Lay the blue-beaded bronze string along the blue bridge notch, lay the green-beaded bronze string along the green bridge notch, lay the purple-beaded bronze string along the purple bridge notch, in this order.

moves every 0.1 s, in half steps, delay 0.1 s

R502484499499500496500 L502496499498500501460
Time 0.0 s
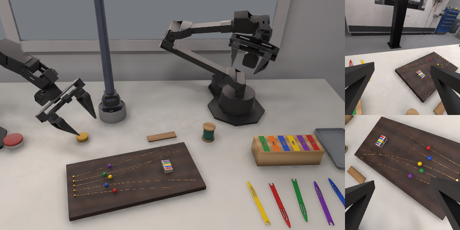C537 R442638425564575486447531421066 L555611458461530413408483536066

L495506491499508498460
L482524479500520494460
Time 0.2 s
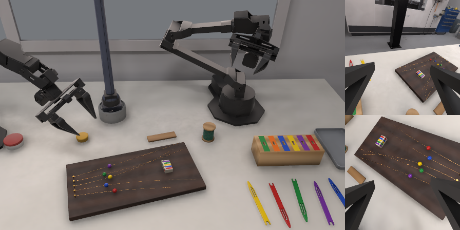C537 R442638425564575486447531421066 L555611458460530413408483536056

L468548462502532489460
L455568448504538488464
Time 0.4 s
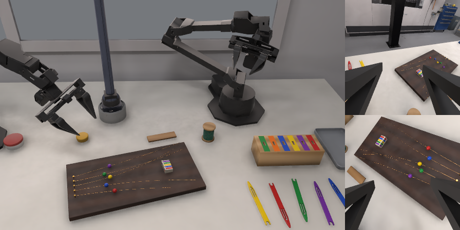C537 R442638425564575486447531421066 L552613455456531416410487542038

L444580435506542487500
L432586426506544487500
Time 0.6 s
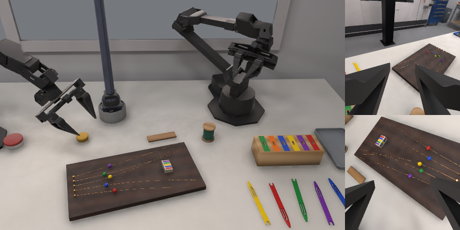C537 R442638425564575486447531421066 L549619451449534421415490551020

L426584420506544487500
L422580415504542486500
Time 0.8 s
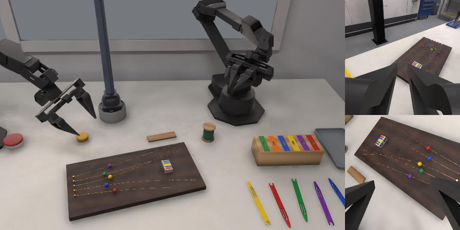C537 R442638425564575486447530421066 L544625445441537428421493561011

L421580411504542486500
L421580411504540486500
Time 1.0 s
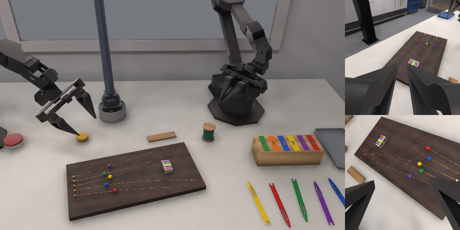C537 R442638425564575486447530421066 L538632439435541436428496570011

L422580408504540486500
L423582410504540486500
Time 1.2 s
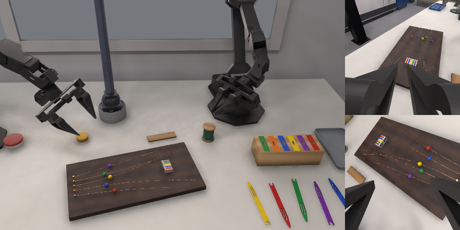C537 R442638425564575486447530421066 L532639432430544444436498577011

L425582409503540484500
L423586412505542484500
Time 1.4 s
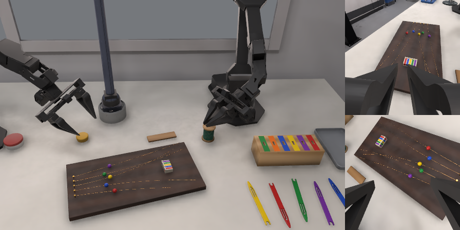C537 R442638425564575486447530421066 L526646426427548452446500584011

L424586414505542484500
L422590419504544486500
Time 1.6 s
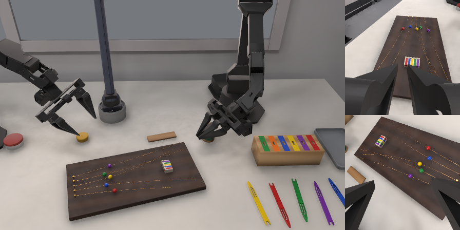C537 R442638425564575486447530421066 L520653420425553461455501589011

L425584428504544488500
L431580441504544488500
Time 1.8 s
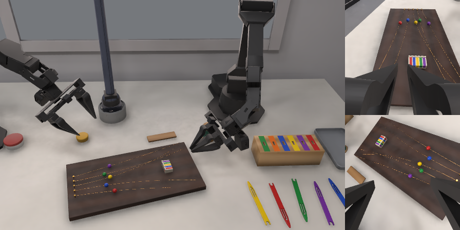C537 R442638425564575486447530421066 L515660414423556471466501594011

L441566459504544486500
L455550473504544486500
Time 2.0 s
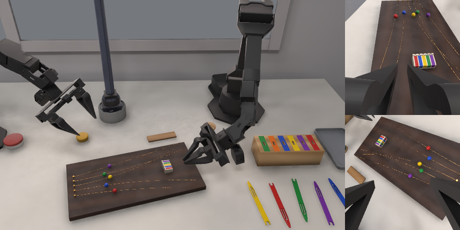C537 R442638425564575486447530421066 L511665411422559479474501597011

L469530483502536489500
L482514489501524491500
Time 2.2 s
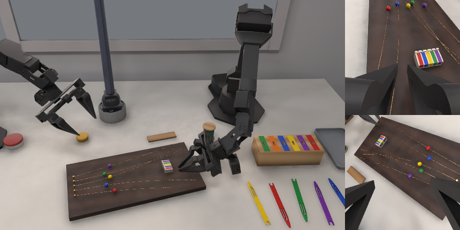C537 R442638425564575486447530421066 L508669409423562488485500599011

hold
hold
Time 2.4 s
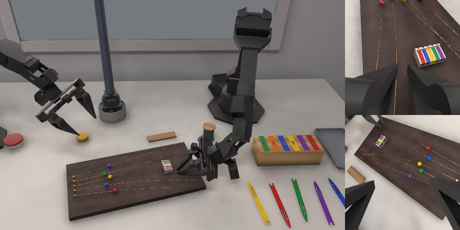C537 R442638425564575486447530421066 L507671409424564494491499600011

hold
L506500492501492502500
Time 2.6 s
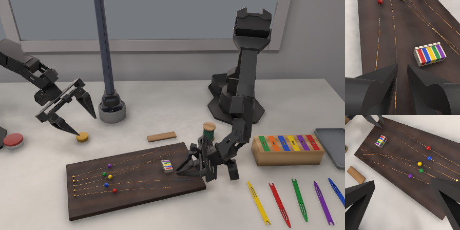C537 R442638425564575486447530421066 L506671409424565495492499600011

L513510489501484504500
L517516488504478505500
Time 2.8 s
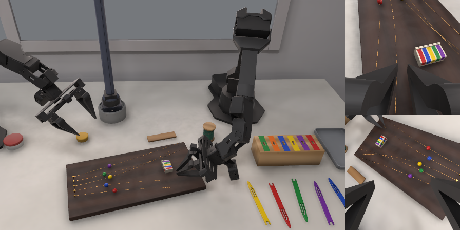C537 R442638425564575486447530421066 L506671409424565494491499600011

L516520490504478505500
L511518494
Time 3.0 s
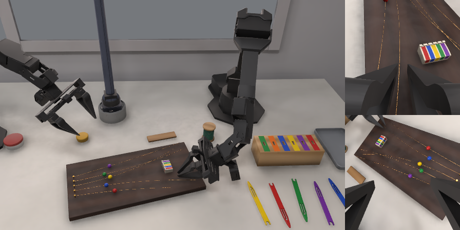C537 R442638425564575486447530421066 L508673408424564490486498599011

L505518496
L501516497
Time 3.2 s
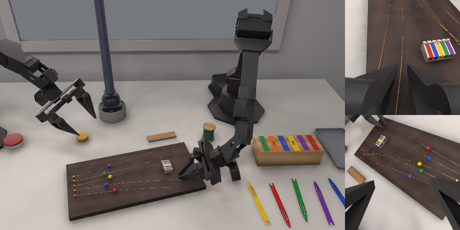C537 R442638425564575486447530421066 L509675408423563488482497598011

L501514497
L502510499
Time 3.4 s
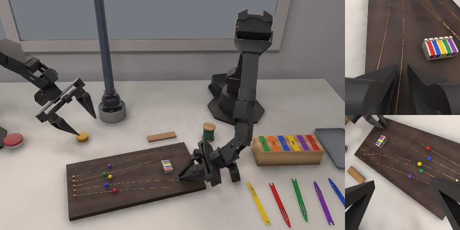C537 R442638425564575486447530421066 L509676408423563488481497598011

hold
hold
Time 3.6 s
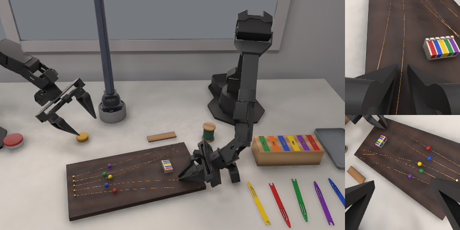C537 R442638425564575486447530421066 L508676407423563487481497598011

L503506501499498498497
hold
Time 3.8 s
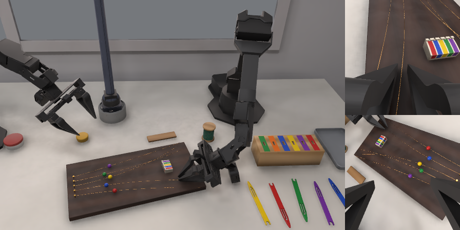C537 R442638425564575486447530421066 L508676407423562487481497598010

hold
L503506503499500498497
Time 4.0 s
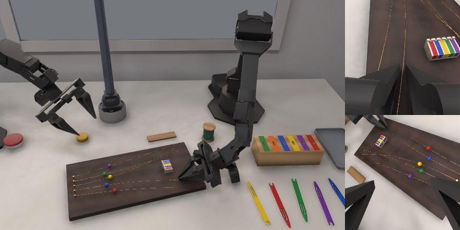C537 R442638425564575486447530421066 L508676407423562486480497598006

hold
hold
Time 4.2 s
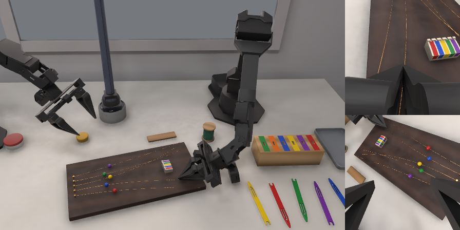C537 R442638425564575486447530421066 L508676407423562486480497598000

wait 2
L499482503498496501500
L497458503496490501500
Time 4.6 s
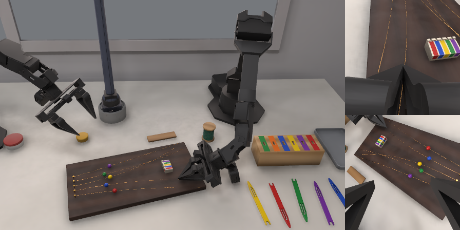C537 R442638425564575486447530421066 L508676407423562486480497598000

L494442508494484502500
L493428515492480503500
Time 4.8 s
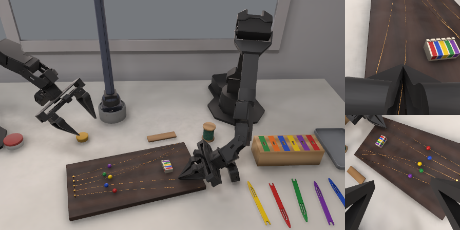C537 R442638425564575486447530421066 L508675408424563484476496597000

L487426530491478503500
L484436546491476503500
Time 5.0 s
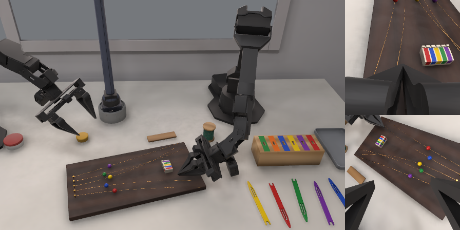C537 R442638425564575486447530421066 L508671410424562480471496596000

L482456553491476503500
L483472550491478503500
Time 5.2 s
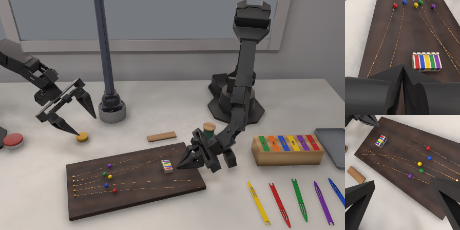C537 R442638425564575486447530421066 L507669414426562474465497594000

L488484540492482503500
L493488528493486504500
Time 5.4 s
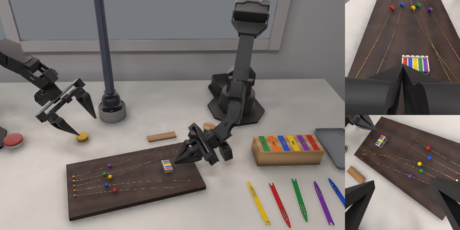C537 R442638425564575486447530421066 L506669417427562471461498592000

L496486514495490504500
L498482505
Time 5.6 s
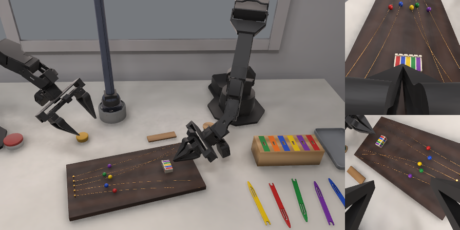C537 R442638425564575486447530421066 L505671420428561468458497591000

hold
hold
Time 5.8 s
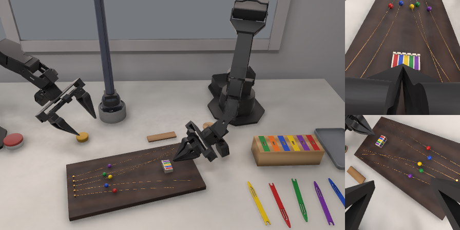C537 R442638425564575486447530421066 L505671420428561468457497590000

L504480499
L510488499494498502500
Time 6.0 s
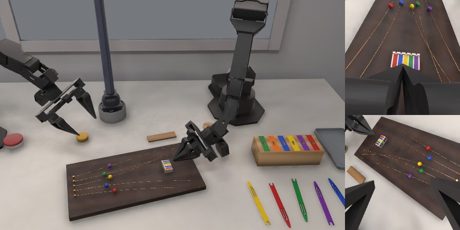C537 R442638425564575486447530421066 L505671420428561468457497590000

L511498501498498501500
L509508501501498502500
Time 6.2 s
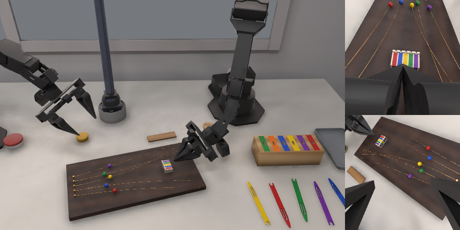C537 R442638425564575486447530421066 L506672421428562467456497590000

L506510498
L502510493
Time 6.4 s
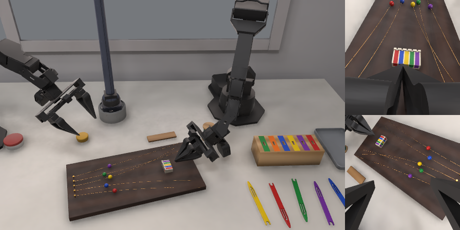C537 R442638425564575486447530421066 L507672421428562467456497590000

L502506489500500500500
L501502485498502501500
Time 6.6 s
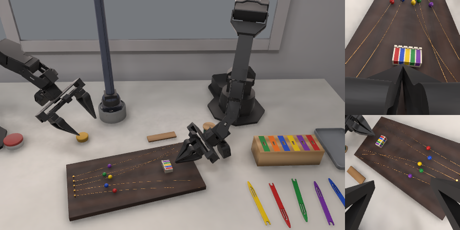C537 R442638425564575486447530421066 L507674421429562468456496590000

L501496483
hold
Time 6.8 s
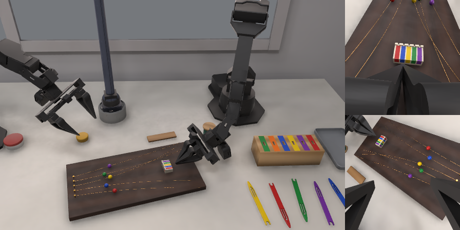C537 R442638425564575486447530421066 L507674420429562468456496590000

hold
hold
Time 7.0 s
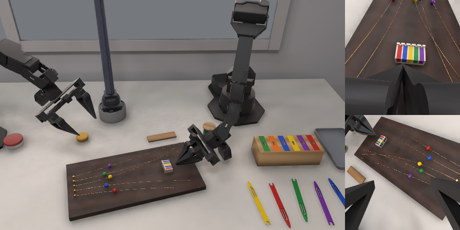C537 R442638425564575486447530421066 L508674420428562468457496590000

L502474480496506501512
L507458470496514501500
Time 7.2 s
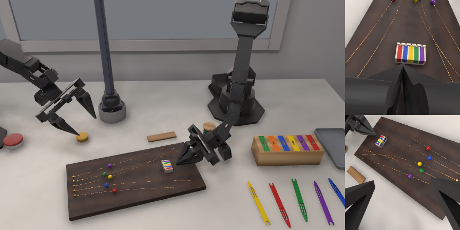C537 R442638425564575486447530421066 L508674420428562468457497590000

L513454451498522501500
L519460439497530499500
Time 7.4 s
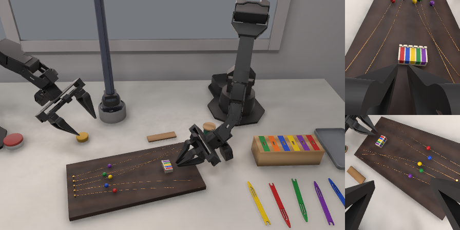C537 R442638425564575486447530421066 L508671417427562472461496592012

L520482436497532497500
L516506442497532497500
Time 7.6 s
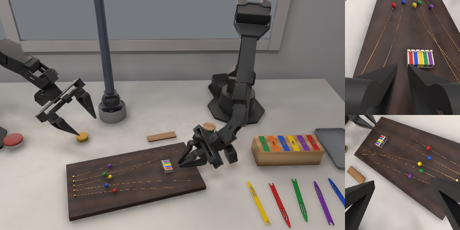C537 R442638425564575486447530421066 L510669412425563478469497595012

L505516458497526499500
L493518475497520499500
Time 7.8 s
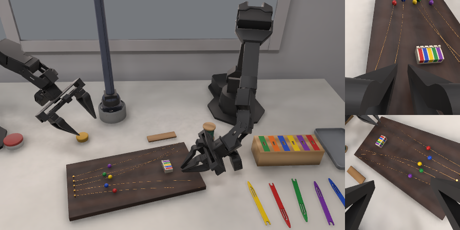C537 R442638425564575486447530421066 L511670410424563483475497597012

L489510487498514501500
L490502491
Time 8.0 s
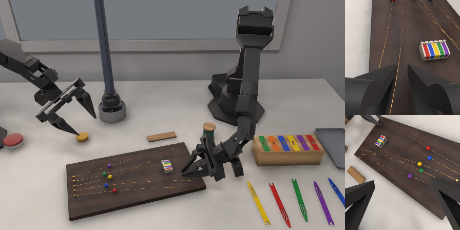C537 R442638425564575486447530421066 L510673408424564487481497598012

hold
hold
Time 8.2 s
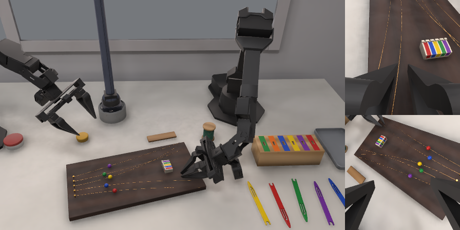C537 R442638425564575486447530421066 L510673408424564488482496598012

L489496487494500502500
L483500482494498502500
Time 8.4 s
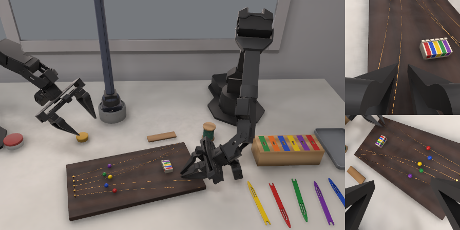C537 R442638425564575486447530421066 L510673408424564488482497598012

L485508486
L489516493499498503500
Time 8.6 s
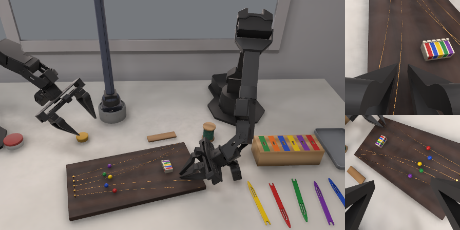C537 R442638425564575486447530421066 L509674407424563488482497598012

L493518498
L496518501
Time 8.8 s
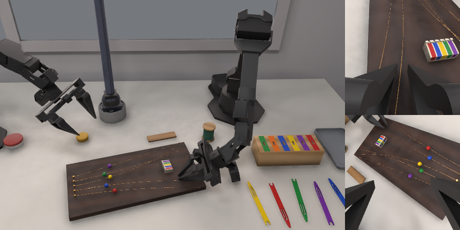C537 R442638425564575486447530421066 L508676407423563487482497598012

hold
hold
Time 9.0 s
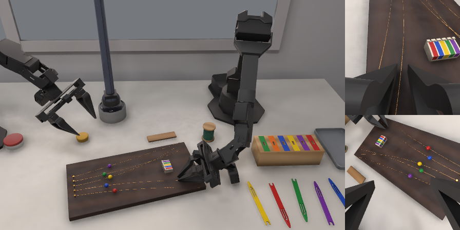C537 R442638425564575486447530421066 L508676407423562487481497598012

hold
L501510504501500497497
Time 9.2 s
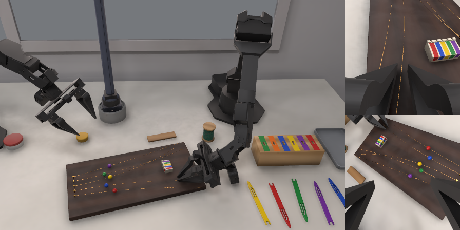C537 R442638425564575486447530421066 L508676407422562487481497598012

hold
L501508504501500497497
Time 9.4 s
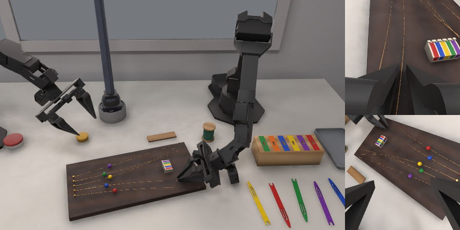C537 R442638425564575486447530421066 L508676407423562487481497598008

hold
hold
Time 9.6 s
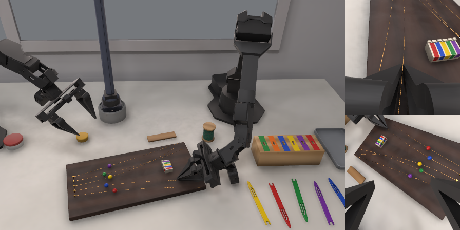C537 R442638425564575486447530421066 L508676407423562487481497598001

hold
hold
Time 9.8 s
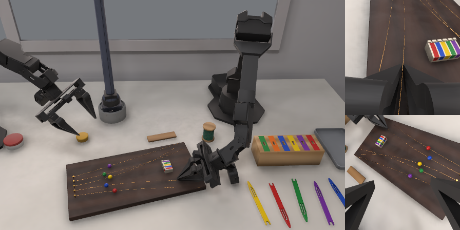C537 R442638425564575486447530421066 L508676407423562487481497598001

hold
hold
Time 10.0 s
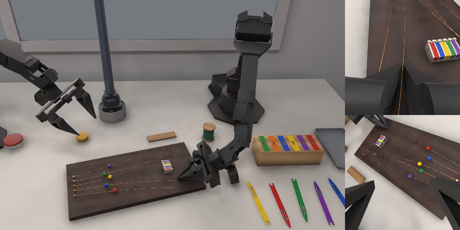C537 R442638425564575486447530421066 L508676407423562487481497598001

hold
hold
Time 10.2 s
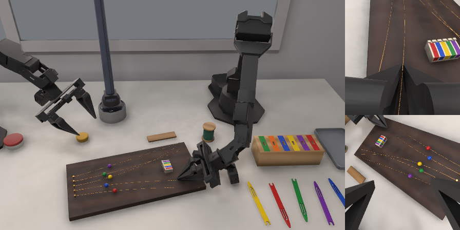C537 R442638425564575486447530421066 L508676407423562486481497598001

hold
hold
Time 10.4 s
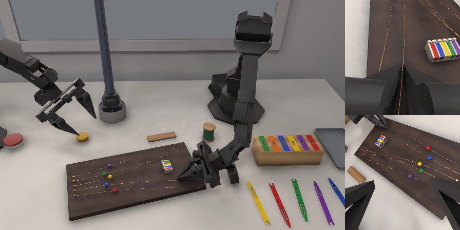C537 R442638425564575486447530421066 L508676407423562486481497598001

hold
hold
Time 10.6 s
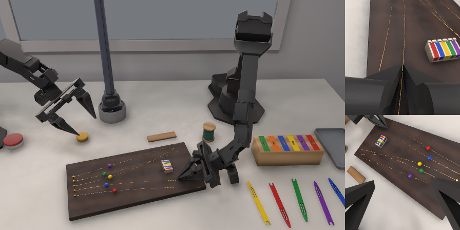C537 R442638425564575486447530421066 L508676407423562486481497598001

hold
hold
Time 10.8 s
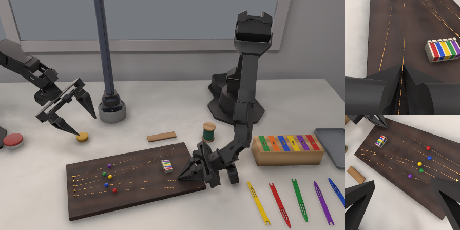C537 R442638425564575486447530421066 L508676407423562486481497598001

hold
L497482503497496499500
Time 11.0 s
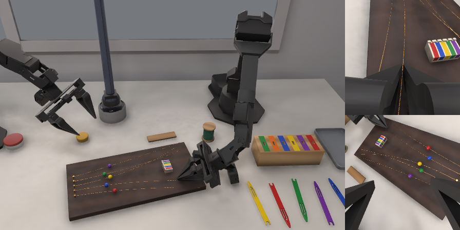C537 R442638425564575486447530421066 L508676407422562486481497598001

L494458502494490502500
L492440509494484502500
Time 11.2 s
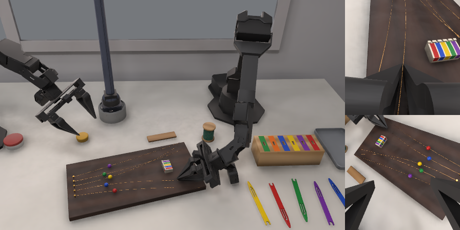C537 R442638425564575486447530421066 L508676407423562486479497598001

L493426515492480503500
L488426532491476503500
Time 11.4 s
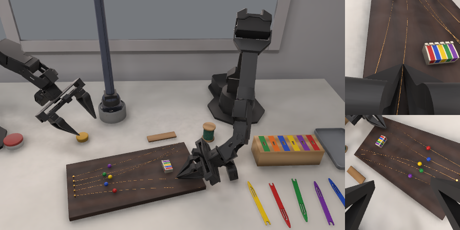C537 R442638425564575486447530421066 L507673408424562482475496597001

L484436546491474503500
L482456553491474503500
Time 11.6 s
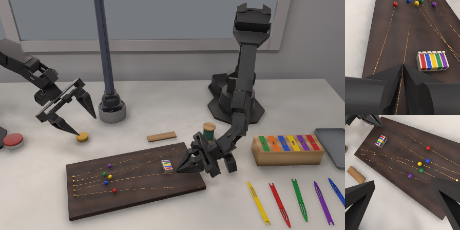C537 R442638425564575486447530421066 L506670412425562477468497595001

L483472550492478503500
L488484538493482504500
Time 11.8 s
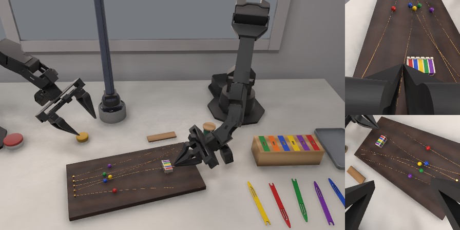C537 R442638425564575486447530421066 L505669416426562472462497593001

L492488526495486504500
L494486515
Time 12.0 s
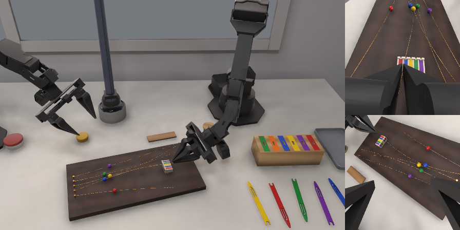C537 R442638425564575486447530421066 L504670419427561469459497591001

L498482505494494502500
hold
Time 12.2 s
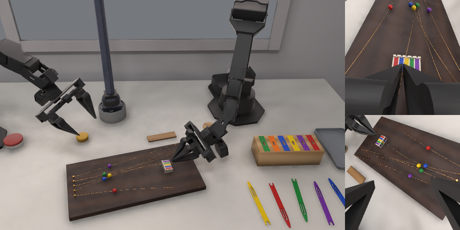C537 R442638425564575486447530421066 L504671420428561468457497590001

hold
L504484499494498502500
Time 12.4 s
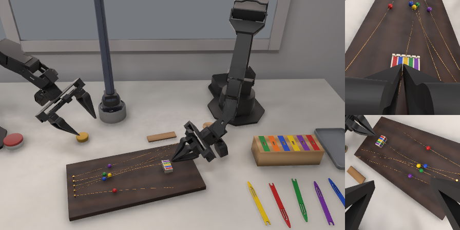C537 R442638425564575486447530421066 L504671420428562468457497590001

L511492501496498501500
L511502502498498501500
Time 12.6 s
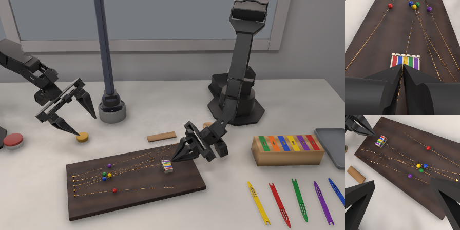C537 R442638425564575486447530421066 L505671420428562468457497590001

L511510501501498502500
L504508494
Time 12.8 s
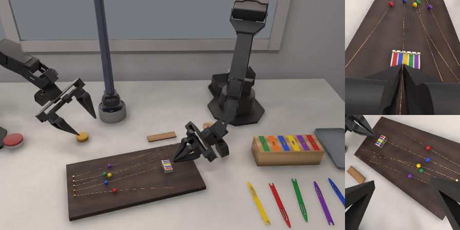C537 R442638425564575486447530421066 L505672420428562467456497590001

L504506486499500503500
L505504484498500501500
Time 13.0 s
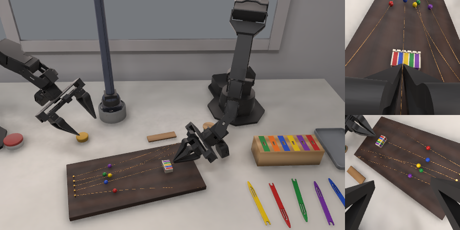C537 R442638425564575486447530421066 L506673421428562468456496590001

L504500482
L505498484498500501500
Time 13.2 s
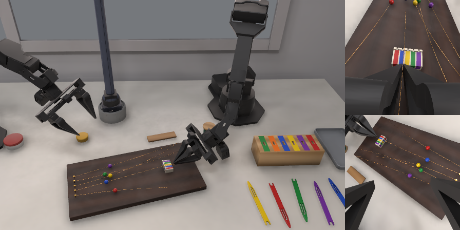C537 R442638425564575486447530421066 L506674420428562468456496590001

hold
hold
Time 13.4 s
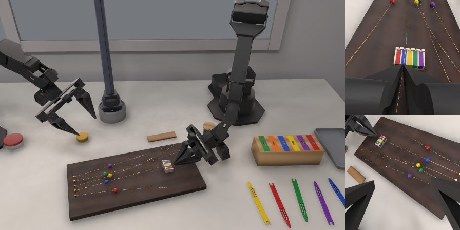C537 R442638425564575486447530421066 L506674419428562468457497590001

hold
L501494491
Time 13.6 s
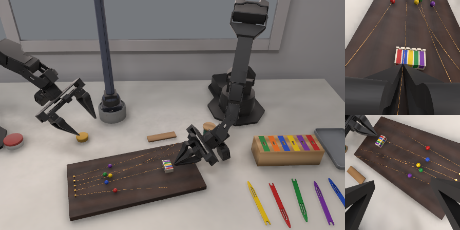C537 R442638425564575486447530421066 L506674419428562468457497590001

hold
hold
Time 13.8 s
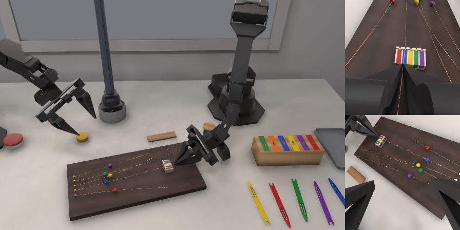C537 R442638425564575486447530421066 L506674419428562468457497590001

hold
L501494491498498501511
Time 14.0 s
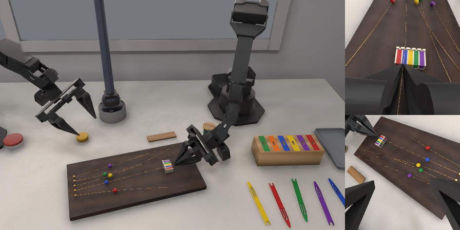C537 R442638425564575486447530421066 L506674419428562468457497590001

hold
hold
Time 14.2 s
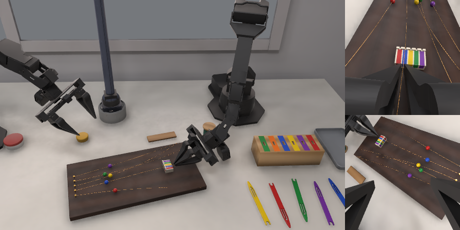C537 R442638425564575486447530421066 L506674419428562468457497590011

hold
hold
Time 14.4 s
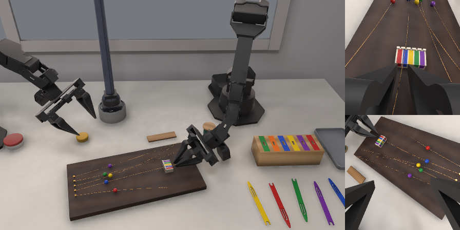C537 R442638425564575486447530421066 L506674419428562468457497590011

hold
hold
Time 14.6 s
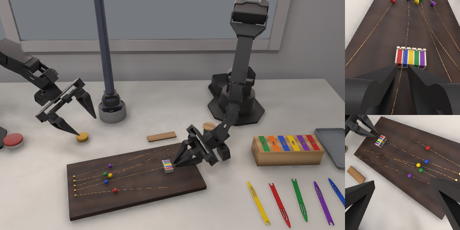C537 R442638425564575486447530421066 L506674419428562468457497590011

hold
hold
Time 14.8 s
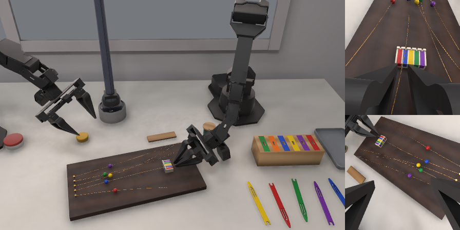C537 R442638425564575486447530421066 L506674419428562468457497590011

hold
hold
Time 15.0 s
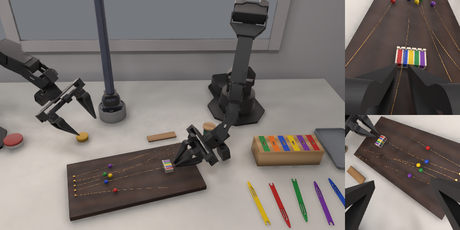C537 R442638425564575486447530421066 L506674419428562468457497590011

hold
hold
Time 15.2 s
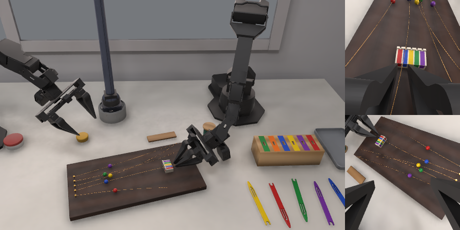C537 R442638425564575486447530421066 L506674419428562468457497590011

hold
hold
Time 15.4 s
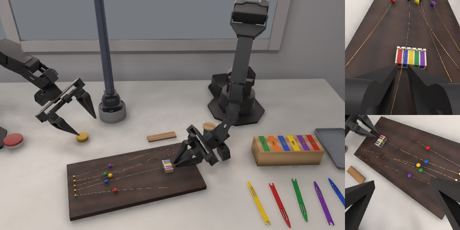C537 R442638425564575486447530421066 L506674419428562468457497590011

hold
L510484499496500501500
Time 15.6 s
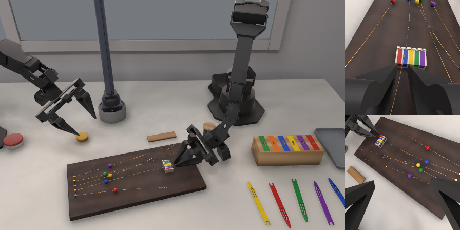C537 R442638425564575486447530421066 L506674419428562468457497590011

L520472504
L533460510
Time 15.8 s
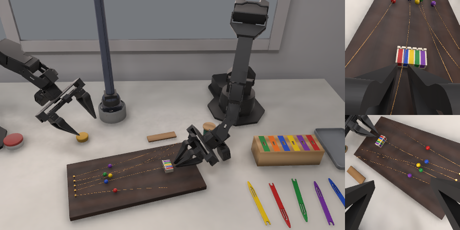C537 R442638425564575486447530421066 L508674419429562468457496590011

L535444516494500502500
L520440523492502501500
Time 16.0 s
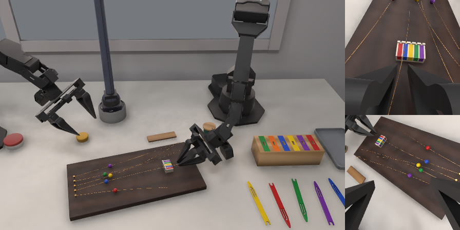C537 R442638425564575486447530421066 L510673420429563469457496590011

L498446532494504500500
L474460547
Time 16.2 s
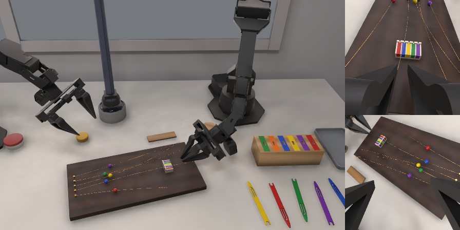C537 R442638425564575486447530421066 L512670422429563468457496590011

L459474559497504499500
L456498562499506498500
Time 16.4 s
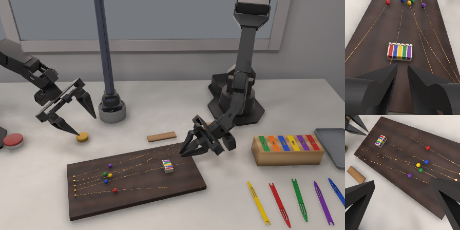C537 R442638425564575486447530421066 L509668427429563470458496591011

L460518556501506496500
L470526542501506496500
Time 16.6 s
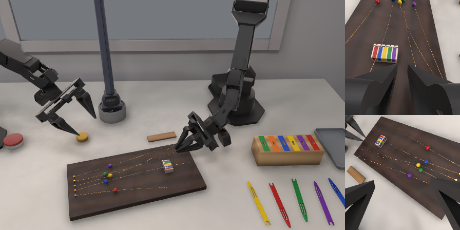C537 R442638425564575486447530421066 L506670432429564472460496591011

L481526525
L490522514
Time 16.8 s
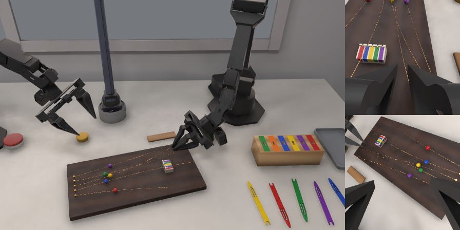C537 R442638425564575486447530421066 L504671434429565472461497592011

hold
hold
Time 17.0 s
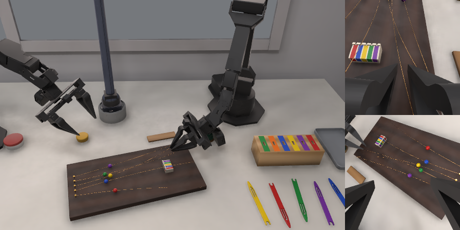C537 R442638425564575486447530421066 L503673435429565473461497592011

hold
L490504497499500503500
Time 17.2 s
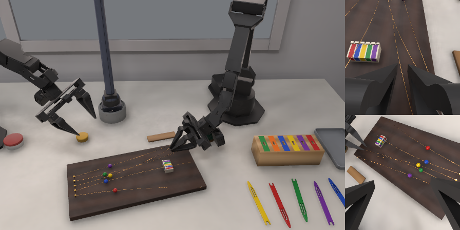C537 R442638425564575486447530421066 L503673435429565473461496592011

L485508493498500505500
L486516496
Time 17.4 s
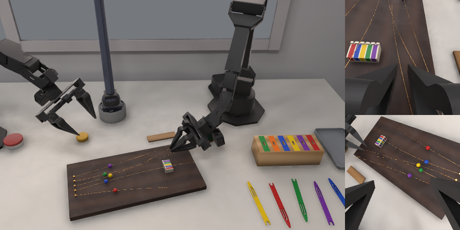C537 R442638425564575486447530421066 L503674435429565473461497592011

L492522501499500503500
L497520503501500502500
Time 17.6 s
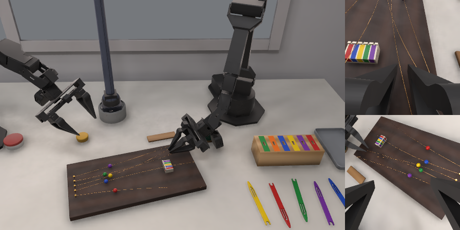C537 R442638425564575486447530421066 L502676434428564472461497592011

L499520504
hold
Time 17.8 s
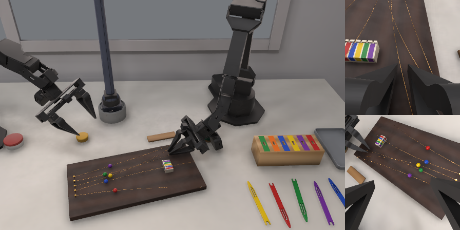C537 R442638425564575486447530421066 L502677434428564472461497592011

hold
hold
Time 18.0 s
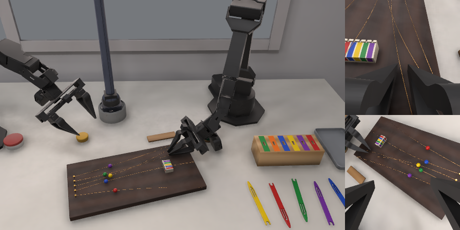C537 R442638425564575486447530421066 L501677434428563472461497592011

hold
L502508506501502497497
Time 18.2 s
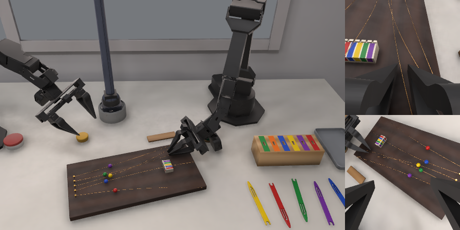C537 R442638425564575486447530421066 L501677434428563472461497592011

hold
hold
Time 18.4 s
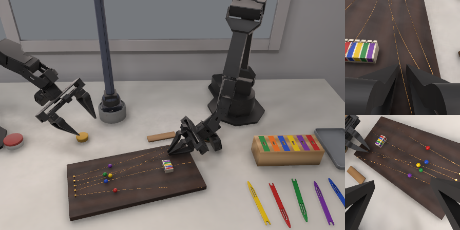C537 R442638425564575486447530421066 L501677434428563472461497592007

L502508506501502497497
hold
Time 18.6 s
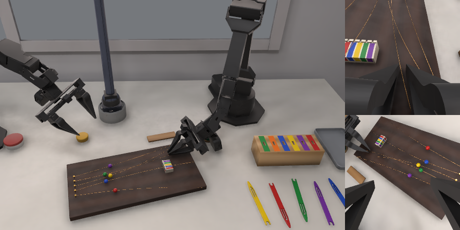C537 R442638425564575486447530421066 L501677434428563472461497592003

hold
hold
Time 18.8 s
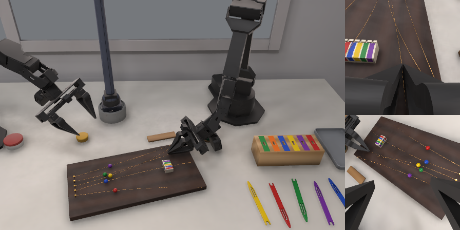C537 R442638425564575486447530421066 L501677434428563472461497592001

hold
L505500490500500500500
L509494476498500501500
L512492462
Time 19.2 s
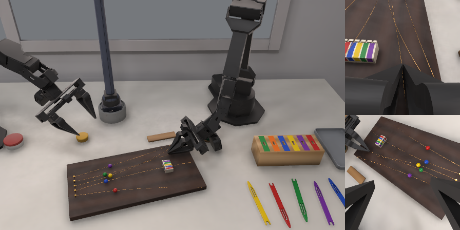C537 R442638425564575486447530421066 L502677434428563472461497592000

L514492453499500503500
L514492453
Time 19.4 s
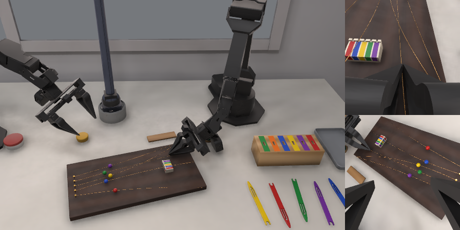C537 R442638425564575486447530421066 L503677432428563472461497592000

L511488458497500503500
L505468466493502504500
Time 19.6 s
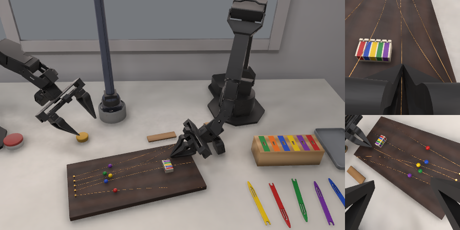C537 R442638425564575486447530421066 L504677429428563472461496592000

L501448472491502505500
L500436475491502505500
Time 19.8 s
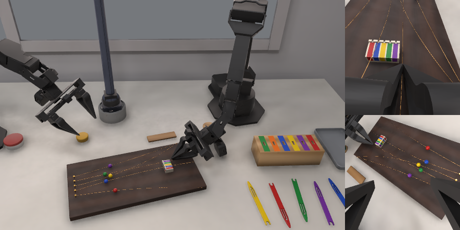C537 R442638425564575486447530421066 L504676427427563472462496592000

L501430472
L503452472491500505500
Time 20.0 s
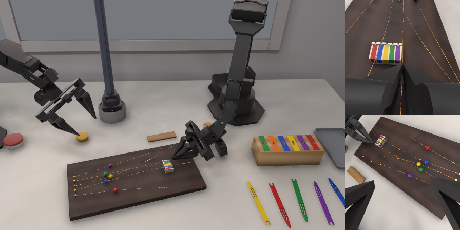C537 R442638425564575486447530421066 L505673426427563473462496592000

L504480473495500504500
L503492478
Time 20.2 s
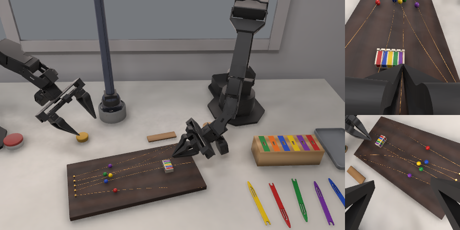C537 R442638425564575486447530421066 L505671425426562473462496593000

hold
hold
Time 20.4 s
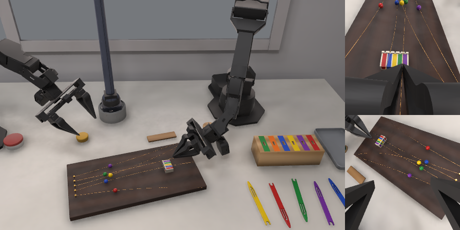C537 R442638425564575486447530421066 L505671424426561472462497592000

L499496490
hold
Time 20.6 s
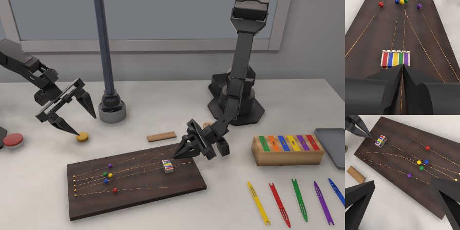C537 R442638425564575486447530421066 L505671424426562472462496593000

hold
hold
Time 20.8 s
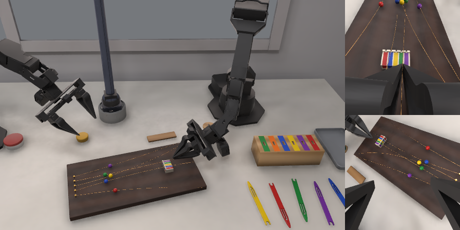C537 R442638425564575486447530421066 L505672424426562472462496593000

hold
hold
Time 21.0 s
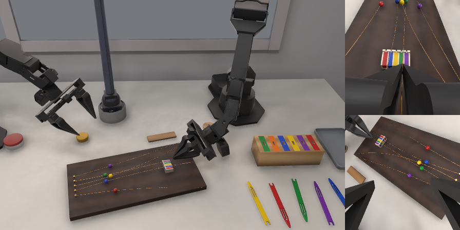C537 R442638425564575486447530421066 L505672424426562472462496593000

hold
hold
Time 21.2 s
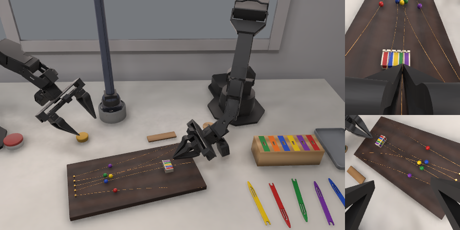C537 R442638425564575486447530421066 L505672424426562472462496593000

hold
hold
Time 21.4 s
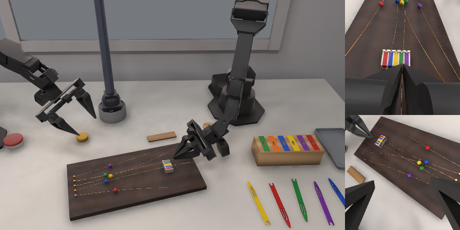C537 R442638425564575486447530421066 L505672423426561472462496593000

hold
hold
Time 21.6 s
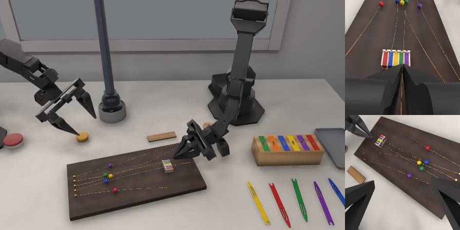C537 R442638425564575486447530421066 L505672423426561472462496593000

L499492492
hold
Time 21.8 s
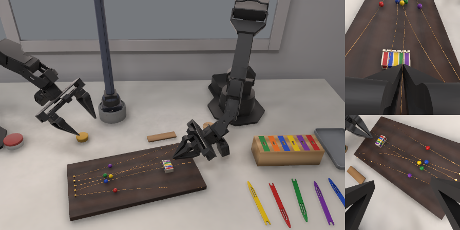C537 R442638425564575486447530421066 L505672423426561472462496593000

hold
L502498495498498501500
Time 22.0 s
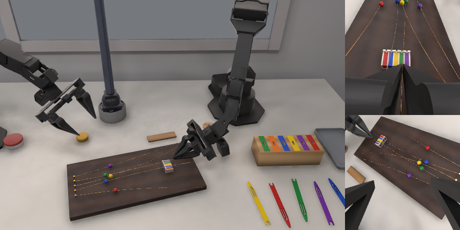C537 R442638425564575486447530421066 L505672423426561472462496593000

L503504497500498500500
L504506494
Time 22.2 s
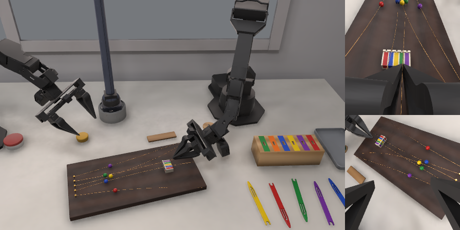C537 R442638425564575486447530421066 L505672423426561472462497593000

L504508488498498501500
L506506485498500501500
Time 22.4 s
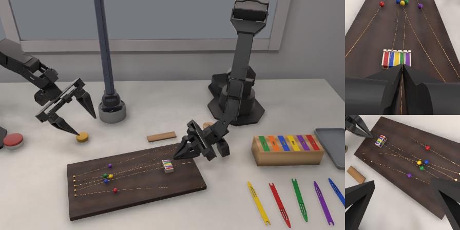C537 R442638425564575486447530421066 L505672423426562472462496592000

L505504484
L505500484
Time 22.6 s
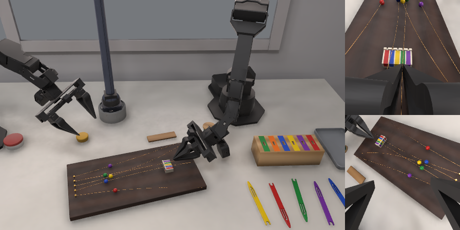C537 R442638425564575486447530421066 L506673423426562472462496592000

hold
hold
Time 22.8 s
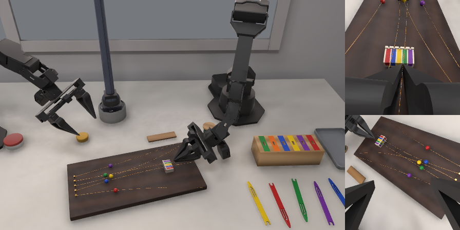C537 R442638425564575486447530421066 L506674422426562472462496593000

hold
hold
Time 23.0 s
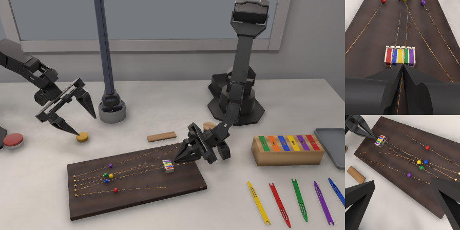C537 R442638425564575486447530421066 L506674422426562472462496593000

hold
hold
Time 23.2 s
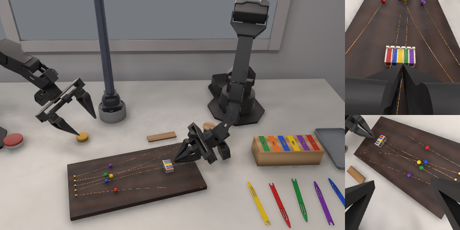C537 R442638425564575486447530421066 L506674422426562472462496593000

hold
hold
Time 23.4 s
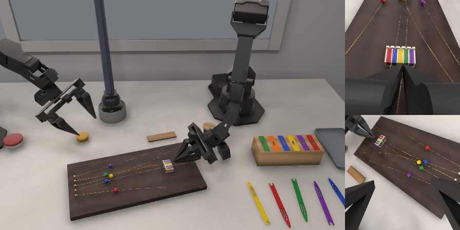C537 R442638425564575486447530421066 L506674422426562472462496593000

L501494491
hold
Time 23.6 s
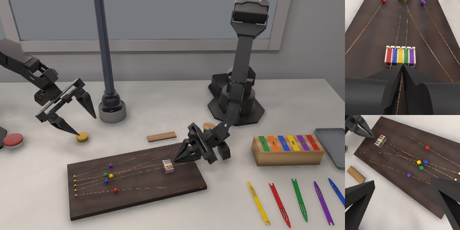C537 R442638425564575486447530421066 L506674422426562472462496593000

hold
hold
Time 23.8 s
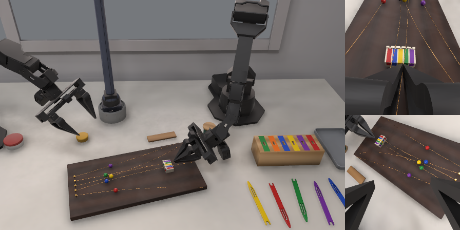C537 R442638425564575486447530421066 L506674422426562472462496593000

hold
hold
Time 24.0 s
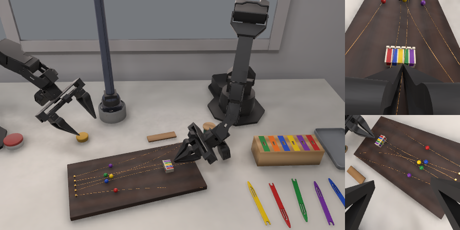C537 R442638425564575486447530421066 L506674422426562472462496593000

hold
hold
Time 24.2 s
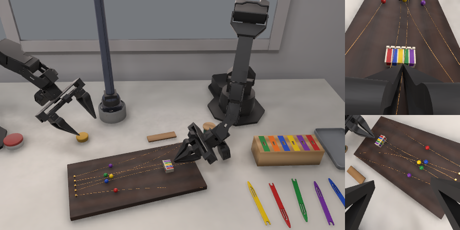C537 R442638425564575486447530421066 L506674422426562472462496593000

hold
hold
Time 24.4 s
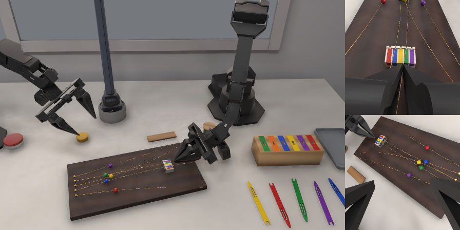C537 R442638425564575486447530421066 L506674422426562472462496593000

hold
L501494491498500501512
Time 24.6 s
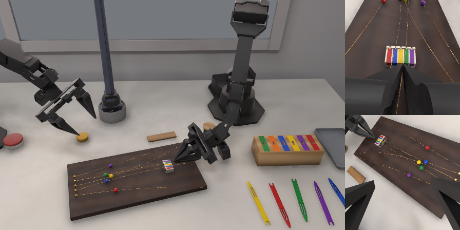C537 R442638425564575486447530421066 L506674422426562472462496593000

hold
hold
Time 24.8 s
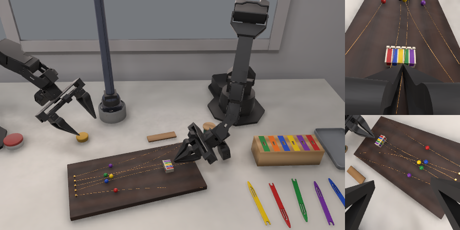C537 R442638425564575486447530421066 L506674422426562472462496593008

hold
hold
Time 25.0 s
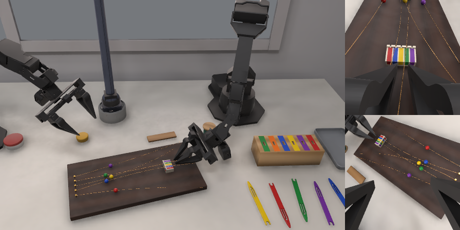C537 R442638425564575486447530421066 L506674422426562472462496593012

hold
hold
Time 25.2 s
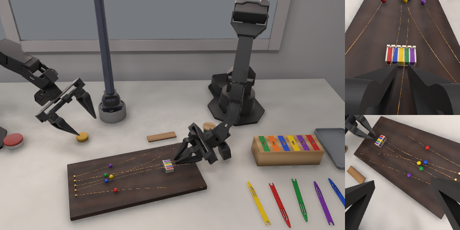C537 R442638425564575486447530421066 L506674422426562472462496593012

hold
hold
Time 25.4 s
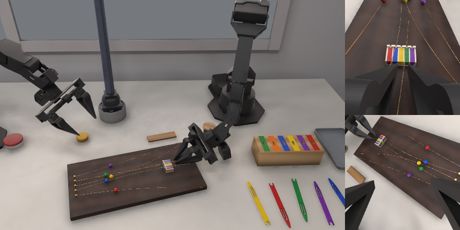C537 R442638425564575486447530421066 L506674422426562472462496593012

L508484499496500501500
L519472506
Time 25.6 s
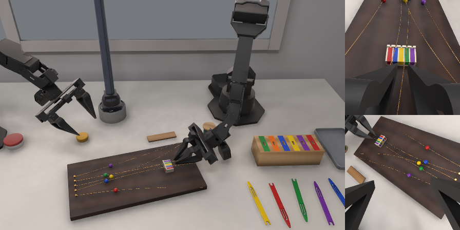C537 R442638425564575486447530421066 L506674422426562472462496593012

L530460513494500502500
L533444516
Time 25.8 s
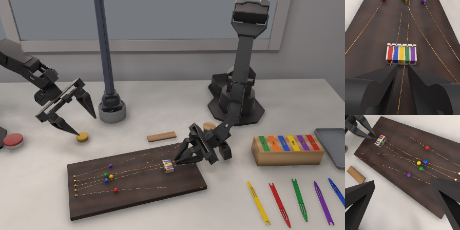C537 R442638425564575486447530421066 L508674423427563473462496593012

L517438526492506503500
L493440541494514500500
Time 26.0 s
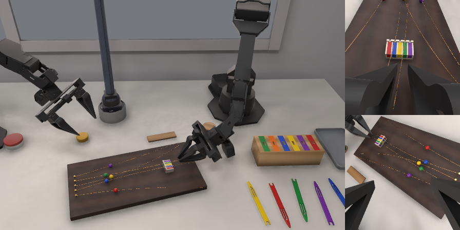C537 R442638425564575486447530421066 L511671424427562473462496593012

L468452560493522498500
L449466574493526498500
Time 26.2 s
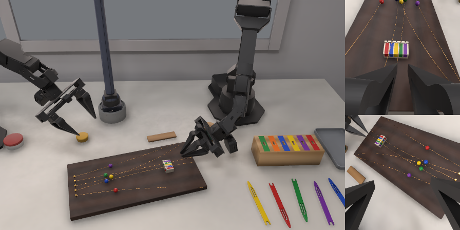C537 R442638425564575486447530421066 L510668427426563475465496594012

L442486579496528499500
L446502571497524499500
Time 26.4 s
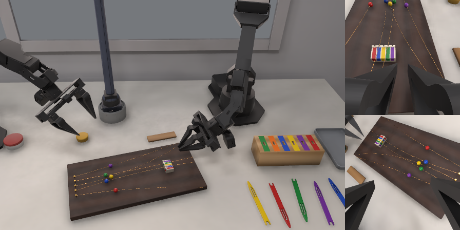C537 R442638425564575486447530421066 L506667433425563480472497596012

L458514557498520501500
L471518539498516501500
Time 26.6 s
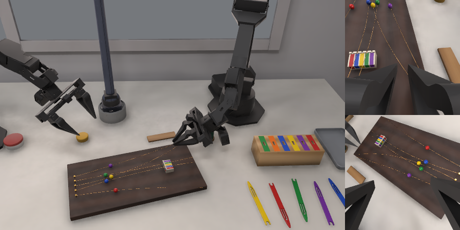C537 R442638425564575486447530421066 L502668439424564486479497598012

L482516523
hold
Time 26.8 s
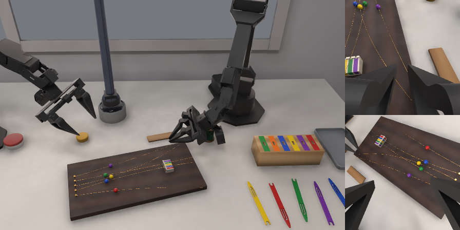C537 R442638425564575486447530421066 L500669441424563488483498599012

hold
L498504505
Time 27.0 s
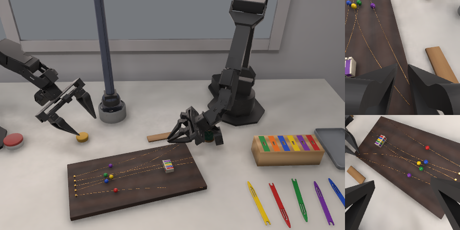C537 R442638425564575486447530421066 L500670442424564489484498599012

hold
hold
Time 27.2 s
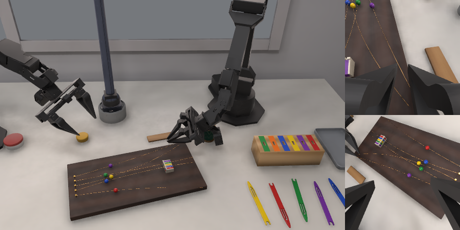C537 R442638425564575486447530421066 L500670442424564489484498599012

L499500503501500502497
hold
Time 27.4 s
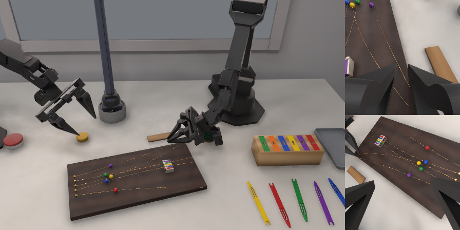C537 R442638425564575486447530421066 L500671442424564489484498599011

L499500503501500502497
hold
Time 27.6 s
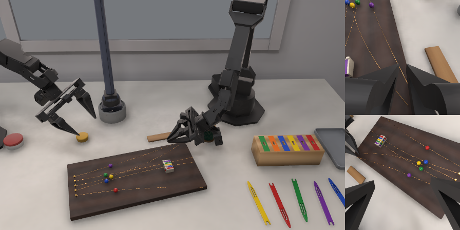C537 R442638425564575486447530421066 L500671442423563489484498599004

L499500503502500499497
hold
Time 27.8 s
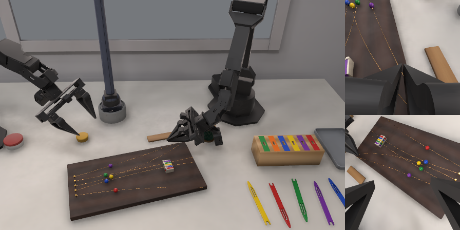C537 R442638425564575486447530421066 L500671442423563489484498599001

hold
hold
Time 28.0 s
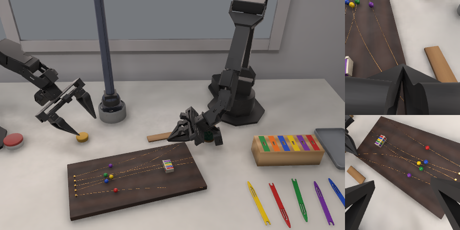C537 R442638425564575486447530421066 L500671443424564490484497599000

hold
L491504492498500501512
L485510486
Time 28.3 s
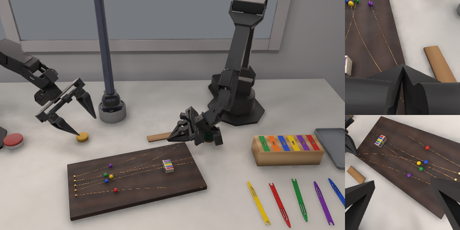C537 R442638425564575486447530421066 L500671443424564490484497599000

L482516483
L484518484
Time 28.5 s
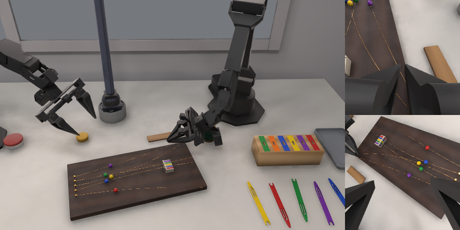C537 R442638425564575486447530421066 L499672443424564490484497599009

L491520492
L496524501501500502500
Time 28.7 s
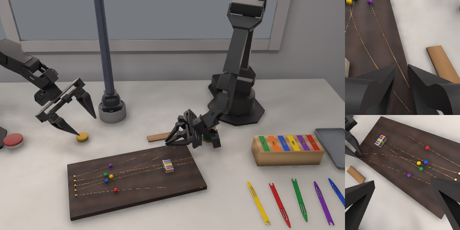C537 R442638425564575486447530421066 L498674442424564490484497599012

L499522503
L499520504
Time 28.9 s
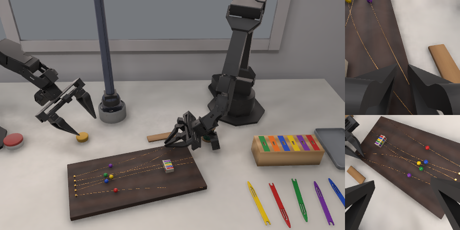C537 R442638425564575486447530421066 L498676442424564490484497599012

L499512504
hold
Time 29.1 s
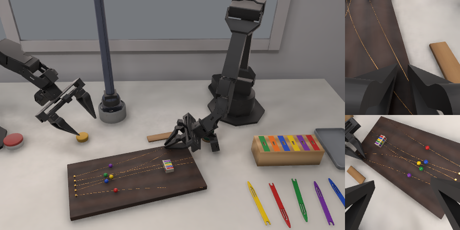C537 R442638425564575486447530421066 L497677442423563490484497599012

hold
hold
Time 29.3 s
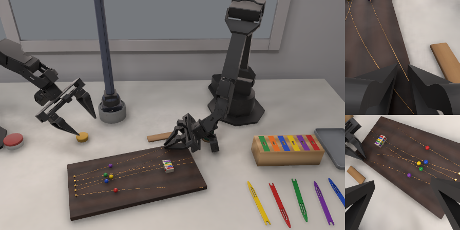C537 R442638425564575486447530421066 L497677442423563490484497599012

hold
hold
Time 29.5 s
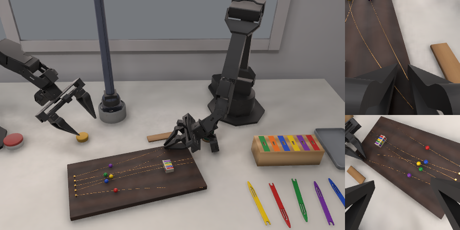C537 R442638425564575486447530421066 L497677442423563489484497599012

hold
hold
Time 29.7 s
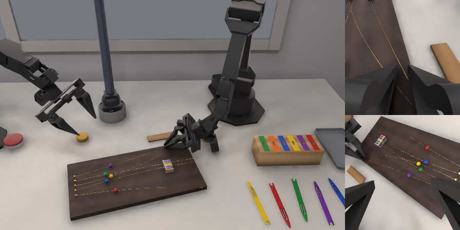C537 R442638425564575486447530421066 L497677442423563489484497599012

hold
L502506506501502497497
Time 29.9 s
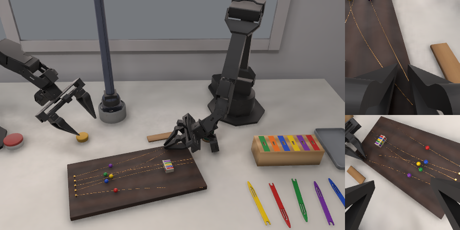C537 R442638425564575486447530421066 L497677442423563489484497599012

hold
L502506506501502497497
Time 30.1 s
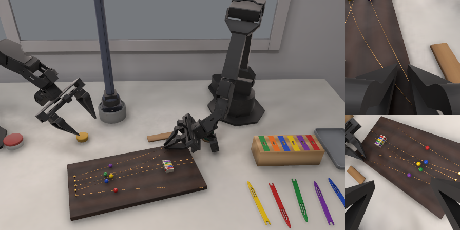C537 R442638425564575486447530421066 L497677442423563489484497599008

hold
hold
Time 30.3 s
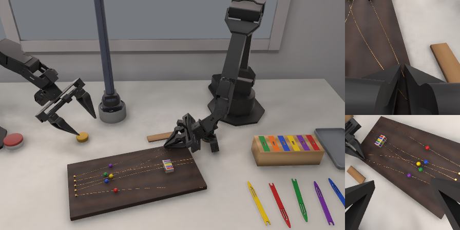C537 R442638425564575486447530421066 L497677442423563490484497599001

hold
hold
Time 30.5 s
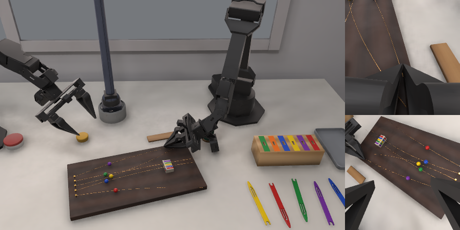C537 R442638425564575486447530421066 L497677442423563490484497599001

hold
L500484494496500501500
L499464485492498503500
L498452482
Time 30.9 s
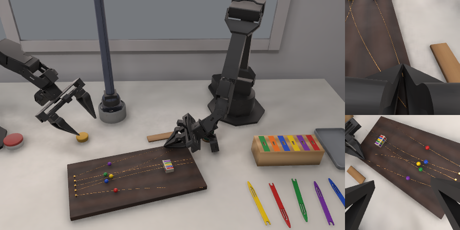C537 R442638425564575486447530421066 L497677442423563490484496599001

L497444480491500503500
L497450480
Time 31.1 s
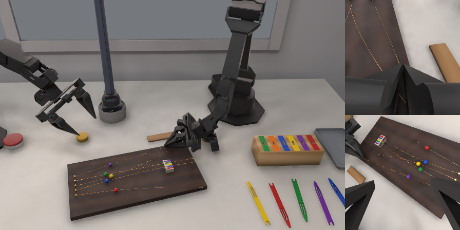C537 R442638425564575486447530421066 L498675442423563490483496599001

hold
hold
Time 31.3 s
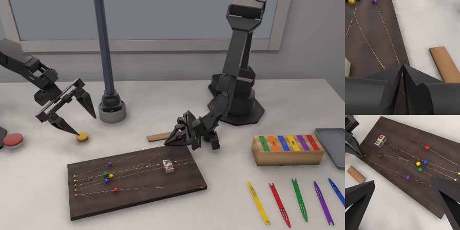C537 R442638425564575486447530421066 L498673441423563490484496599001

L495470487
hold
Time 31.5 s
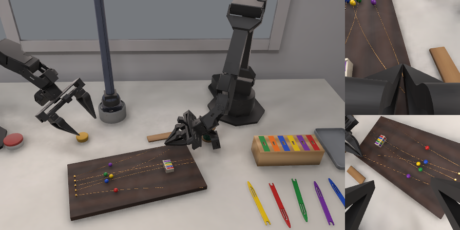C537 R442638425564575486447530421066 L498673441423563490484497599001

hold
L495472487
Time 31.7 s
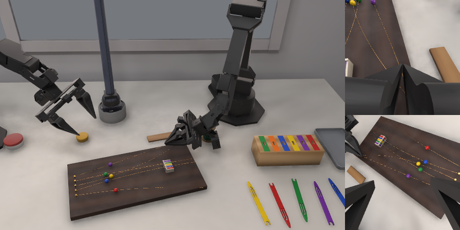C537 R442638425564575486447530421066 L498673441423563490484497599001

L498468482491496505500
L504464473492494503500
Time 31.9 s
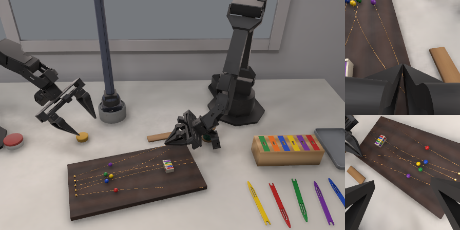C537 R442638425564575486447530421066 L498673441423563490484497599001

L508468461494490502500
L514478449497488503500
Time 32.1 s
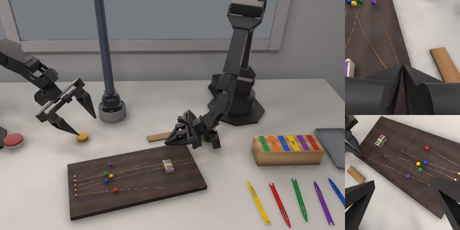C537 R442638425564575486447530421066 L498672440423563489483497598001

L518480435498484505500
L520484423498482505500
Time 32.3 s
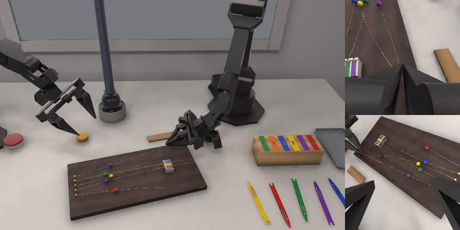C537 R442638425564575486447530421066 L499671437424563486480497598001

L520492423498482505500
L518498430497484503500
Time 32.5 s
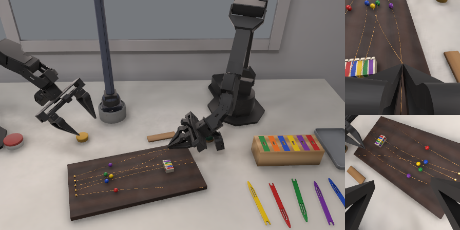C537 R442638425564575486447530421066 L501670431424562482475497597001

L514500442497486503500
L510500454496490501500
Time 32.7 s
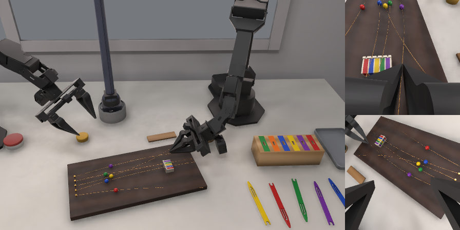C537 R442638425564575486447530421066 L503671427424562479471497596001

L505498466
L503496478496496501500
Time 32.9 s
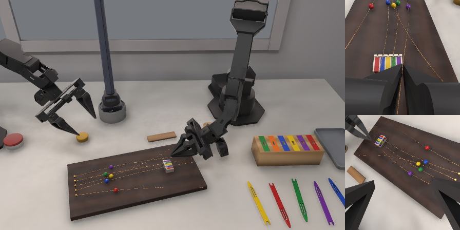C537 R442638425564575486447530421066 L504671424425562477469497595001

hold
L500494487
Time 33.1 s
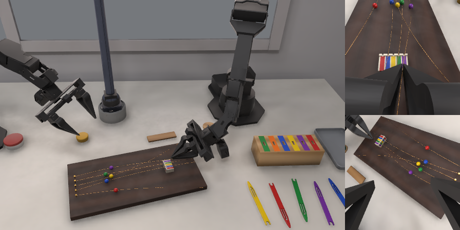C537 R442638425564575486447530421066 L504671423425562477468497595001

hold
hold
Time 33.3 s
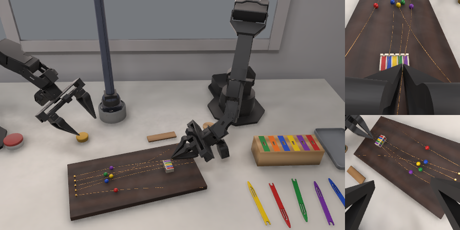C537 R442638425564575486447530421066 L504671423425562477468497595001

hold
hold
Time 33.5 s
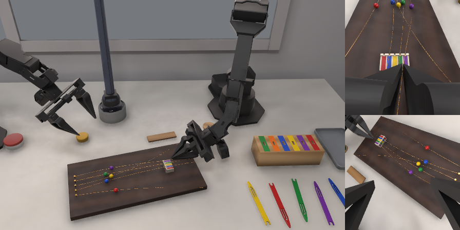C537 R442638425564575486447530421066 L504671423425562477468497595001

L503494497
L507496502498500501500
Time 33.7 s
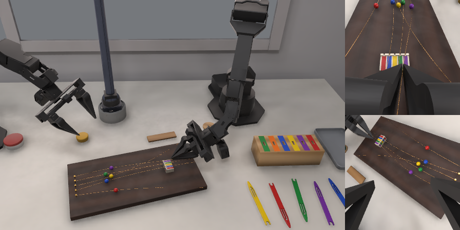C537 R442638425564575486447530421066 L504671423425562477468497595001

L508502504
L506508506503498501500
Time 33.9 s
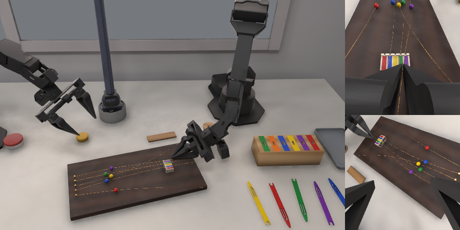C537 R442638425564575486447530421066 L504672423425562476468497595001

L503512508
L501514508502498499500
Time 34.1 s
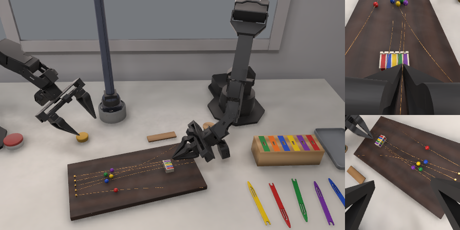C537 R442638425564575486447530421066 L504672424425562476468497595001

L499506509498500501500
L498496507496500499500
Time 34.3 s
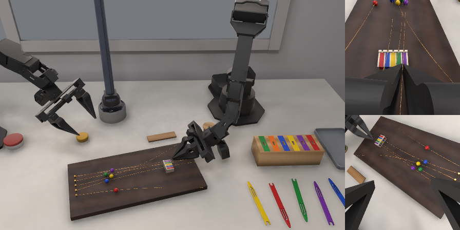C537 R442638425564575486447530421066 L504673424425562477468497595001

L499492504
hold
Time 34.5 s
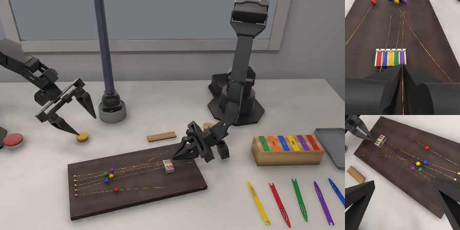C537 R442638425564575486447530421066 L504673425425562476468497595001

hold
hold
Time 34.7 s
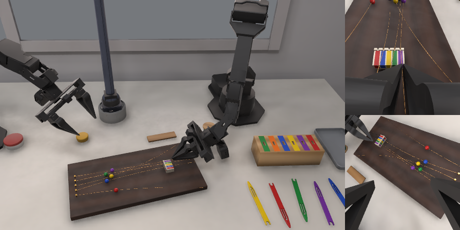C537 R442638425564575486447530421066 L504674425425562477468497595001

hold
hold
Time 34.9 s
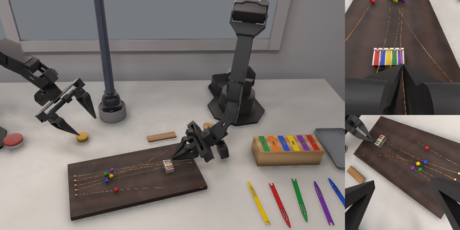C537 R442638425564575486447530421066 L504674425425562477468497595001

hold
hold
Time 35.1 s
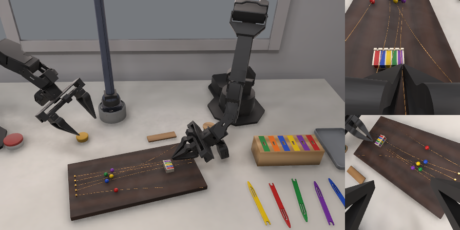C537 R442638425564575486447530421066 L504674425425562477468497595001

hold
hold
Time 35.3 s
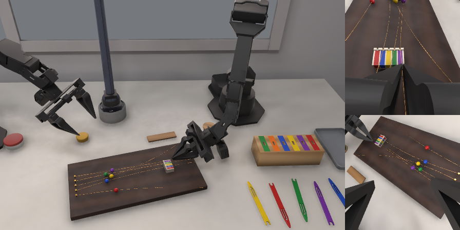C537 R442638425564575486447530421066 L504674425425562477468497595001

hold
hold
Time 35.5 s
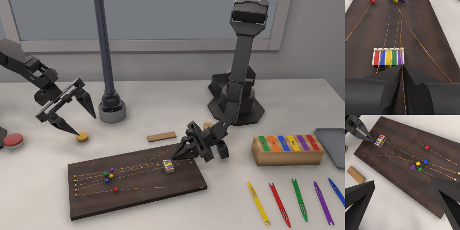C537 R442638425564575486447530421066 L504674425425562477468497595001

hold
hold
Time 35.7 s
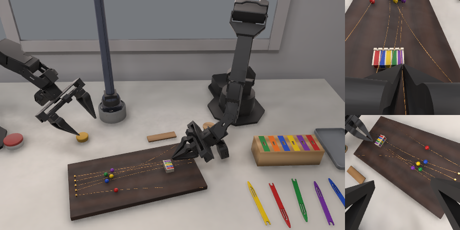C537 R442638425564575486447530421066 L504674425425562477468497595001

hold
L501488497496498501511
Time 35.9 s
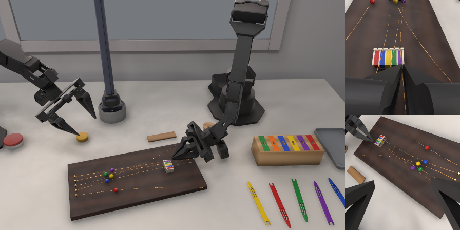C537 R442638425564575486447530421066 L504674425425562477468497595001

hold
hold
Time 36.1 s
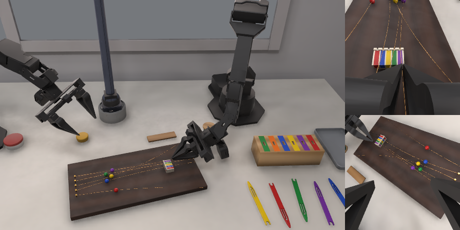C537 R442638425564575486447530421066 L504674425425562477468497595004

hold
hold
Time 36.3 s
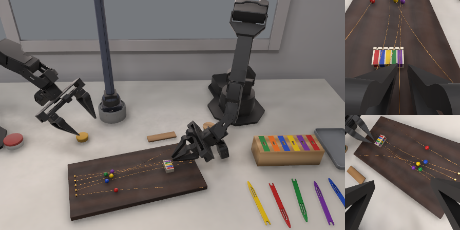C537 R442638425564575486447530421066 L504674425425562476468497595011

hold
hold
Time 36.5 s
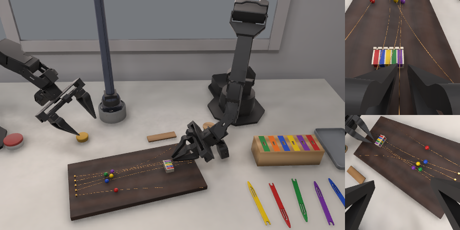C537 R442638425564575486447530421066 L504674425425562476468497595011

L509480497
L520474497494500502500
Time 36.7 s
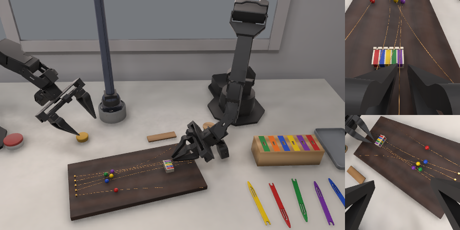C537 R442638425564575486447530421066 L504674425425562476468497595011

L532460502
L540442499
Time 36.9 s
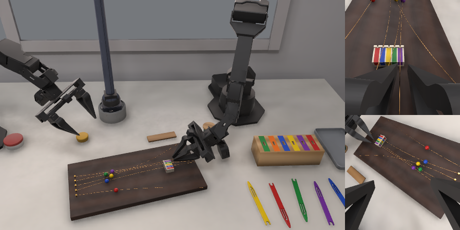C537 R442638425564575486447530421066 L506674426425562477468497595011

L537420477492500503500
L533410455491500503500
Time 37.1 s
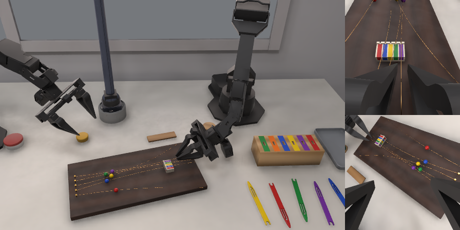C537 R442638425564575486447530421066 L508672426425562477468497595011

L521418451488500502500
hold
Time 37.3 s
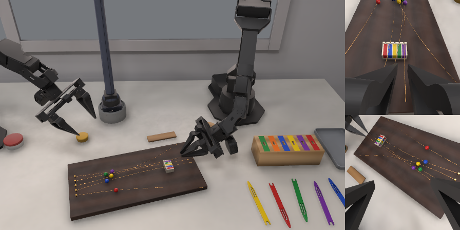C537 R442638425564575486447530421066 L511668424425562477467496594011

hold
hold
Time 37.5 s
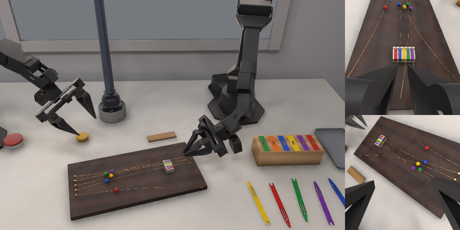C537 R442638425564575486447530421066 L513664421425562476467497594011

L519452500493500504540
L541434509492500507540
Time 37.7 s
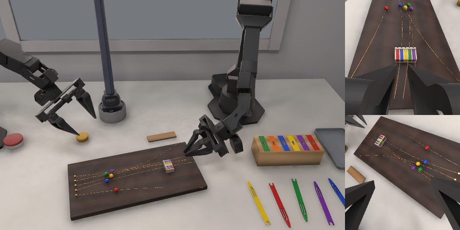C537 R442638425564575486447530421066 L513664421425562476468497595012

L566406513490500508540
L579390515486500509540
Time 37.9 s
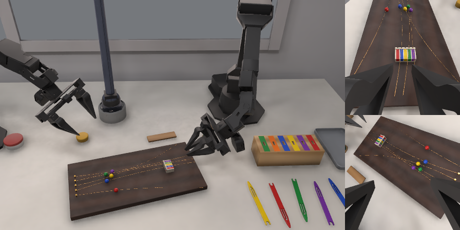C537 R442638425564575486447530421066 L515662421425561476468497595026

L579388515488500508500
L570400514488500508500
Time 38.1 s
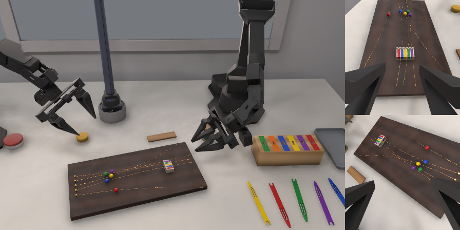C537 R442638425564575486447530421066 L521655423423559475468497595044

L547426507
L528448501
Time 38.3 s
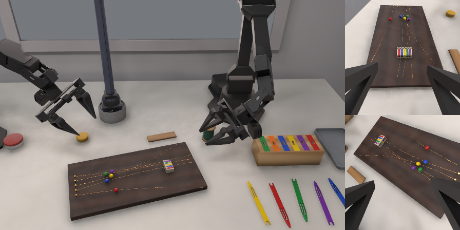C537 R442638425564575486447530421066 L527648425422557475468498595065

hold
hold
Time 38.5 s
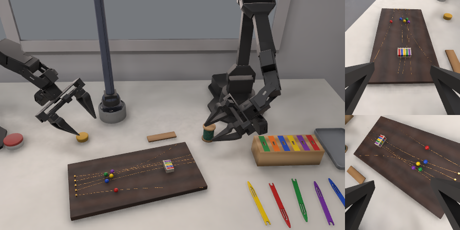C537 R442638425564575486447530421066 L529646425421556474468498595066

hold
hold
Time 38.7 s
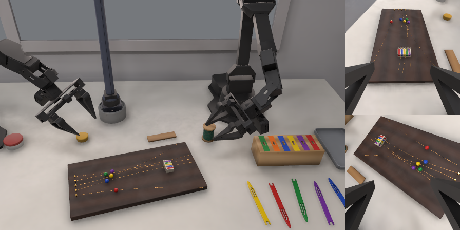C537 R442638425564575486447530421066 L530646425421556475468498595066

hold
hold
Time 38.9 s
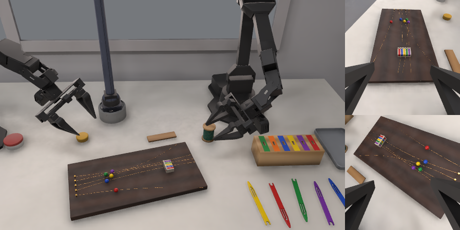C537 R442638425564575486447530421066 L530646425421556475468498595066

hold
hold
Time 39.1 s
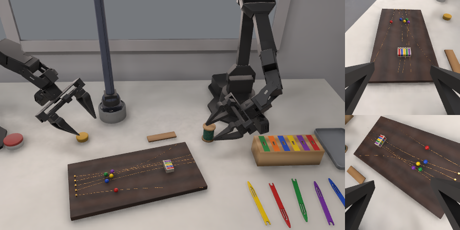C537 R442638425564575486447530421066 L530646425421556475468498595066

hold
hold
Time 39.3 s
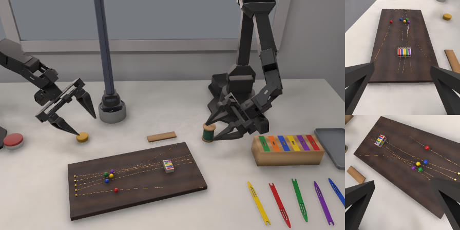C537 R442638425564575486447530421066 L530646425421556475468498595066

done
